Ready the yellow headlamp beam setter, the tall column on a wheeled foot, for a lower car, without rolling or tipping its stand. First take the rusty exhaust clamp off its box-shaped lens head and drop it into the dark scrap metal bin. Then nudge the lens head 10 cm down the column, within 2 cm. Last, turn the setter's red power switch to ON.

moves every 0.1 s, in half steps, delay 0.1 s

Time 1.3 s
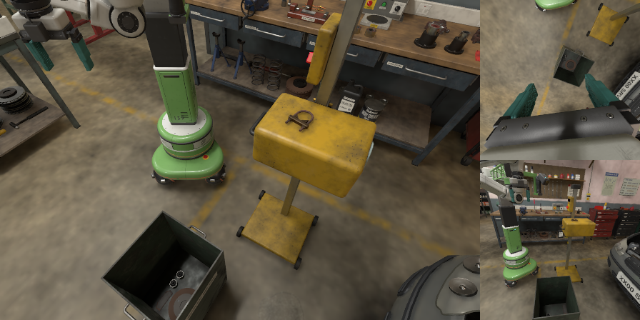C552 R393592394500600500600500503094e328553442

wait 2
R504500497500498500500
R509502491497496501500
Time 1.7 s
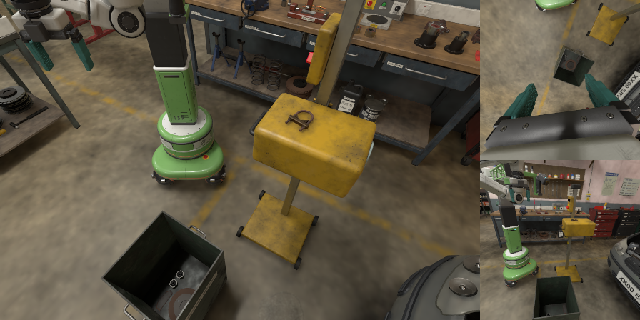C552 R393592394500600500600500504094e329553441

R514502485496494500500e504510478
R521504479494492499500e507518468
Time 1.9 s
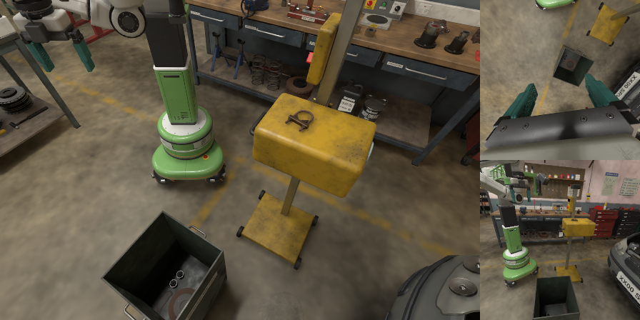C552 R394592393500600499600500505094e329553441

R529504474492488498500e511520461
R537506467490486497500e516520454
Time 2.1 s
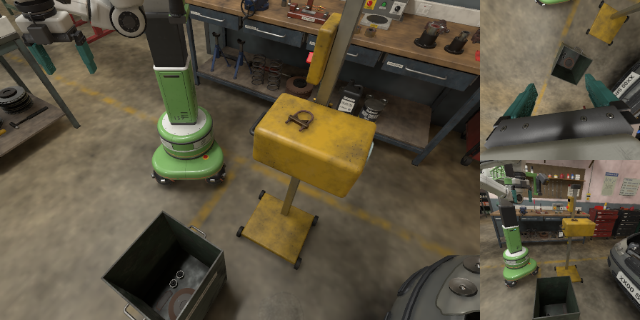C552 R397593390501600497600500508094e329554437

R545506464490484497500e520524445
R554508460487482498500e527530437
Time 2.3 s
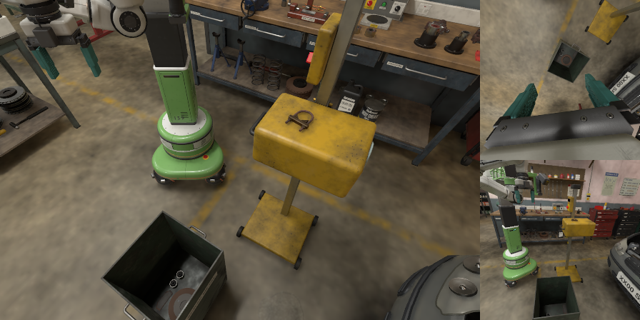C552 R402593386502600492599499515094e332558430

R563508458486480497500e533530434
R571508457487480496500e538532432
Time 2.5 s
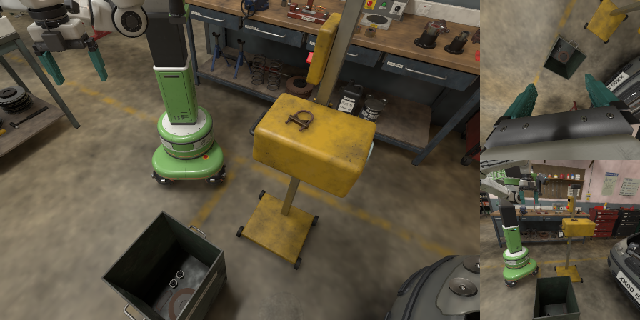C552 R407594382503599489598499521094e334559426

R580510457487478496500e548536426
R590512458485476495500e556542423
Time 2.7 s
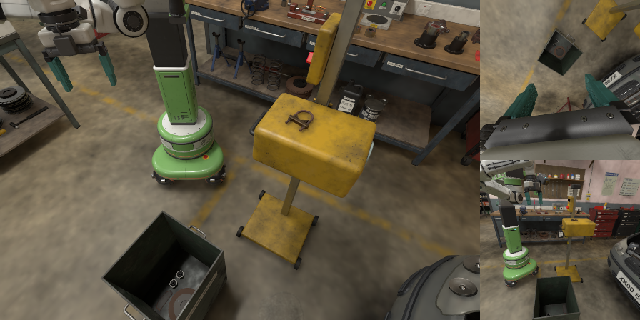C552 R417595377506598484595499530094e340564415

R600512461483476494500e565544423
R607512464484476492500e573546425
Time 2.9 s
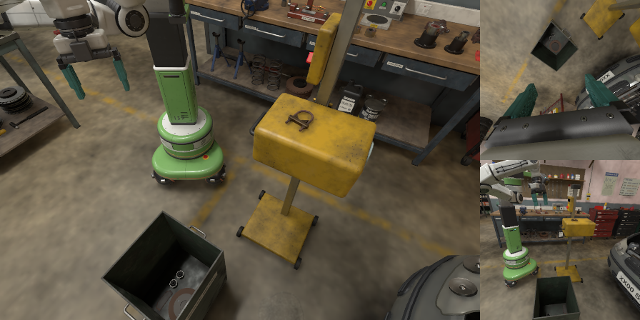C552 R427597372510597479592499538094e347569407

R616514469487476491500e583546427
R623516477487476491500e592546432
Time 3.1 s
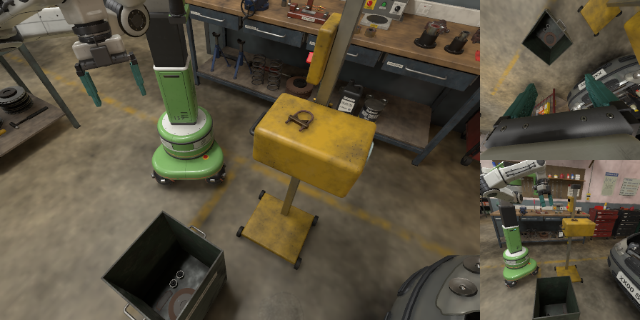C552 R439598369515596475589498546094e356574399

R630518486487476491500e601552436
R634518495487476491500e606552444
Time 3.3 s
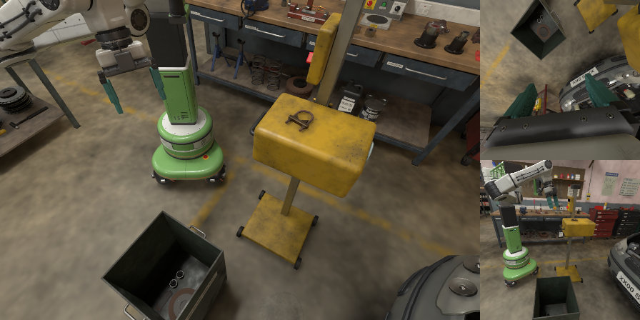C552 R452600367520594472584498554094e366579392

R637520503488478492500e614552452
R637522512489478490500e613550462
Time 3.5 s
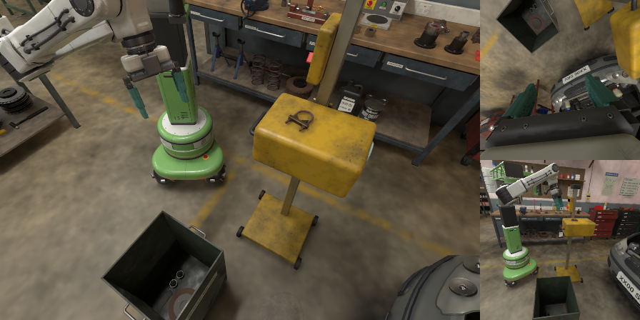C552 R467602367525592470579498561094e378584387

R639524522491478491500e615552470
R635526529491478491500e616552482
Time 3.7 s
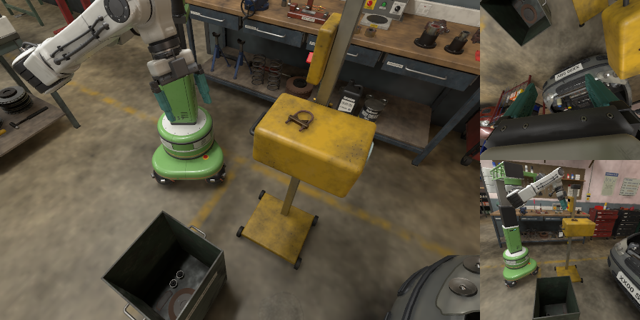C552 R481605369530590470574498567094e390590383

R632528541493480492500e614550490
R625528549495482493500e610546499
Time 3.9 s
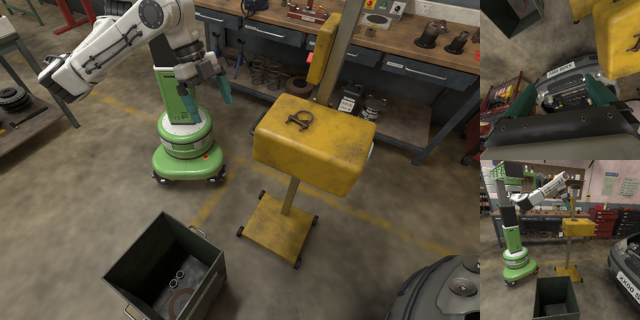C552 R492607371534589470570498571094e397592382

R618530554494482495500e606546506
R612528558494484495500e605542514
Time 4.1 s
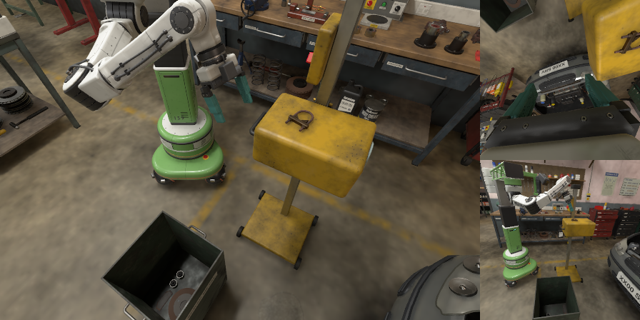C552 R505610377537588471565498576094e408597382

R601532562496484496500e593546520
R591528563497486496500e584542524
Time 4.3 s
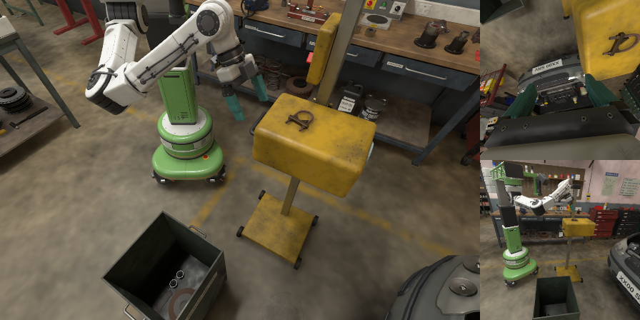C552 R516614383540587471561498579094e420602383

R582528563497488496500e576536527
R573528561496488498500e569532528
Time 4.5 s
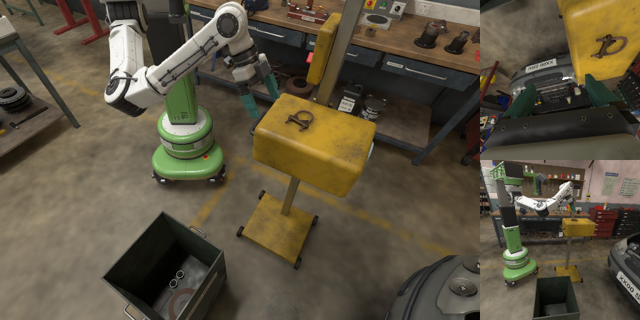C552 R528618391543586473556498583094e433608387

R563526558496488498500e560530528
R552522553498490499500e552524526
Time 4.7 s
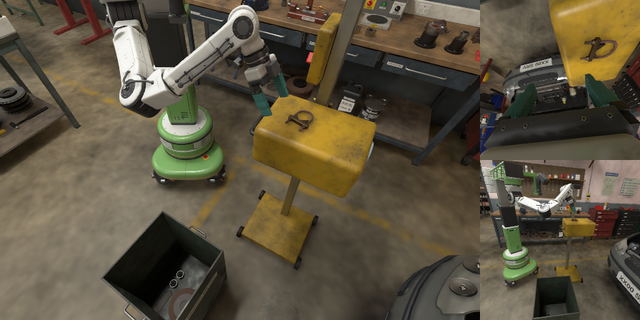C552 R533620395544586473553499585094e437609389

R544518546498492499500e542520523
R535514538498494499500e534520521
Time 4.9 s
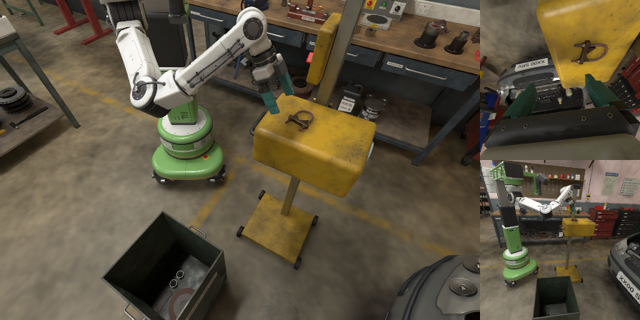C552 R539623402545585474549500587094e444613393

R525512530
R516510521500498500500
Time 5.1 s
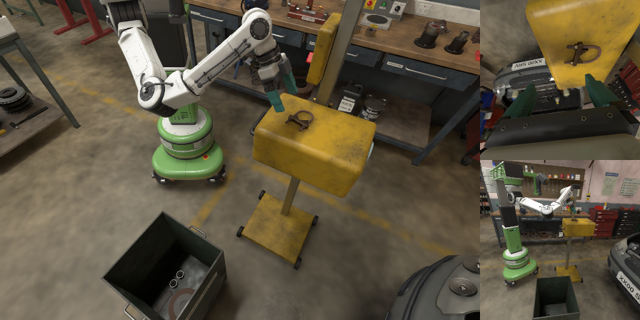C552 R542624405546585475548500588094e447614395

R508504511
R503500504
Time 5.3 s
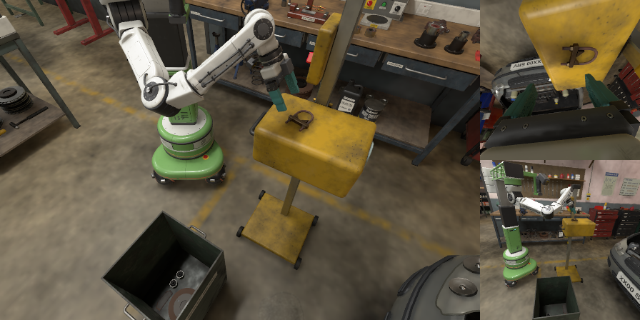C552 R543625406546585475548500588094e448614395

hold
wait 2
R503504504502502501460
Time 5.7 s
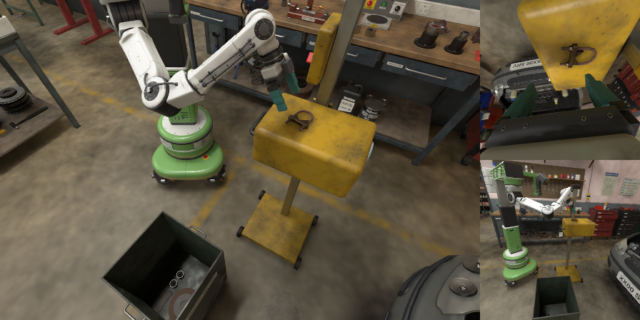C552 R544625407546585475548500588094e449614395

R508510506503504504460e510490503
R516522512506508510460e519474503
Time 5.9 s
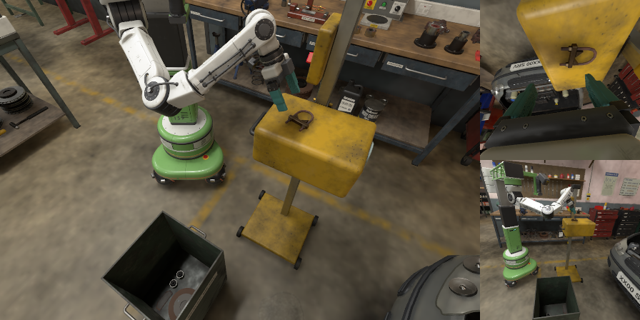C552 R544625407545586475549500587094e449614395

R522530518511514514500e533466510
R529538523513518518500e545466518
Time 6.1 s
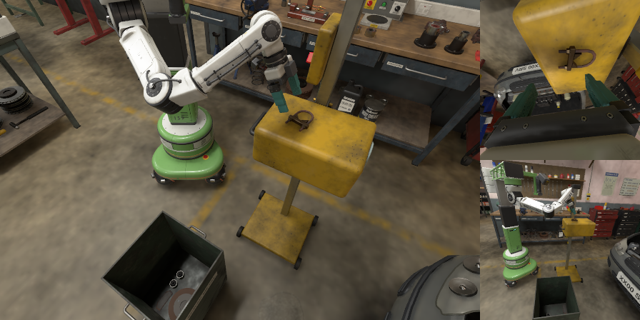C552 R547629409539589476553499585087e453610396

R530540524514520521463e553478529
R530538521513518518500
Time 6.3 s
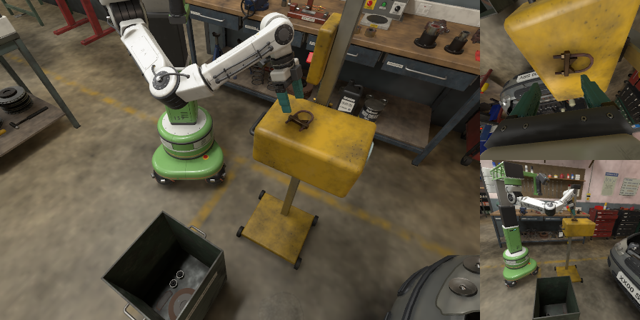C552 R549632411533592478558499582074e455608397

R524532519511514514500
R516524512506510510500
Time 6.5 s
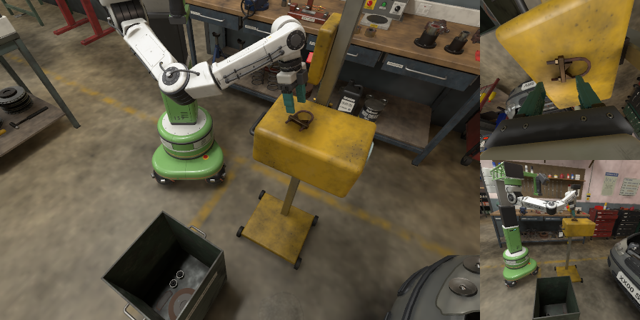C552 R553637413524595481564499577051e463607402

R510516507504506506500
R504510502
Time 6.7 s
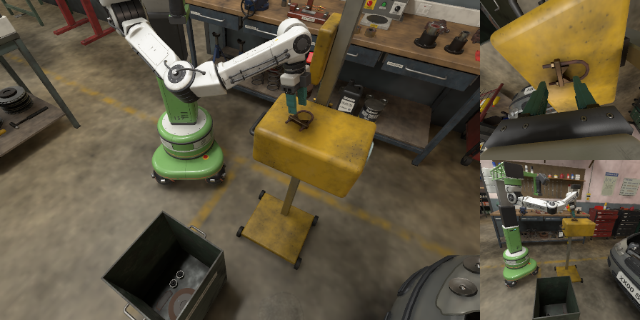C552 R554639414521596482566500576050e465607404

R502504501
hold
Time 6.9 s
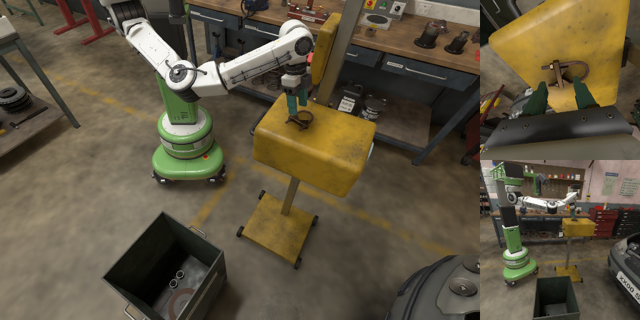C552 R554640414521596482566500575050e465607404

hold
hold
R503508499
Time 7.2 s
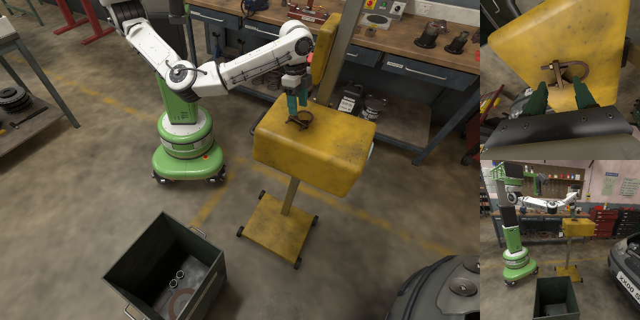C552 R554639414521596482566500576050e465607404

R506520496
R510532494
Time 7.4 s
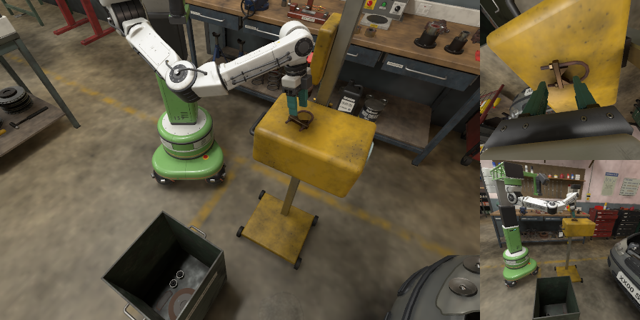C552 R555641414521596482566500576050e465608405

R511538492499502502500
R511538492
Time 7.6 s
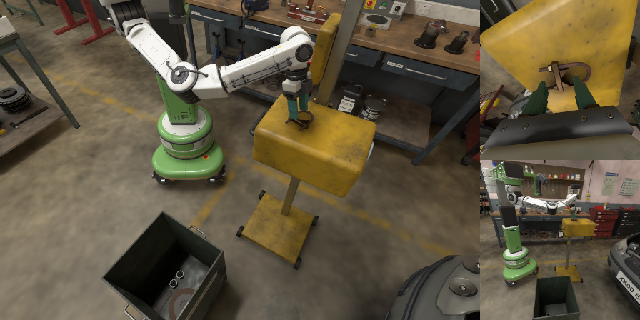C552 R556645413521596482566500575050e466609405

R508534493
R504524496
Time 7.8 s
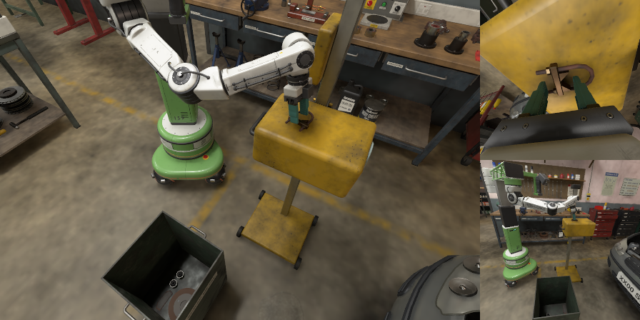C552 R557649412520596481566501575050e466610406

R504514497
hold
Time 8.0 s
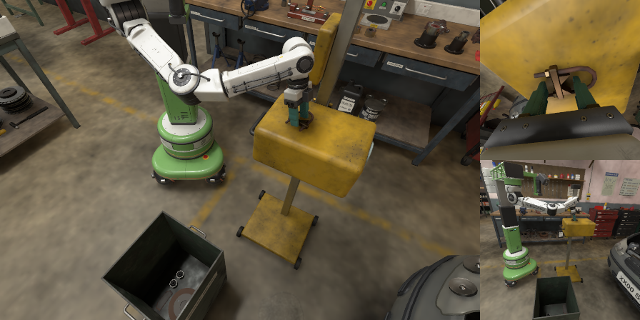C552 R557651412520596481566500575050e466611406

R500500500
hold
R500500500501500498460
R500500500500500500460
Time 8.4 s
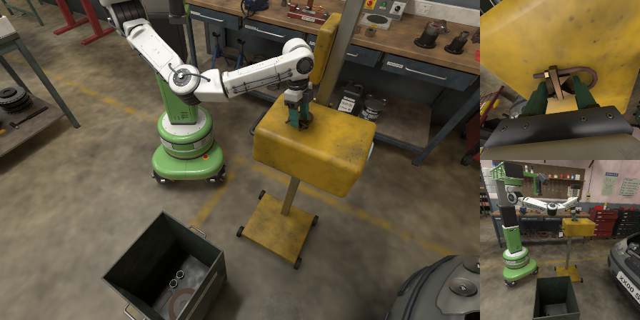C552 R557651412520596481566500575050e466611406

R500498500500500500460
hold
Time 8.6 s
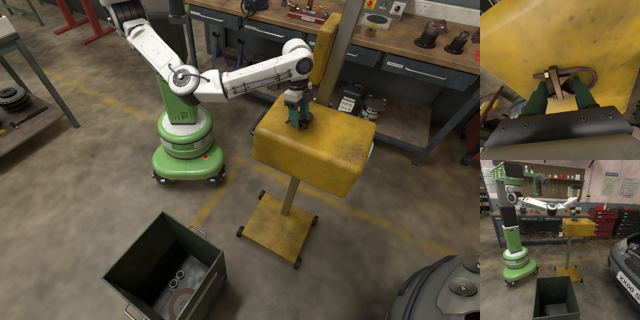C552 R557651412521596482566500575050e466611406

R500500500500500500460
R500500500500500500462
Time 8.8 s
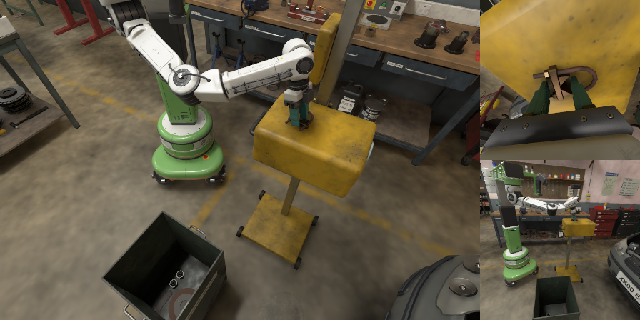C552 R557651412521596482566500575033e466611406

hold
hold
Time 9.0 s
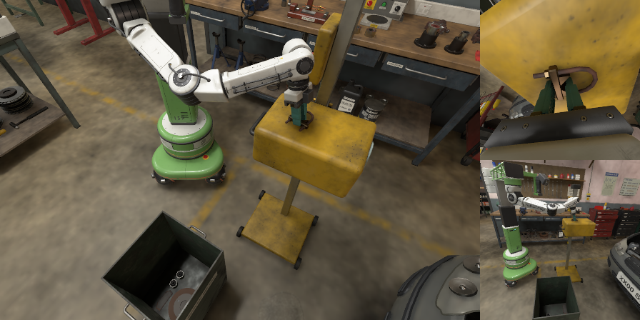C552 R558651412521596482566500575023e466611406

hold
hold
hold
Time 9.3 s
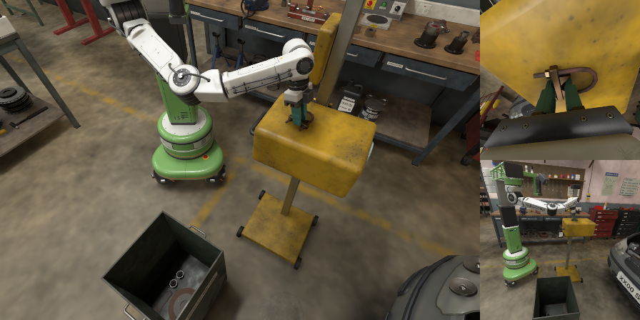C552 R557651412521596482566500575022e466611406

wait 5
R499494502e501504503
R496484503
R496470504
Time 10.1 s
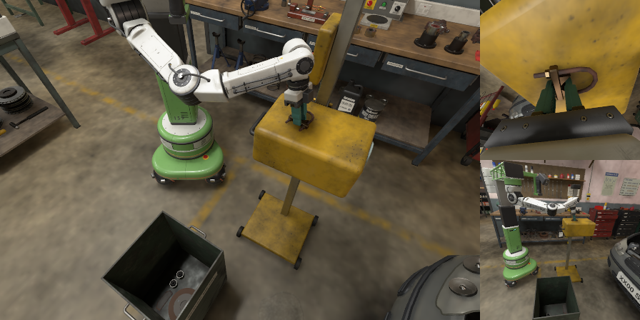C552 R557650412521596482566500575022e466612406

R494456504
R496452504
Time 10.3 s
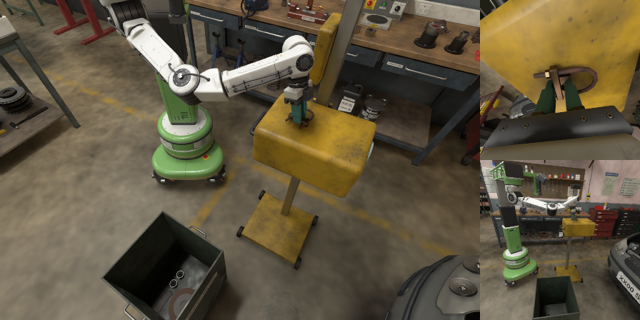C552 R557648412521596482566500575022e466611406

R496462504
R498478504
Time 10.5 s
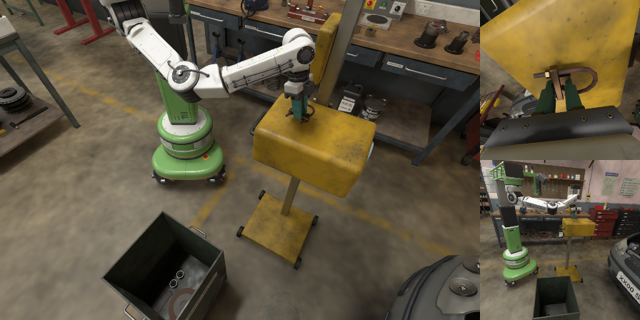C552 R557643412521596482566500575022e466608405

R499490502
hold
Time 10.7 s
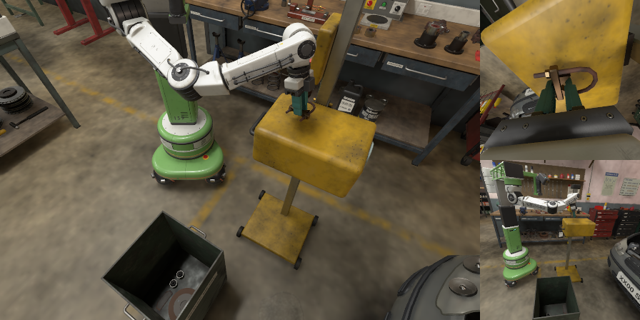C552 R556641413521596482566500575022e466606405

hold
R491498496
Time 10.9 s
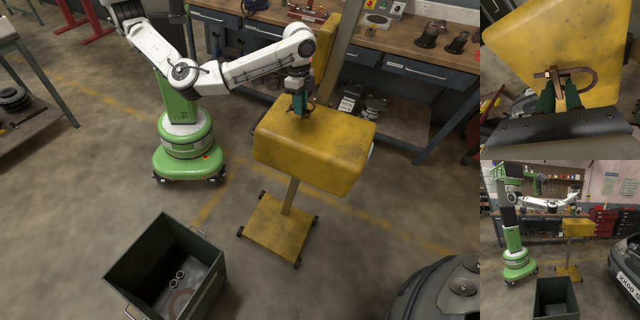C552 R556640413521596482566500575022e467606405

R479498489500502500500
R462500479498504499500
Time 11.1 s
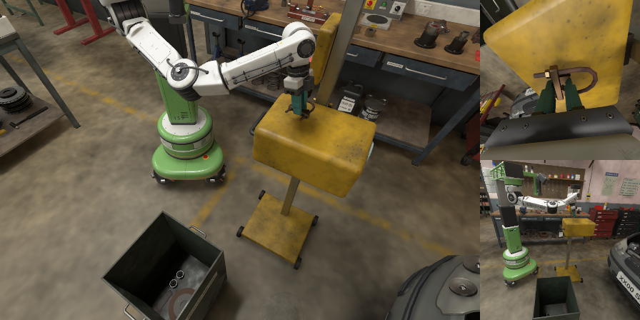C552 R554640412521596481567500575022e465607404

R446502473498506499500
R427500463498506499500e434500454
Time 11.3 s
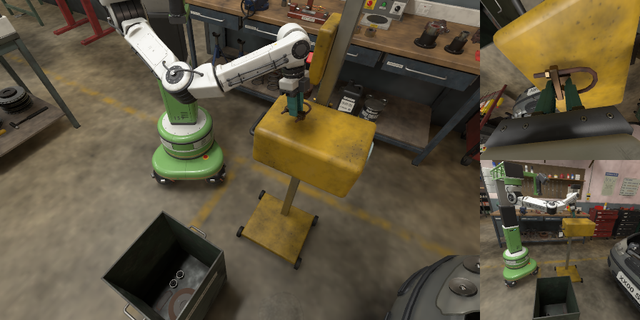C552 R551640410521596480568500574022e463607403

R410500455498508499500e416486445
R402500449497510501500e409482446
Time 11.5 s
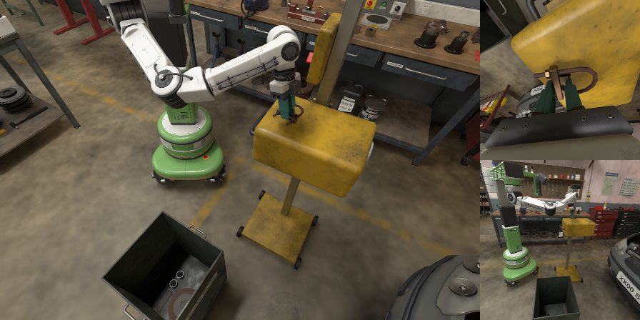C552 R543640406521596479569501572022e456608398

R399502447499510502500e400480450
R398502449499508502500e396488457
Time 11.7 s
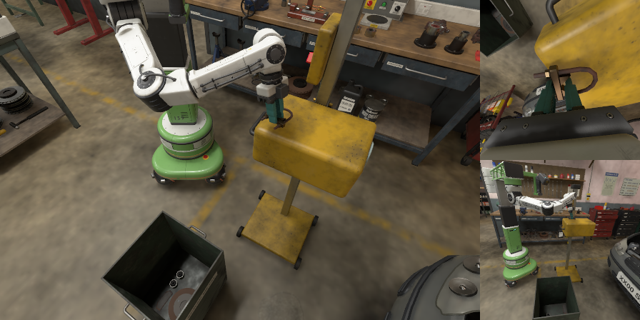C552 R532641401520595477572501570022e446606392

R398502449498508499500
R402512451497510501500
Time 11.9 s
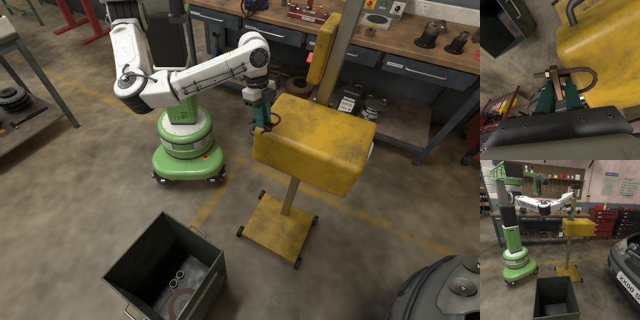C552 R519641394520595476574501567022e430605386

R408520452497510501500
R417534456497510501500
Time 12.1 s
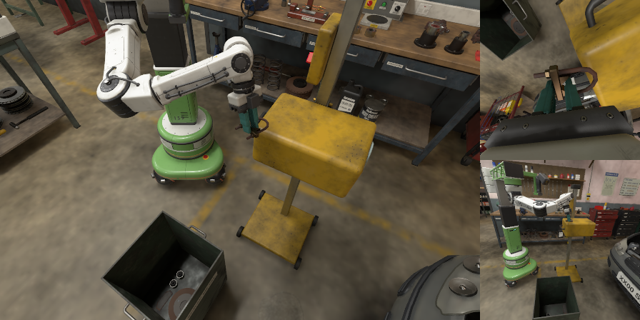C552 R509643389519595474577502564022e420606384

R423550462498508499500e415540500
R430568465498508499500e422552508
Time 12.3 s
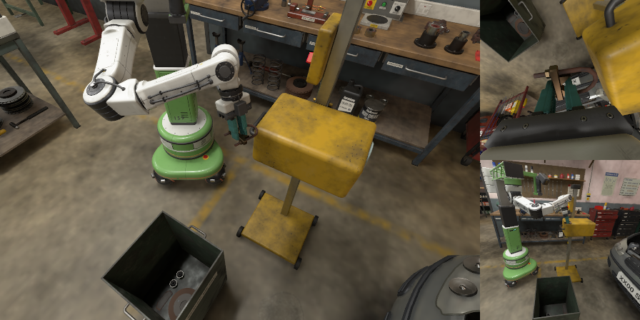C552 R501648385518595473579502562022e411610384

R437582469498510499500e428554514
R443588471497510501500e436552517
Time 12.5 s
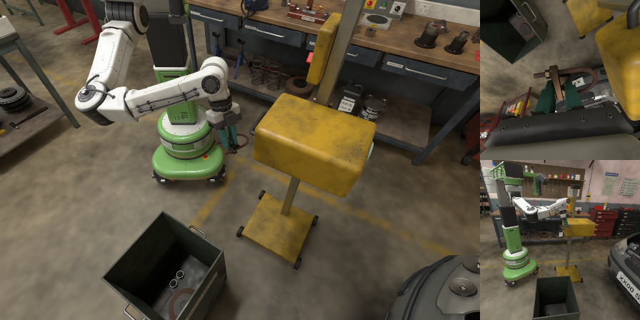C552 R494657382518594472581503559022e403616386

R443590471497510501500e436552522
R443592471497508501500
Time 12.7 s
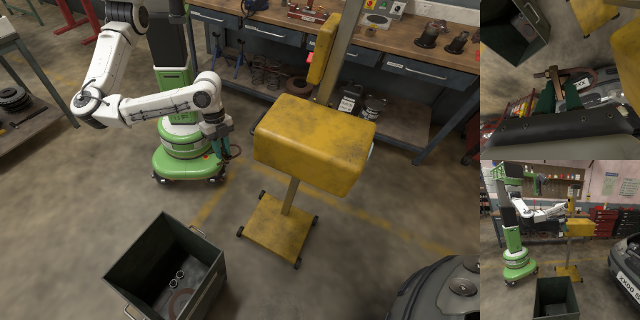C552 R488666379516594470583503556022e397621388

R444592470498508499500
R444592470496510498500
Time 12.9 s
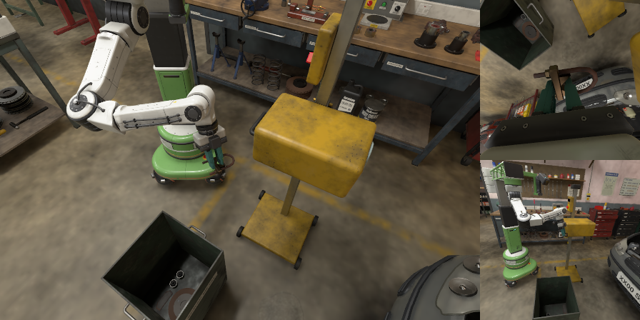C552 R484674376516594469584504554022e393624389

R443592471496510498500e445546535
R444592474498510499500e450546538
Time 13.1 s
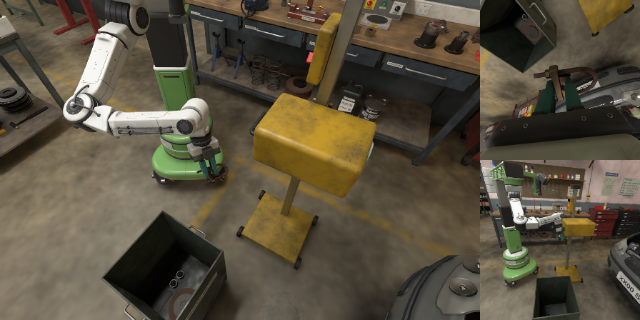C552 R476686372515593467586504550022e384631394

R443590471497508501500e454542538
R443590471497508501500
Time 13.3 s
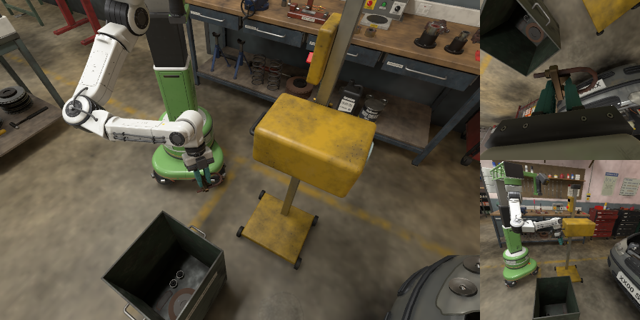C552 R470696369514593466588504547022e380635398

R443592471496510498500
R443592471496510498500e466536537
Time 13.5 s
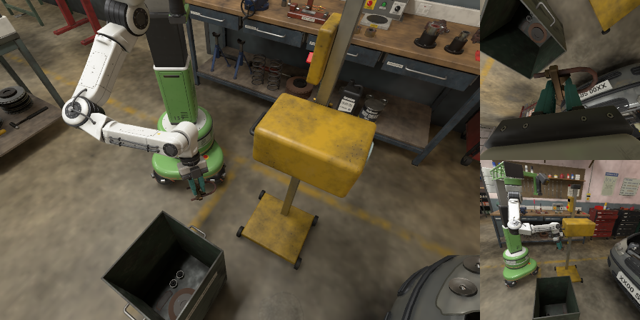C552 R466703367513593465589504545022e378637400

R443592471498510499500e473536536
R443590471498508499500e479532534
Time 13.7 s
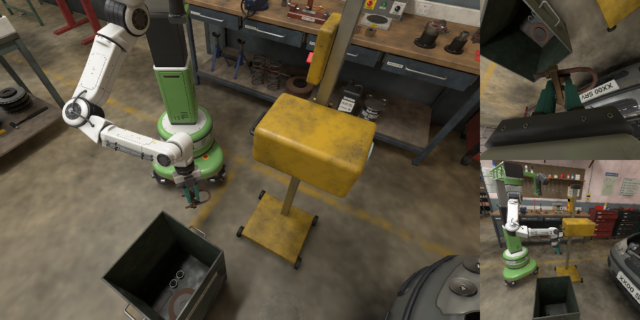C552 R460713364512592464591504542022e374641404

R443590471496508500500e484528532
R443590471496510500500e489528530
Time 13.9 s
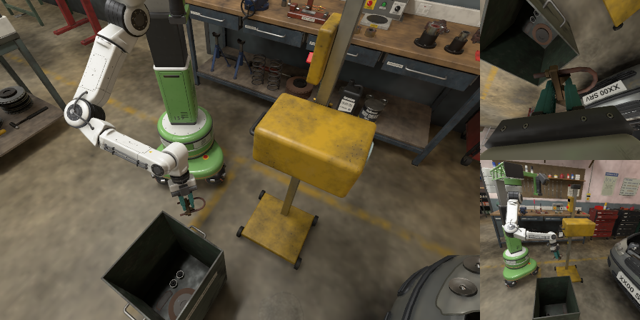C552 R454723361511592463592504539022e372644407

R445592472498510499500e497530528
R445592472498508499500e503530526
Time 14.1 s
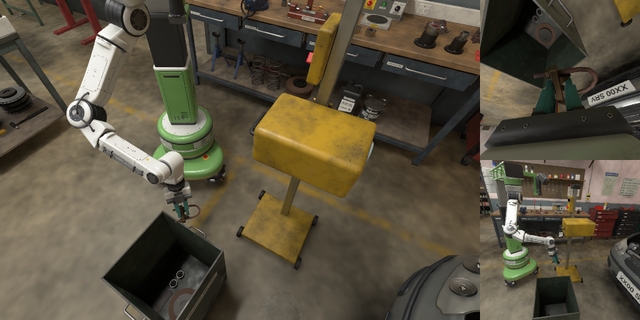C552 R447735357510592461594505535022e371649412

R443590471496508498500
R443590471496510498500
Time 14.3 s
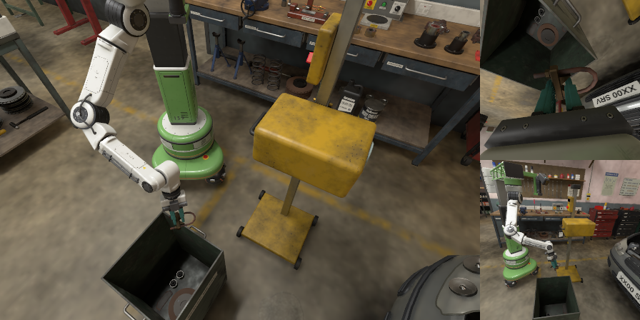C552 R442742355509591460594505533022e371650413

R443590471498510499500
R445588472497508501500
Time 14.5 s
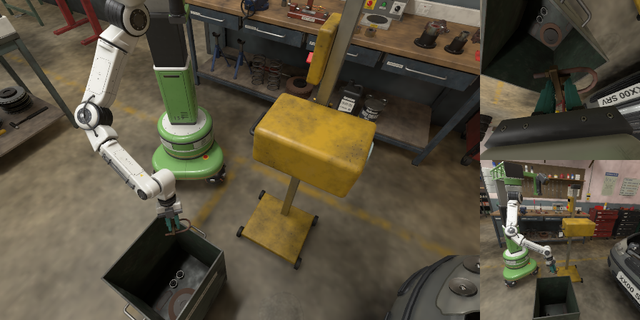C552 R436752352508591459595504529022e372653415

R448584474496508500500e539526511
R455572478496508498500e543524508
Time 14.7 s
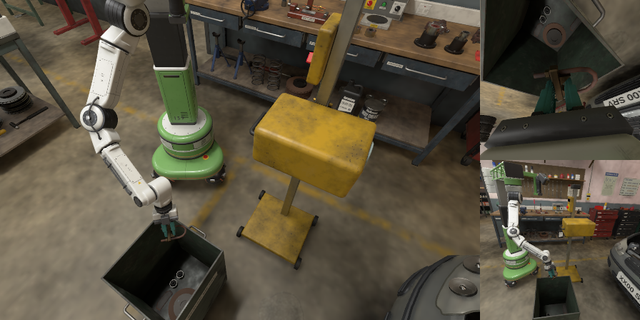C552 R429764348507590457596505526022e378657416

R464558482498506499500e542518501
R475538488500504500500
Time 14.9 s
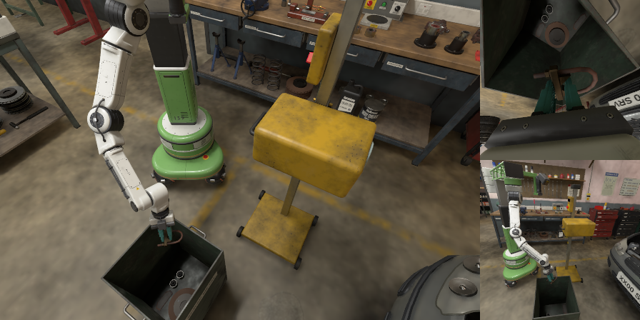C552 R426769347506590457597505524022e381658417

R484524492500502500530
R494510495498502499500
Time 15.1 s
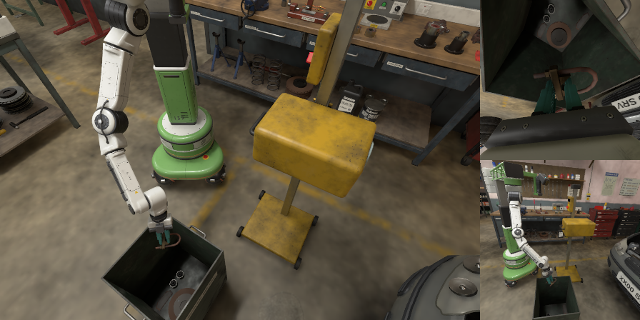C552 R423773346506590457597505523022e384659416

R498504499
hold
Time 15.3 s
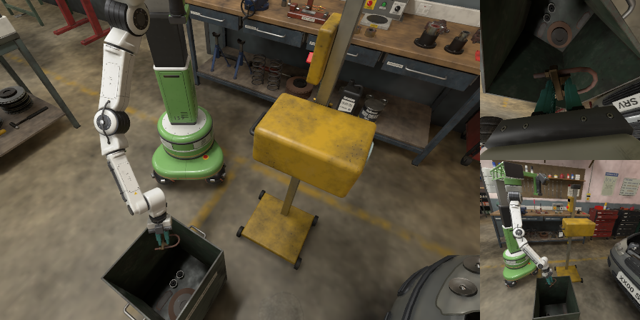C552 R423774345506590456597505522022e386659416

hold
hold
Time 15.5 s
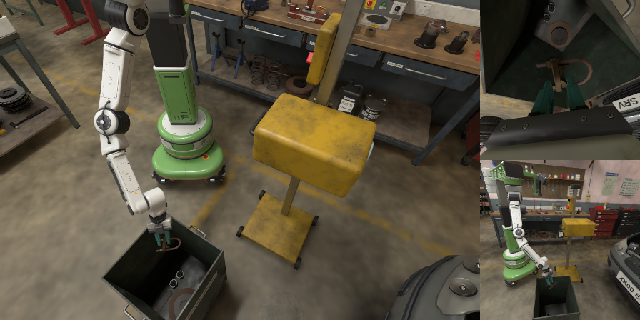C552 R423774345506590456597505522033e386659416

hold
hold
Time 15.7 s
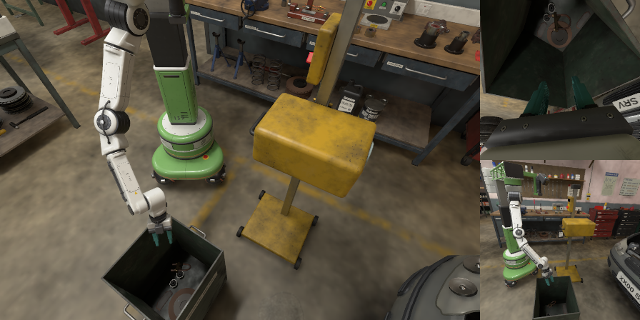C552 R423774345506590456597505522051e386659416

hold
hold
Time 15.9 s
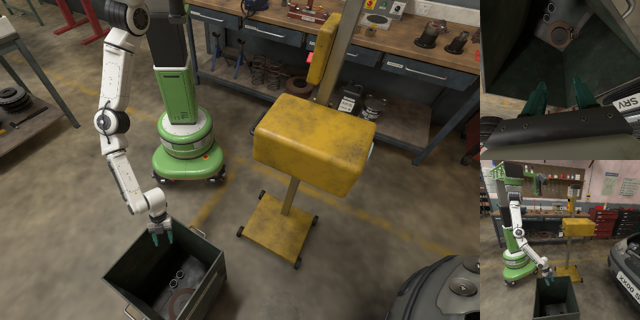C552 R423774345506590456597505522052e386659416

hold
hold
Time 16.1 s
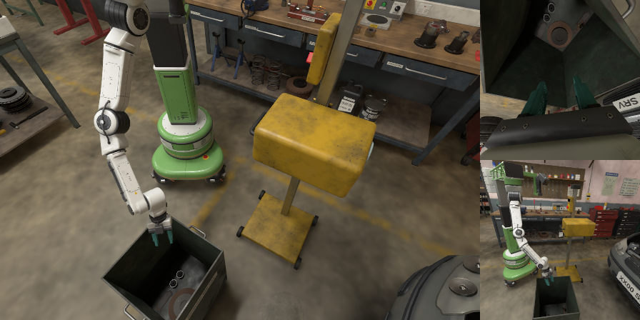C552 R423774345506590456597505522052e386659416

hold
hold
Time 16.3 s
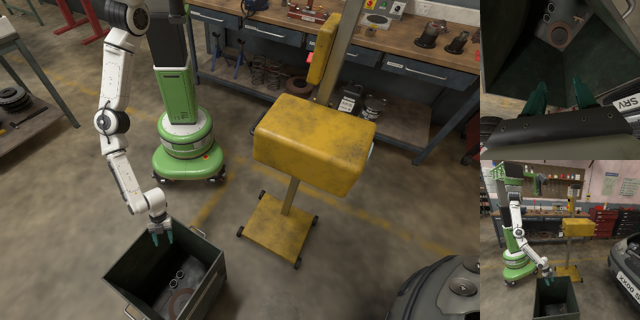C552 R423774345506590456597505522052e386659416

hold
hold
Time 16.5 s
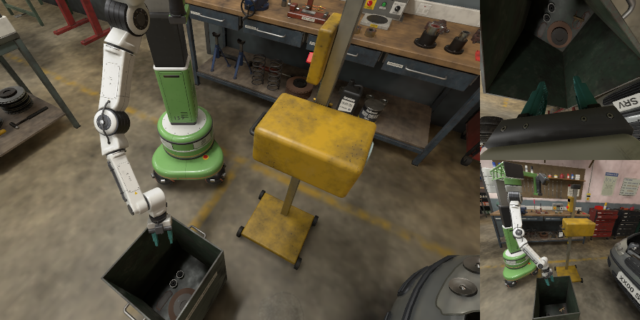C552 R423774345506590456597505522052e386659416

R507488504502502501460
R513476509502504501460
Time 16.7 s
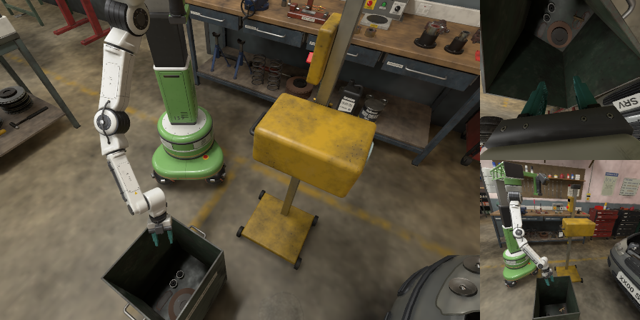C552 R423774346505590456597505522052e386659416

R526456515503506499460
R538440523504508497500
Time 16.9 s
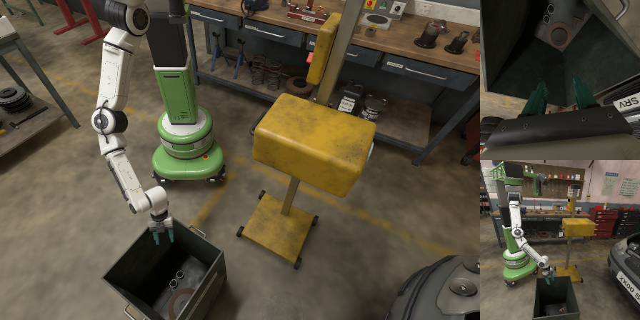C552 R426769347504590457598504520042e382658417

R548422529505510498460
R554412536504512500467e468490506
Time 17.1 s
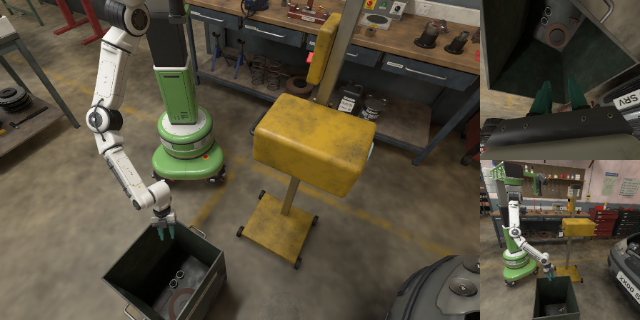C552 R430761350504591458599503516024e377657417

R557406537504512500500e479492503
R558406536505514498500e487490496
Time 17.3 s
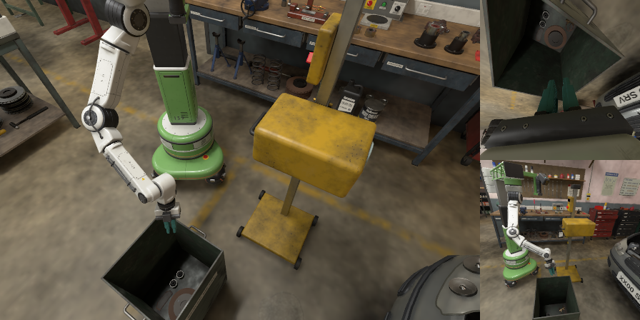C552 R436751354502591460599503512006e375656418

R556406535507514499500e497488487
R558406536507512499500e505488485
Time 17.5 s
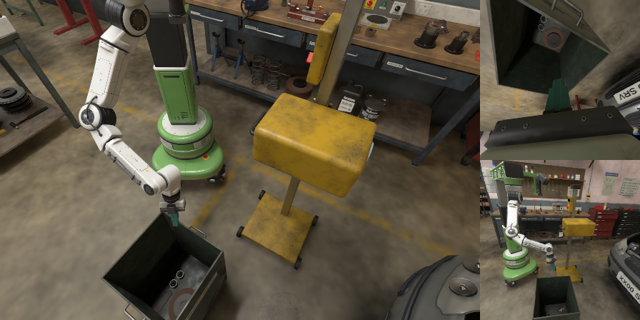C552 R441744357501592461600502508000e374656417

R558408536507512499500e513488482
R558408536505514498500e520488479
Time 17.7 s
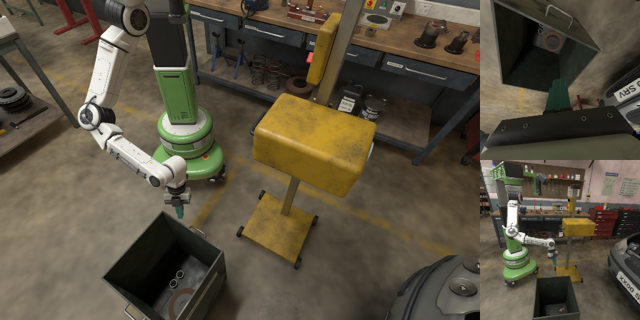C552 R448732361500593464600502503000e375654415

R558408536505514498500e526488475
R558406536505512498500e532488471
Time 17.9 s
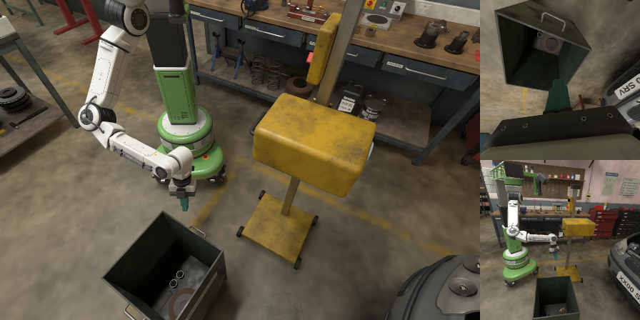C552 R453724364499594465600501499000e376653414

R558406536507512499500e538482468
R558408536505514498500e542462452
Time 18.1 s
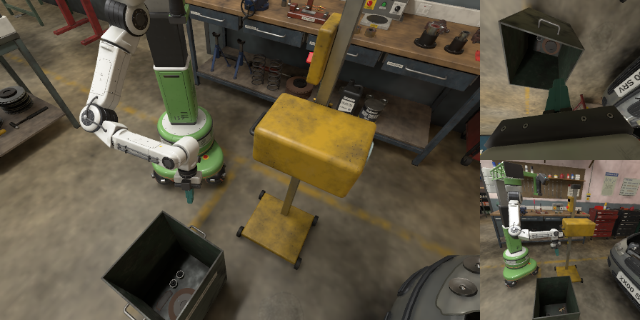C552 R459715368498594467600500494000e379652411

R558408536505514498500e546442438
R558408536505512498500e553424430
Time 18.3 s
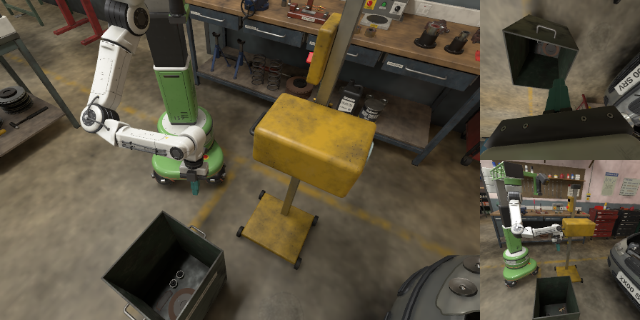C552 R465705372497595469599500489000e383648406

R557406537507512499500e556422436
R556406537507512499500e562420444
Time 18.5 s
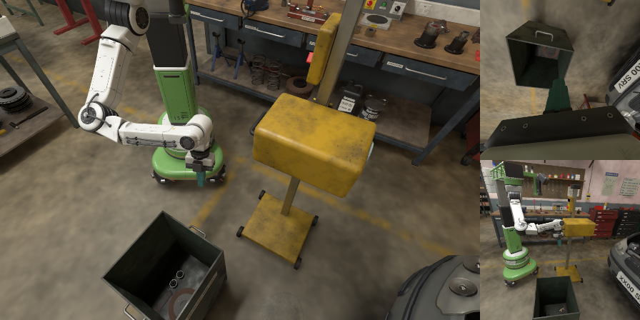C552 R471695375496596471599500485000e389641399

R558406536505514498500e564420452
R558406536505514498500e567408455
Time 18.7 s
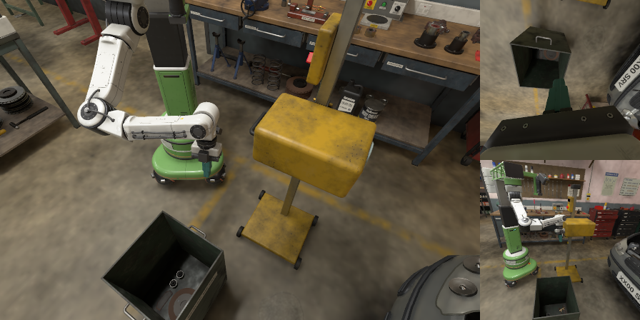C552 R478683380495596474598499479000e399628390

R558408536505512498500e571394460
R556406535507512499500e569398469
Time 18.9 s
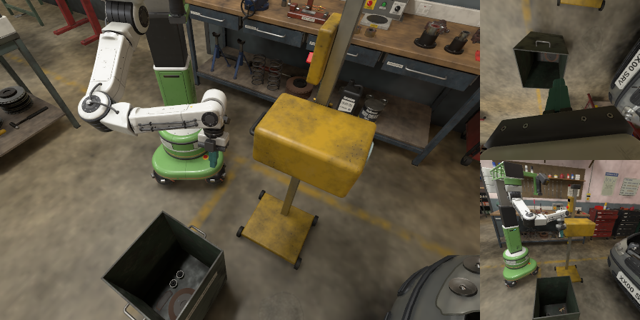C552 R483675383494597475597499475000e402623388

R558406536507514499500e566404479
R557406537506514496500e568404489
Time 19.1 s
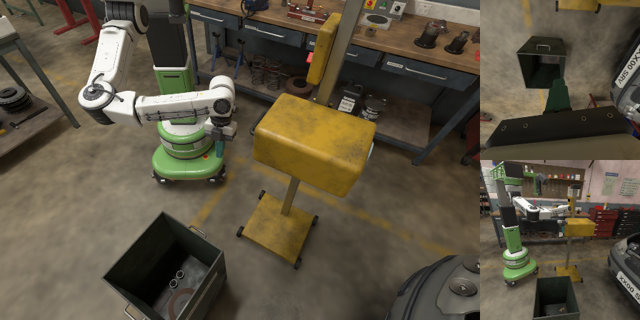C552 R490663387493597479595500470000e413607384

R559410538505512498500e564410496
R561416539505512498500e567412504
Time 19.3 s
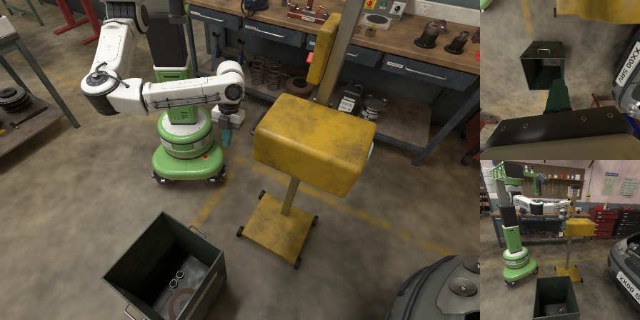C552 R495656390494598480594499466000e417602383

R568434543505512498500e576434513
R575452546505510498500
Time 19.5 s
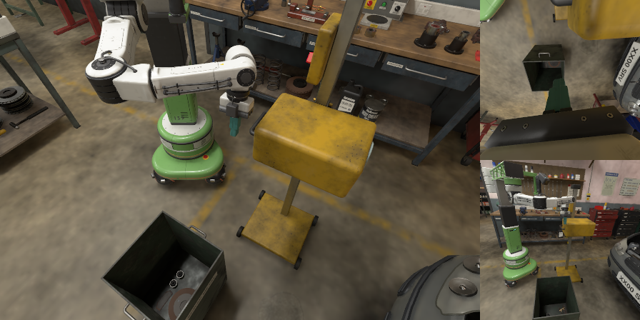C552 R502647394493598482593500462000e424593384

R586474552505508498500
R592490557503508499500
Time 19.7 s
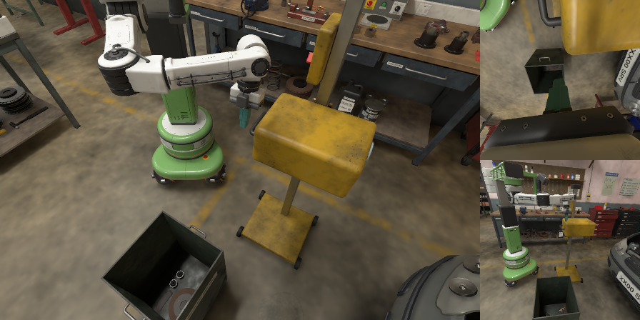C552 R512643401493599485591500458000e437588387

R593502560503508499500
R590506556503508499500
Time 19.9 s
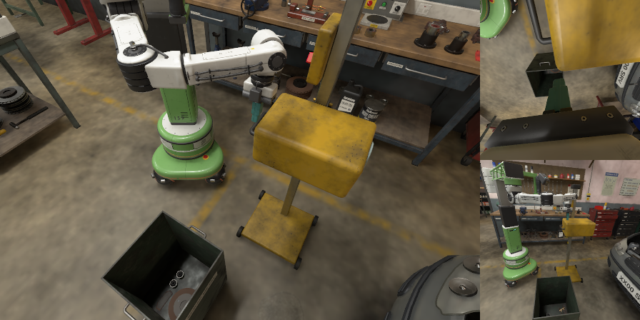C552 R522643407492599486590501456000e448588391

R575514546504506497500
R558522536501504498500
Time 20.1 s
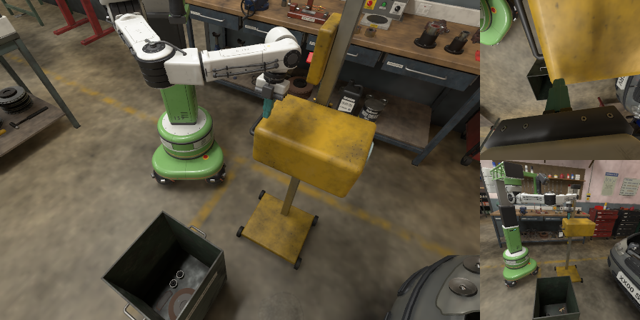C552 R529644411492599487589501454000e453588394

R534530521501504498500
R517538511
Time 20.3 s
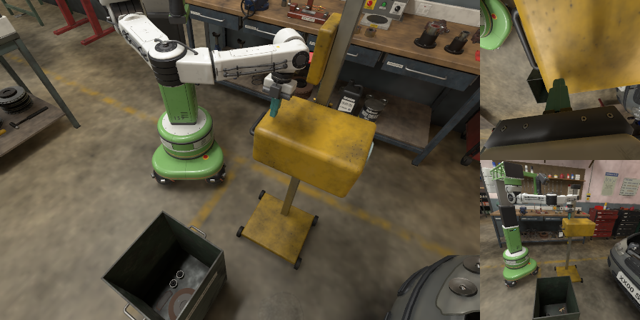C552 R535646414492599488588501452000e459589398

R505542503
R500542500
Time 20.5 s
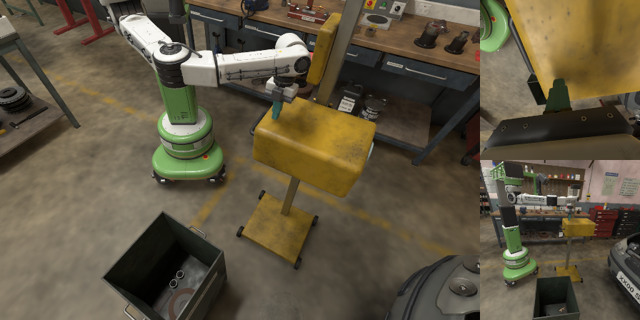C552 R536652415493599488588501452000e461593399

R500544500
R498552499
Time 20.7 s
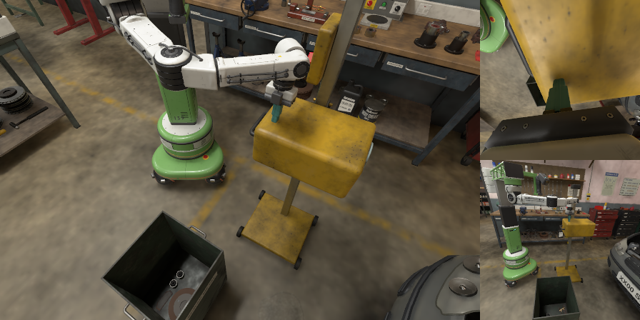C552 R536655415493599488588500452000e461594399

R498554499
R498552499
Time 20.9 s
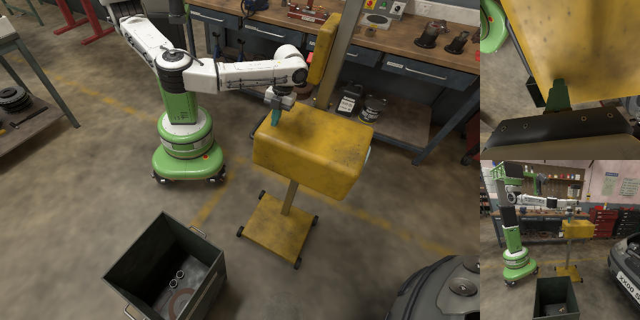C552 R536659415493599488588500452000e461596399

R498552499
R498552499
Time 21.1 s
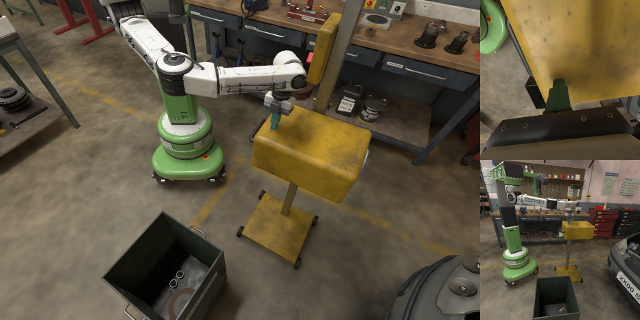C552 R536665415493599488588500452000e461599400

R497552501
R497552501e502532505
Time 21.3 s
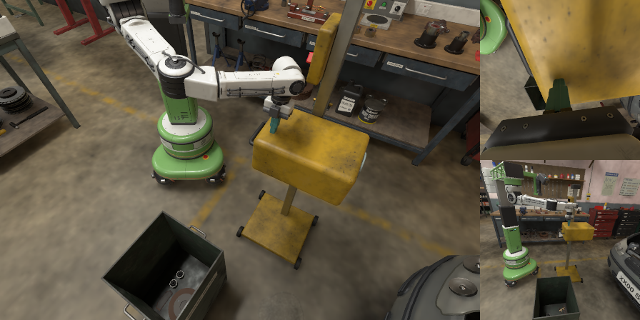C552 R536669415493599488588500452000e461602400

R498548499e499534506
R498542499
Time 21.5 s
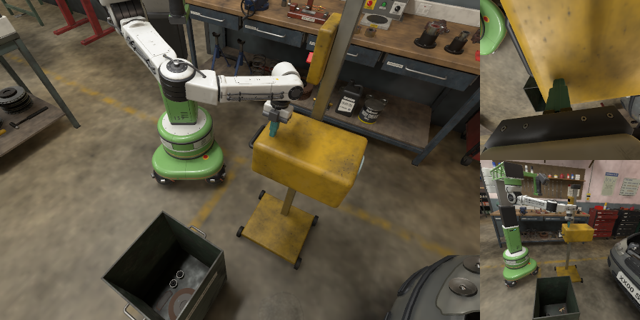C552 R536674415493599488588500452000e461605400

R498532499
R498524499
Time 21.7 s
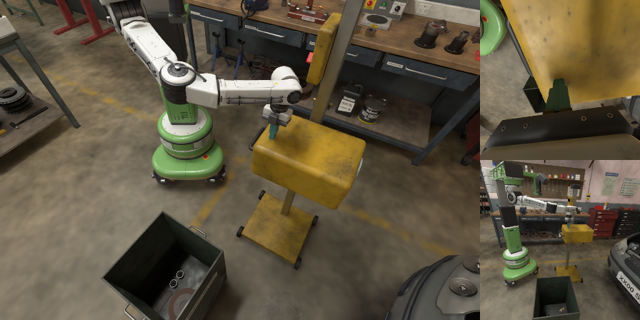C552 R536676415493599488588500452000e461606401

R497514501
hold
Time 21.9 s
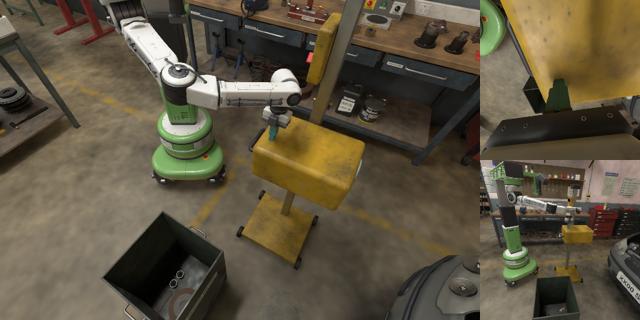C552 R536677415493599489588500452000e461607401

R498508499
hold
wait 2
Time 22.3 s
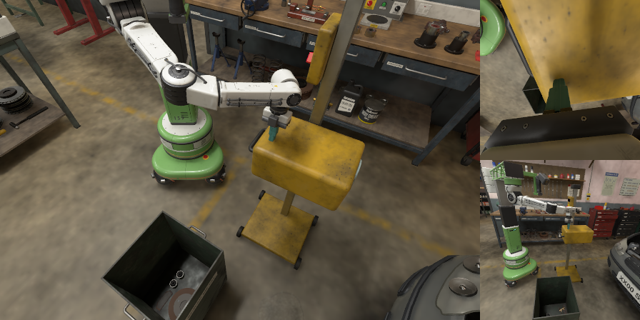C552 R536678415493599489588500452000e461607401

R496496503
R493486505501498498500
R495470511502498492500
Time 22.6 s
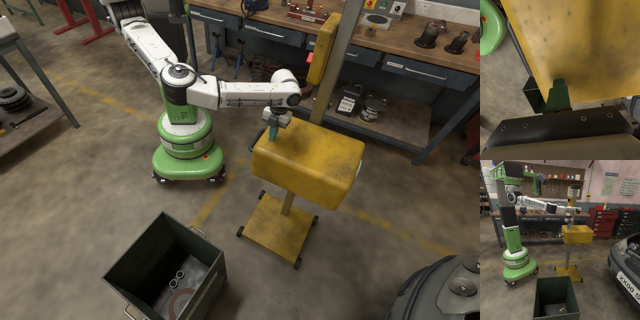C552 R536678415493599488588501452000e461607401

R496460516505498485534
R499460524507496477500
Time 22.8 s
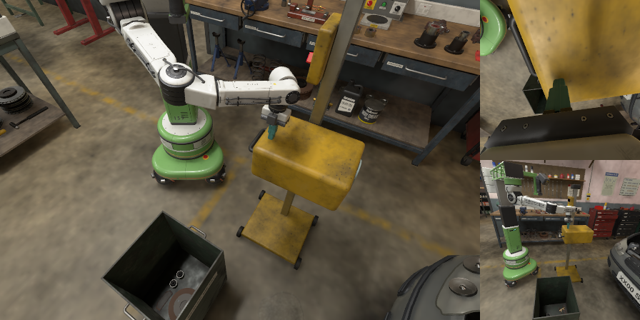C552 R535675416496599489588499452000e459606400

R502466528510496471500
R506470532512494466500
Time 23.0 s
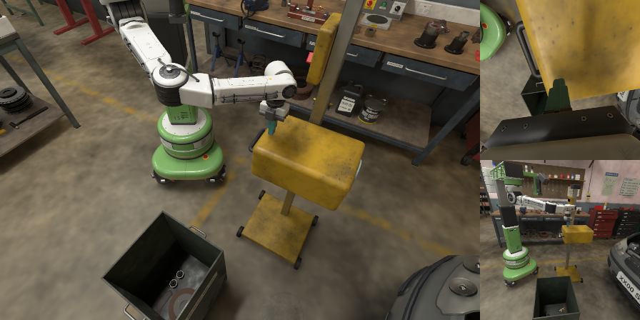C552 R535671419504600491588493453000e455605397

R508474533513494464500
R510474534514494462500
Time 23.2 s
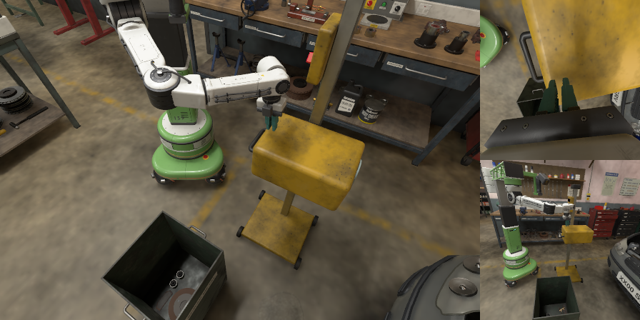C552 R536667423519598497587482455022e447607393

R509474536514494462500
R508472533514494462500
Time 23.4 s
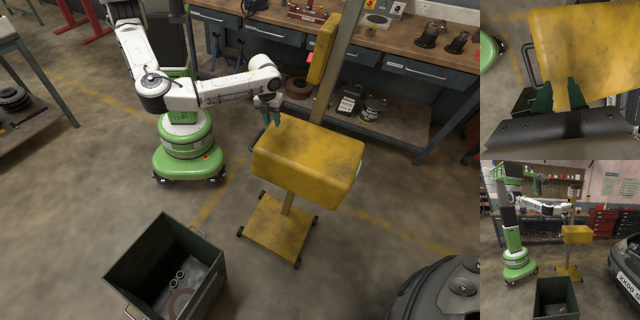C552 R537664426532595502585472456034e441611391

R508474533514494462500
R508474533514494462500
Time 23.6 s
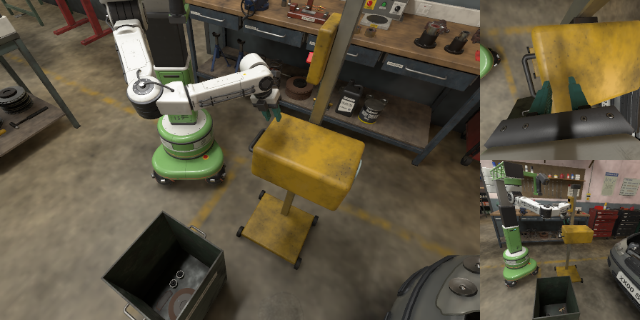C552 R538662429542591506583465456034e438612390

R507472535514494462500
R505470534513494464500
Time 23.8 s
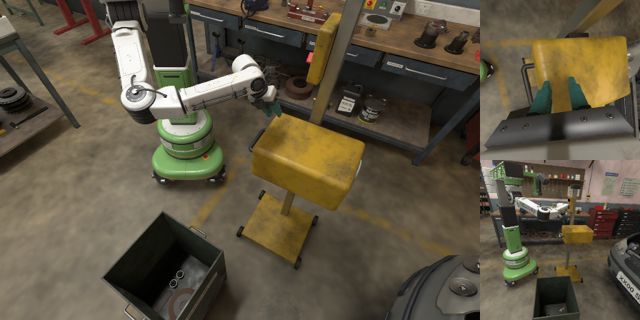C552 R539658433556582513577454455034e430619390

R506470532513494464500
R505470534514494462500e454564515
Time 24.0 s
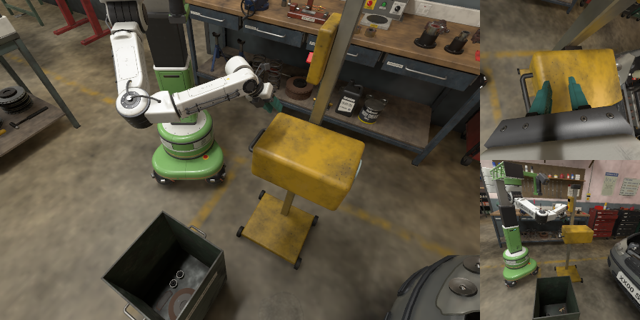C552 R539655437566573518571447455034e426624391

R505470534512494462500e456568521
R504470533512494462500
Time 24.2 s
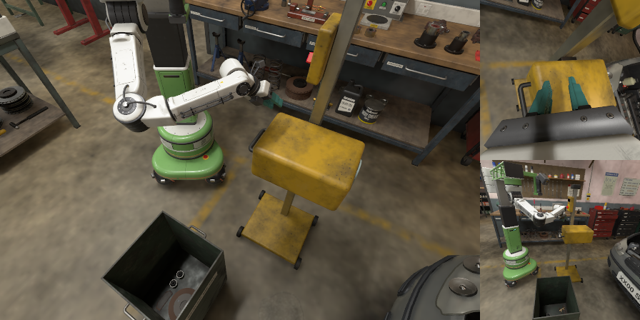C552 R540652440575562523564440453034e421632393

R504468533514494462500
R504470533514494462500
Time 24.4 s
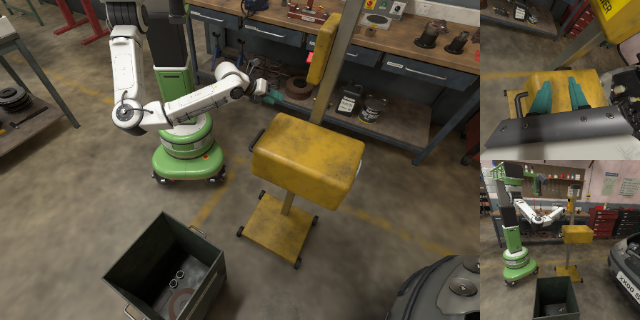C552 R540650443581553526559435452034e419635394

R504468533513494464500
R502468532513494464500
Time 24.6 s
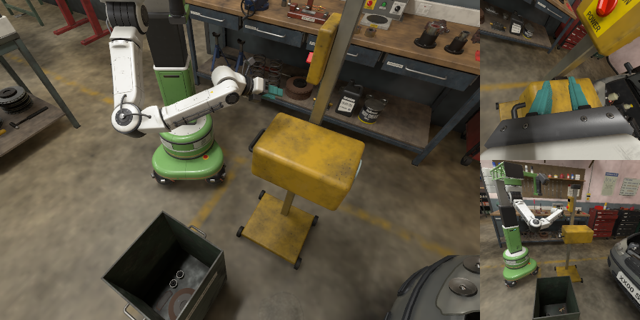C552 R541646446586541530550430450034e416641397

R501468534514492462500
R501466534512492462500
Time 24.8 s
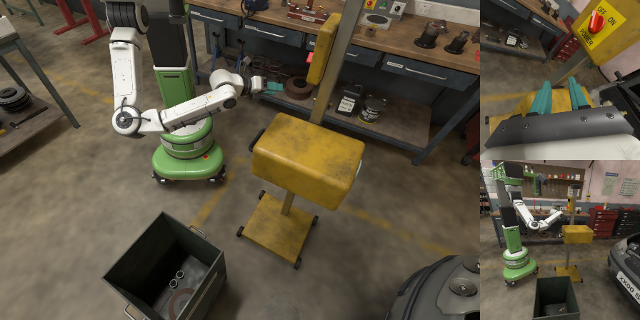C552 R541643450590528533542426448034e413645400

R502466532512494462500e499476484
R501470530513496464500e521420450
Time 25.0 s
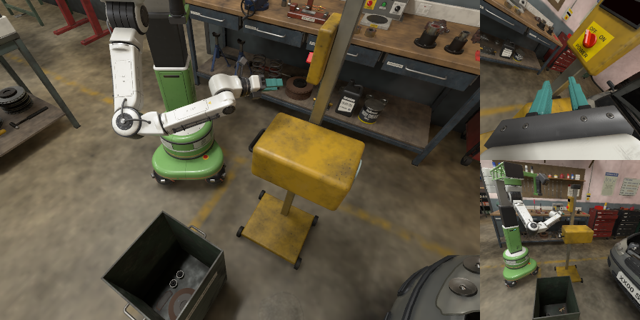C552 R541639454592510538531423445034e412646400

R501472525512500466500e537410447
R502468528512502472500e525488495
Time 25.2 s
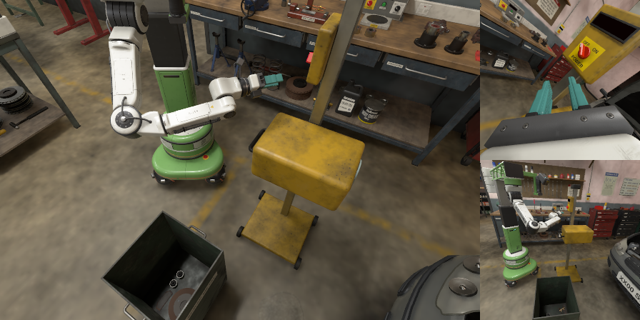C552 R542637456593500538524422442034e413641397

R511470523510512480500e503580553
R508466524509512487500e504582555
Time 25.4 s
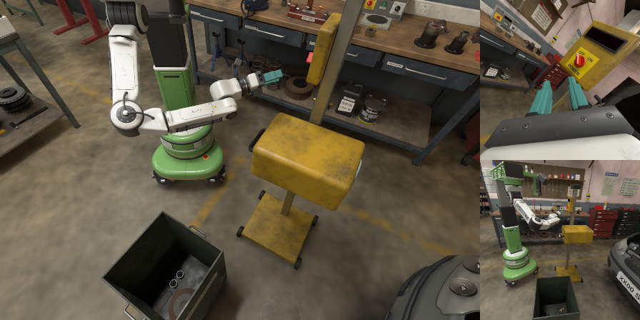C552 R542633459592487536513423438034e416643399

R511480514504516496500e515530523
R514492503502518501500e529490496
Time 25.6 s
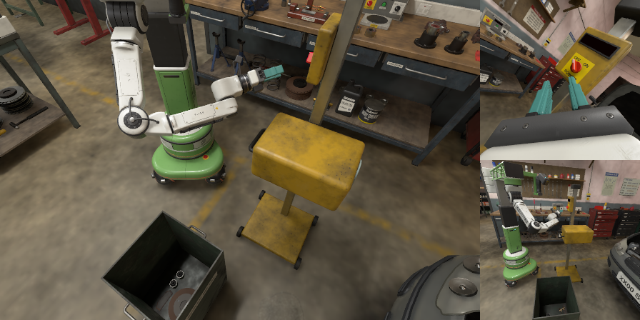C552 R543630461593483533509424436034e417647402

R515498501502518505500e534476490
R518492504504524504500
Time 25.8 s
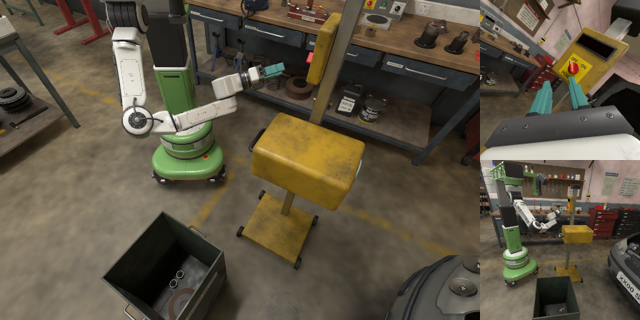C552 R545629462595483525504425434034e421644401

R521484511504532506500
R525482512504538509500
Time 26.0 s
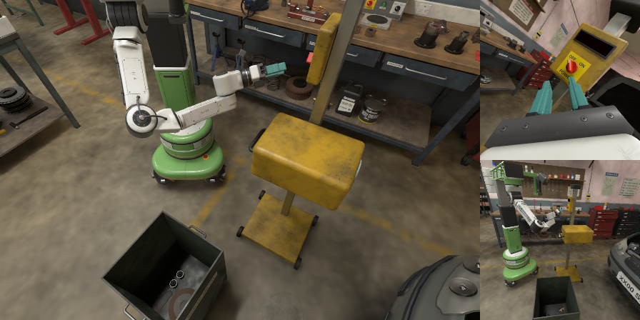C552 R547628462597485516499426433034e428642400

R528482512504540509500
R526482511505540507500e590504543
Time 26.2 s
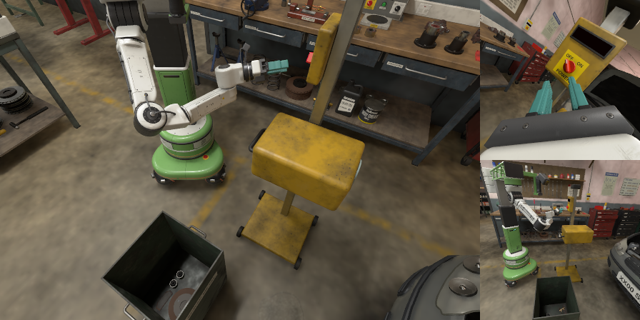C552 R549626464599488502493427432034e436642403

R525478512505540507500e593504551
R522476513507540508500
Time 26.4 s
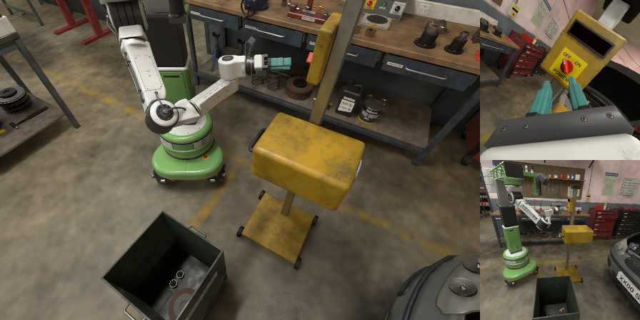C552 R552625465599491488486427433034e446642408

R522478513507540508500
R521480512506538505500
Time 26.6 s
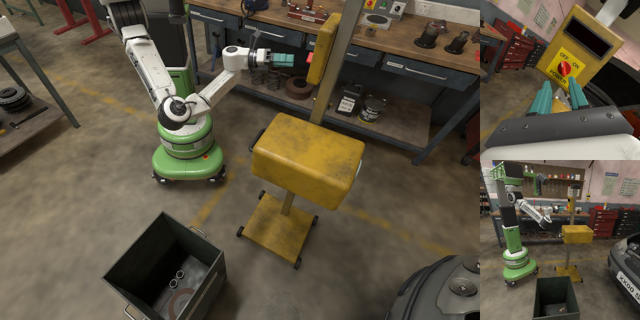C552 R555623466597495474479428434034e455643415

R520482510504534504500
R515486505504526504500
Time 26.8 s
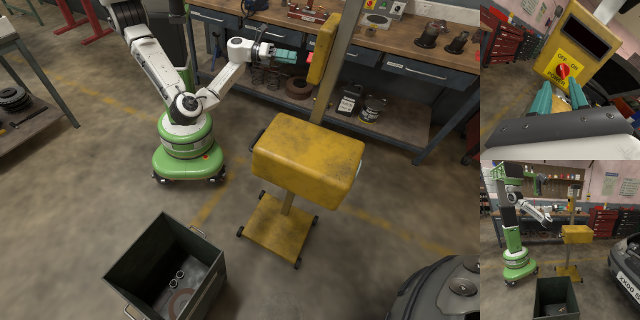C552 R556621467594497465473429435034e459643419

R512490504503516504500
R508494502502510501500
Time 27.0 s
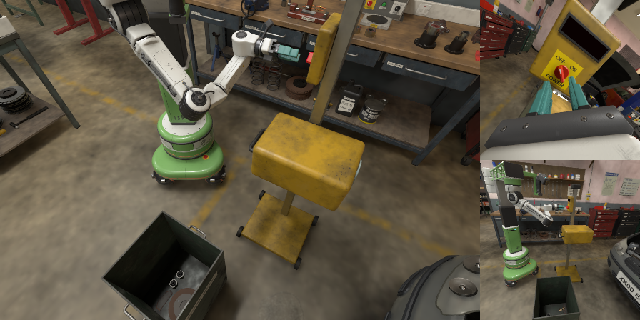C552 R558620467589500454468429437034e466643426

R504496500
R503498499
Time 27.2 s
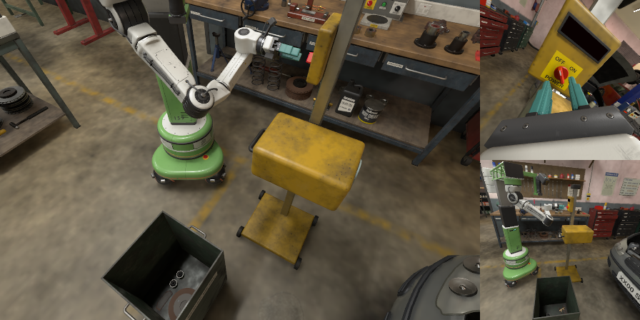C552 R559619468588501452467429438034e467643427

hold
hold
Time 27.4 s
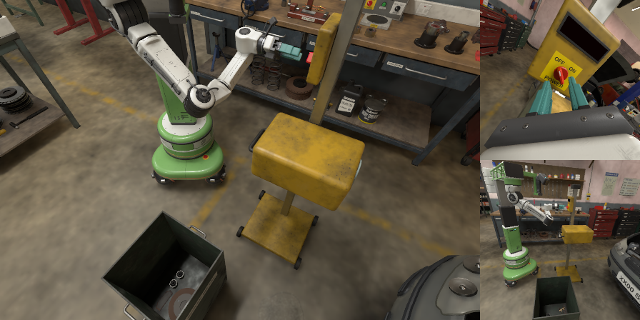C552 R559619467587500452466429438034e467643427

hold
R501500498
R507498495
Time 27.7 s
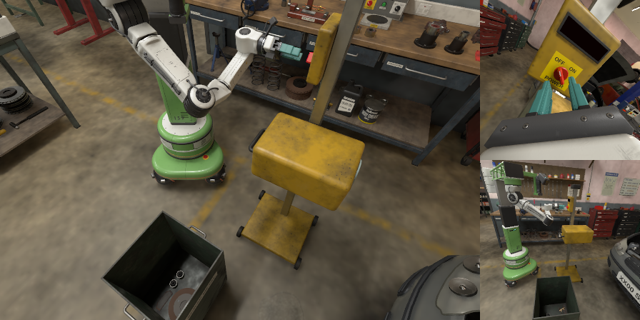C552 R559619468588500452466429438034e467642427

R513498491
R525498486
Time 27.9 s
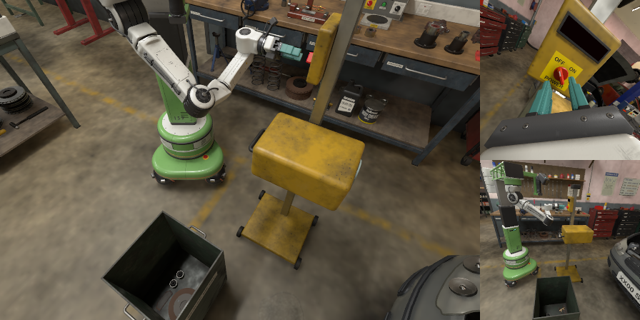C552 R560619467588500452466429438034e467642427

R532498480
R534498481500498500500
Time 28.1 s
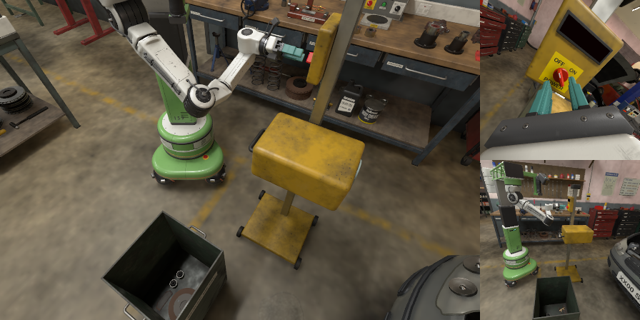C552 R562619466588500452466429438034e468642427

R529498483
R520500487
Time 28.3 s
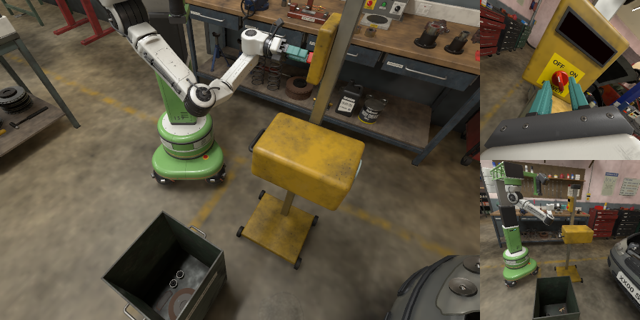C552 R566619464588500452466429438034e468640426

R513500493
hold
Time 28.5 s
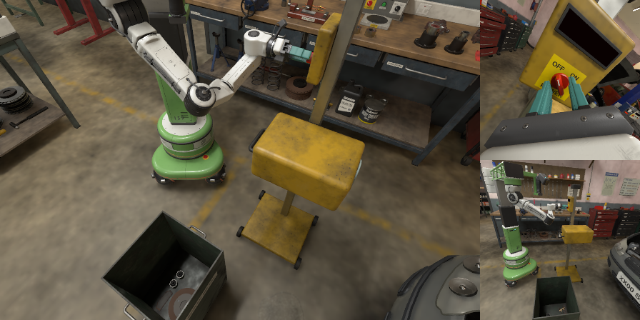C552 R568619462588500452466429438034e468639425

hold
R499500502500500500466
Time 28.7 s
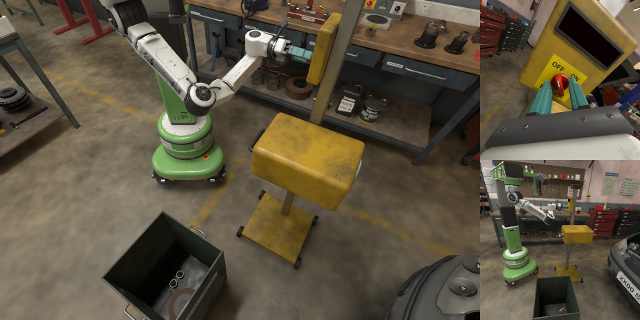C552 R569619462588500452466429438034e469639425

hold
hold
R500498500
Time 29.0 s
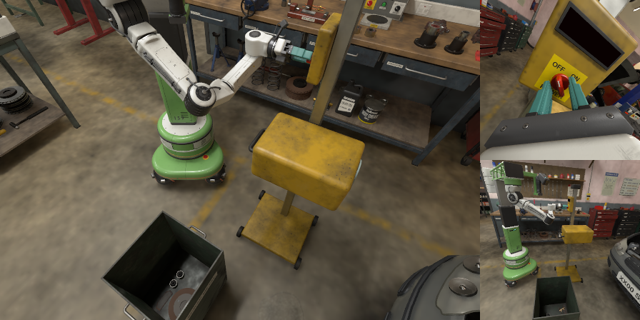C552 R569619462588500452466429438034e469639425

hold
hold
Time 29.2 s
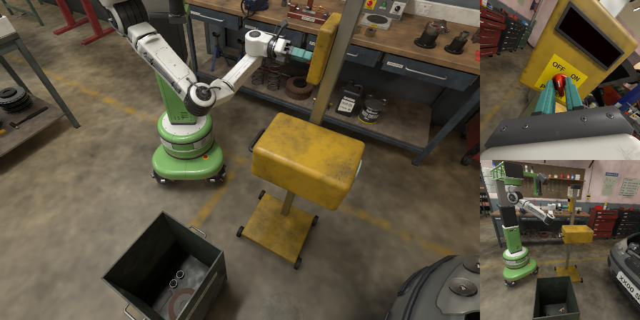C552 R569619462588500452466429438014e469639425

hold
hold
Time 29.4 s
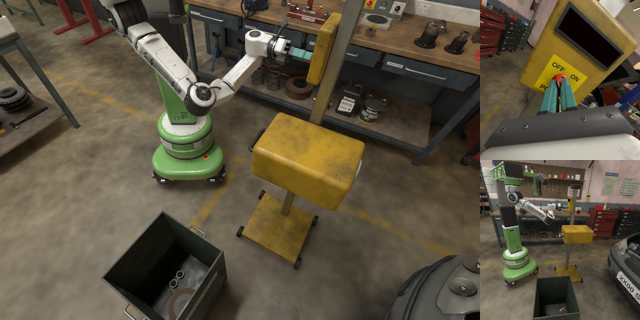C552 R569619462588500452466429438010e469639425

hold
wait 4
R500500500509500496500
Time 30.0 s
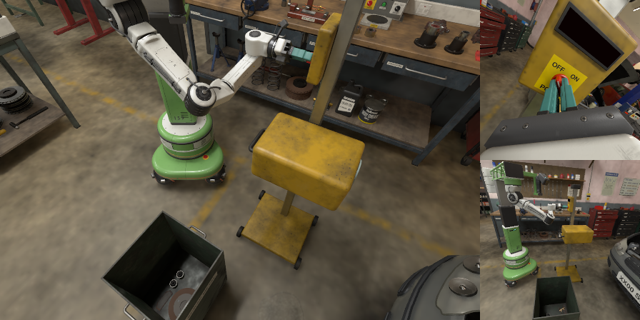C552 R569619462588500452466429438010e469639425

R500500500518500491500
R500500500534500481500
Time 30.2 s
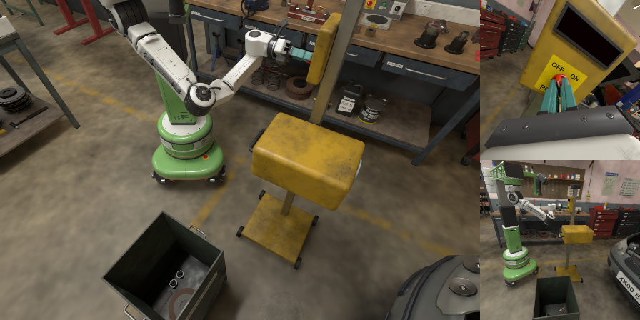C552 R569619462588500452464434434010e468640426

R500500500551500474500
R500500500566500466500
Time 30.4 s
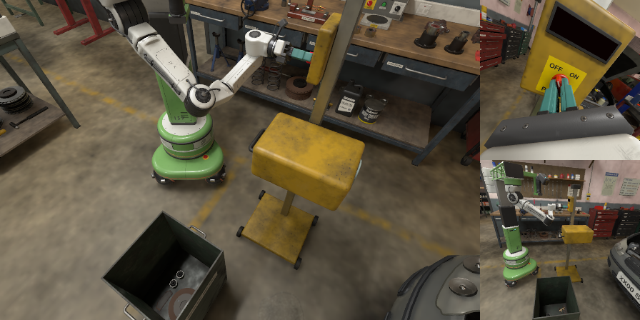C552 R569619462588500452460445427010e468642427

R500500500573500461500
R500500500579500459500
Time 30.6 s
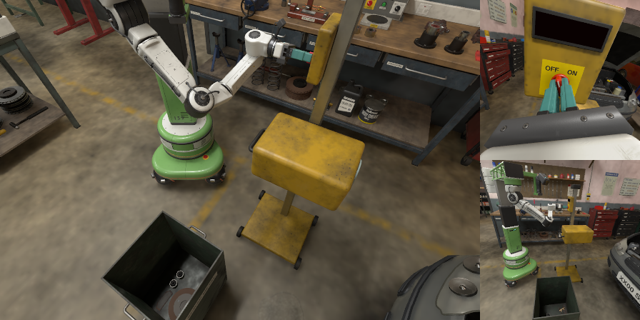C552 R569619462588500452454470416010e466646430

R500500500579500459500
R500500500579500459500
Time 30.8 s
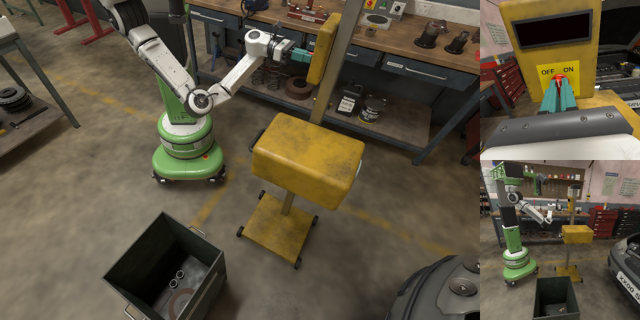C552 R569619462588500452452502412010e465651435

R500500500576500460500
R500500500570498463500
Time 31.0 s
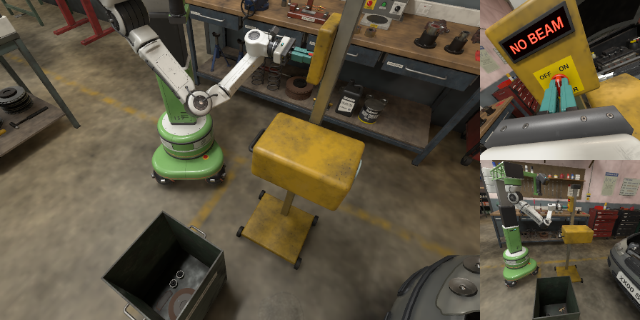C552 R569619462588500452456540420010e462657441

R500500500561498468500
R500500500545498478500
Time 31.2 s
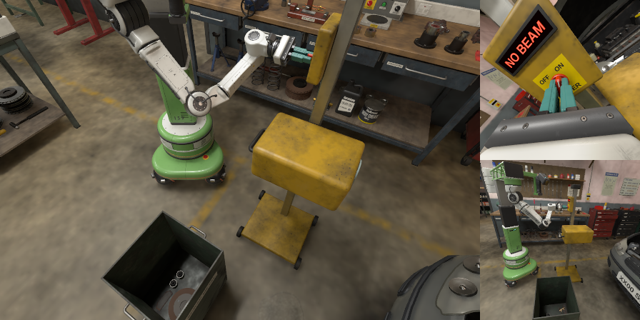C552 R569619462588500452461558428010e462658443

R500500500528498485500
R500500500513498493500
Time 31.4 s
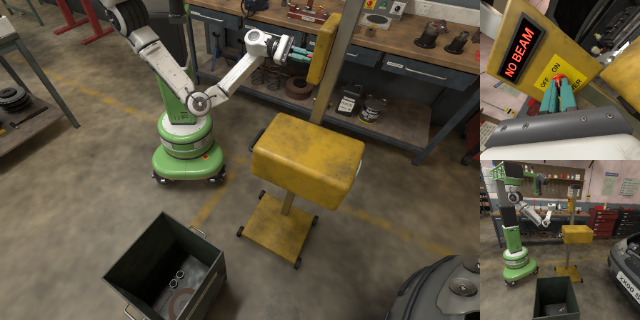C552 R569619462588500452466571438010e461660446

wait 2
R500500500506498496540
R500500500506498496540
R500500500506498496540
R500500500505498498540
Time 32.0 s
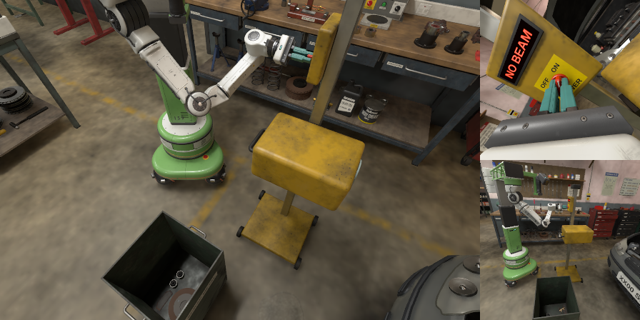C552 R569619462588500452466571438010e461660446

R500500500505498498540
R500498500505498498540
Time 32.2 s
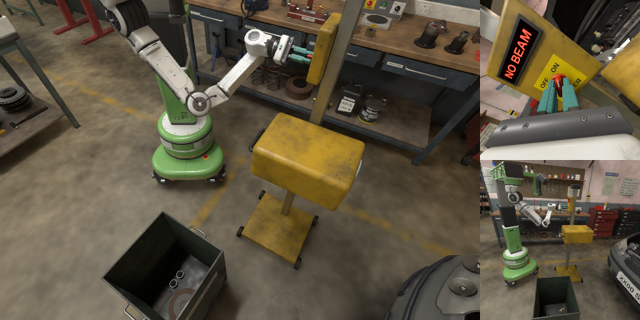C552 R569619462588500452466572439019e461660446

R499498502504500497540
R499498502501500498540
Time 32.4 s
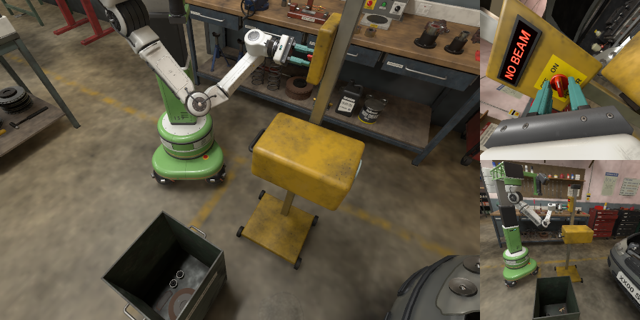C552 R569619462588500452467573440042e461660446

R499500502500500500538
R500500500
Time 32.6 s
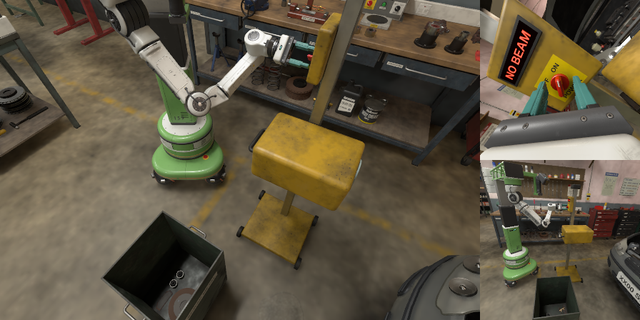C552 R569619462588500452467573440055e461660446

hold
hold
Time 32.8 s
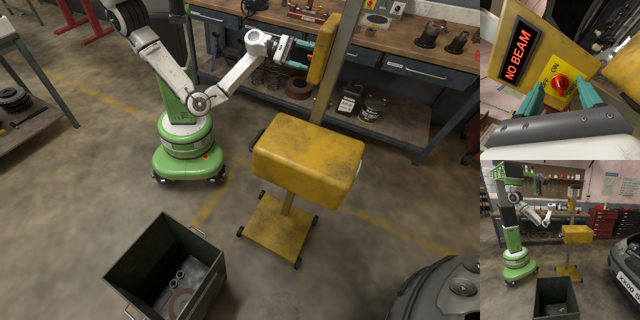C552 R569619462588500452467573440068e461660446

hold
hold
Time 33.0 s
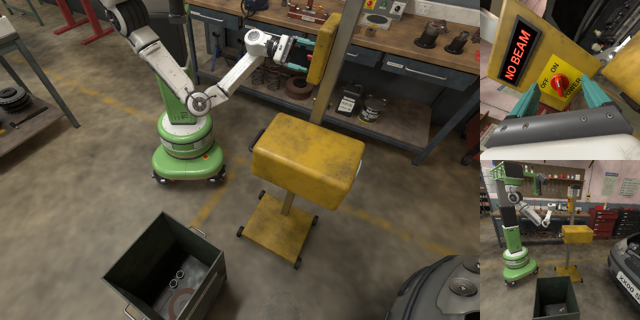C552 R569619462588500452467573440080e461660446

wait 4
R499498502
R490498506
R476498513
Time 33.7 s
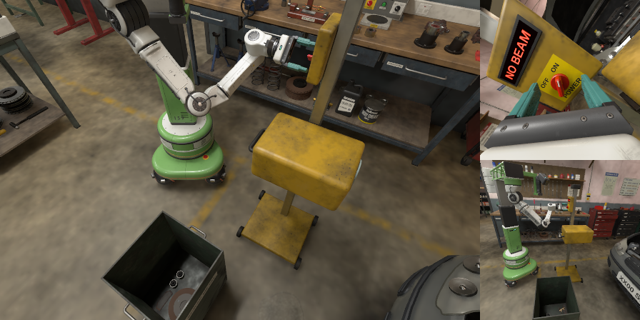C552 R569619462588500452467573440080e461661446

R454500524
R437500533
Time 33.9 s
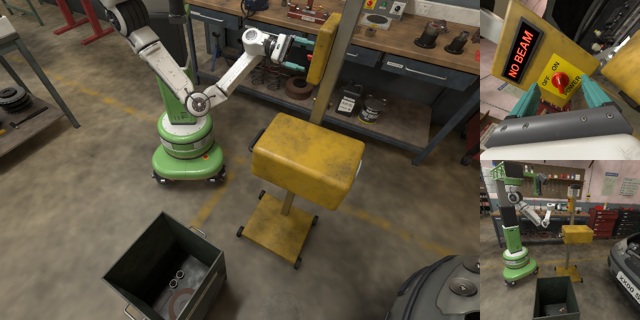C552 R564619464588500452467573440080e459662447

R427500539
R428500538
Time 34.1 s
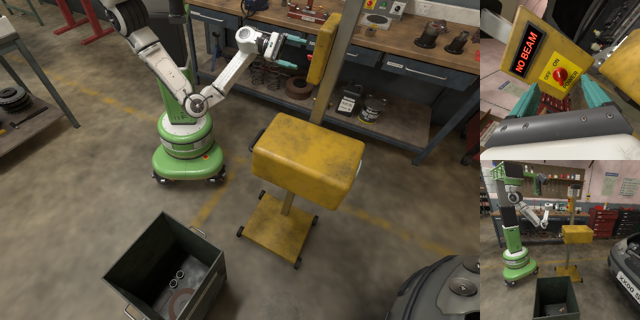C552 R557619469588500452467573440080e456665449

R445500529
R466500519
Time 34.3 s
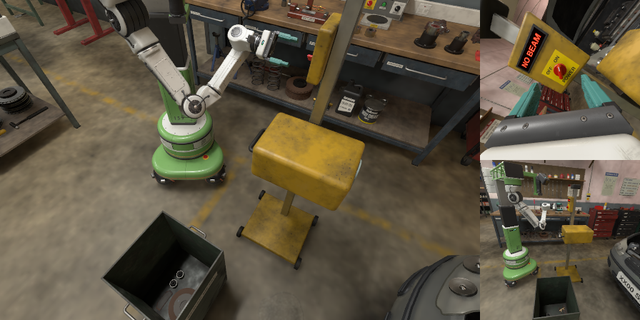C552 R550619472588500452467573440080e453668452

R485500508
R494500504
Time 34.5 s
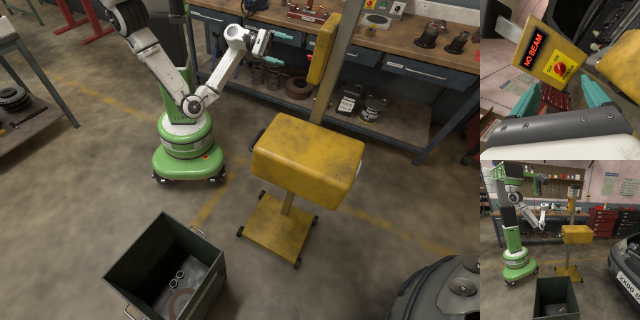C552 R548619473588500452467573440080e452669452

hold
hold
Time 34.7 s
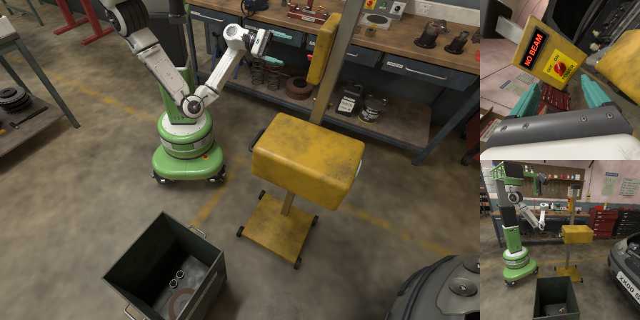C552 R548619473588500452467573440080e452669452

hold
hold
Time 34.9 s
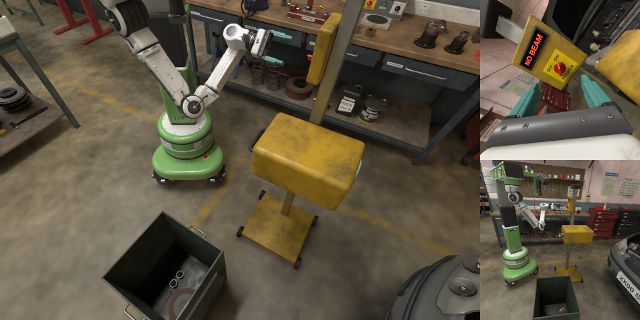C552 R548619473588500452467573440080e452669452

hold
hold
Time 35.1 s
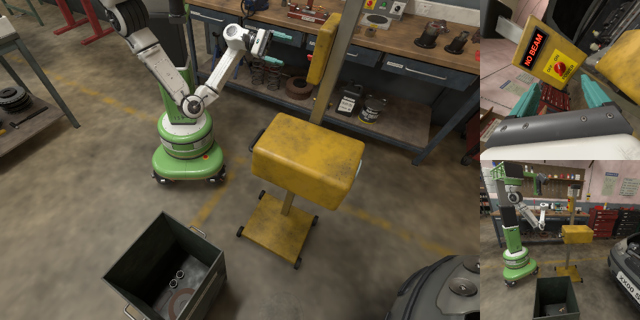C552 R548619473588500452467573440080e452669452

hold
hold
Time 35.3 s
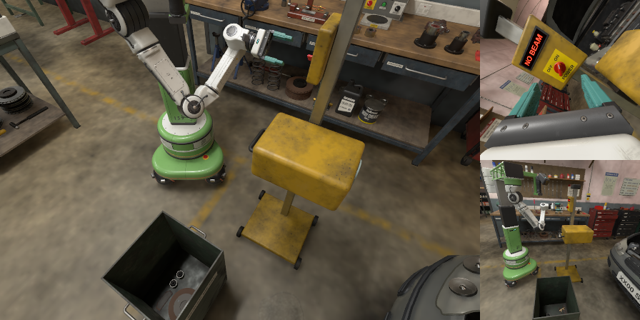C552 R548619473588500452467573440080e452669452

done
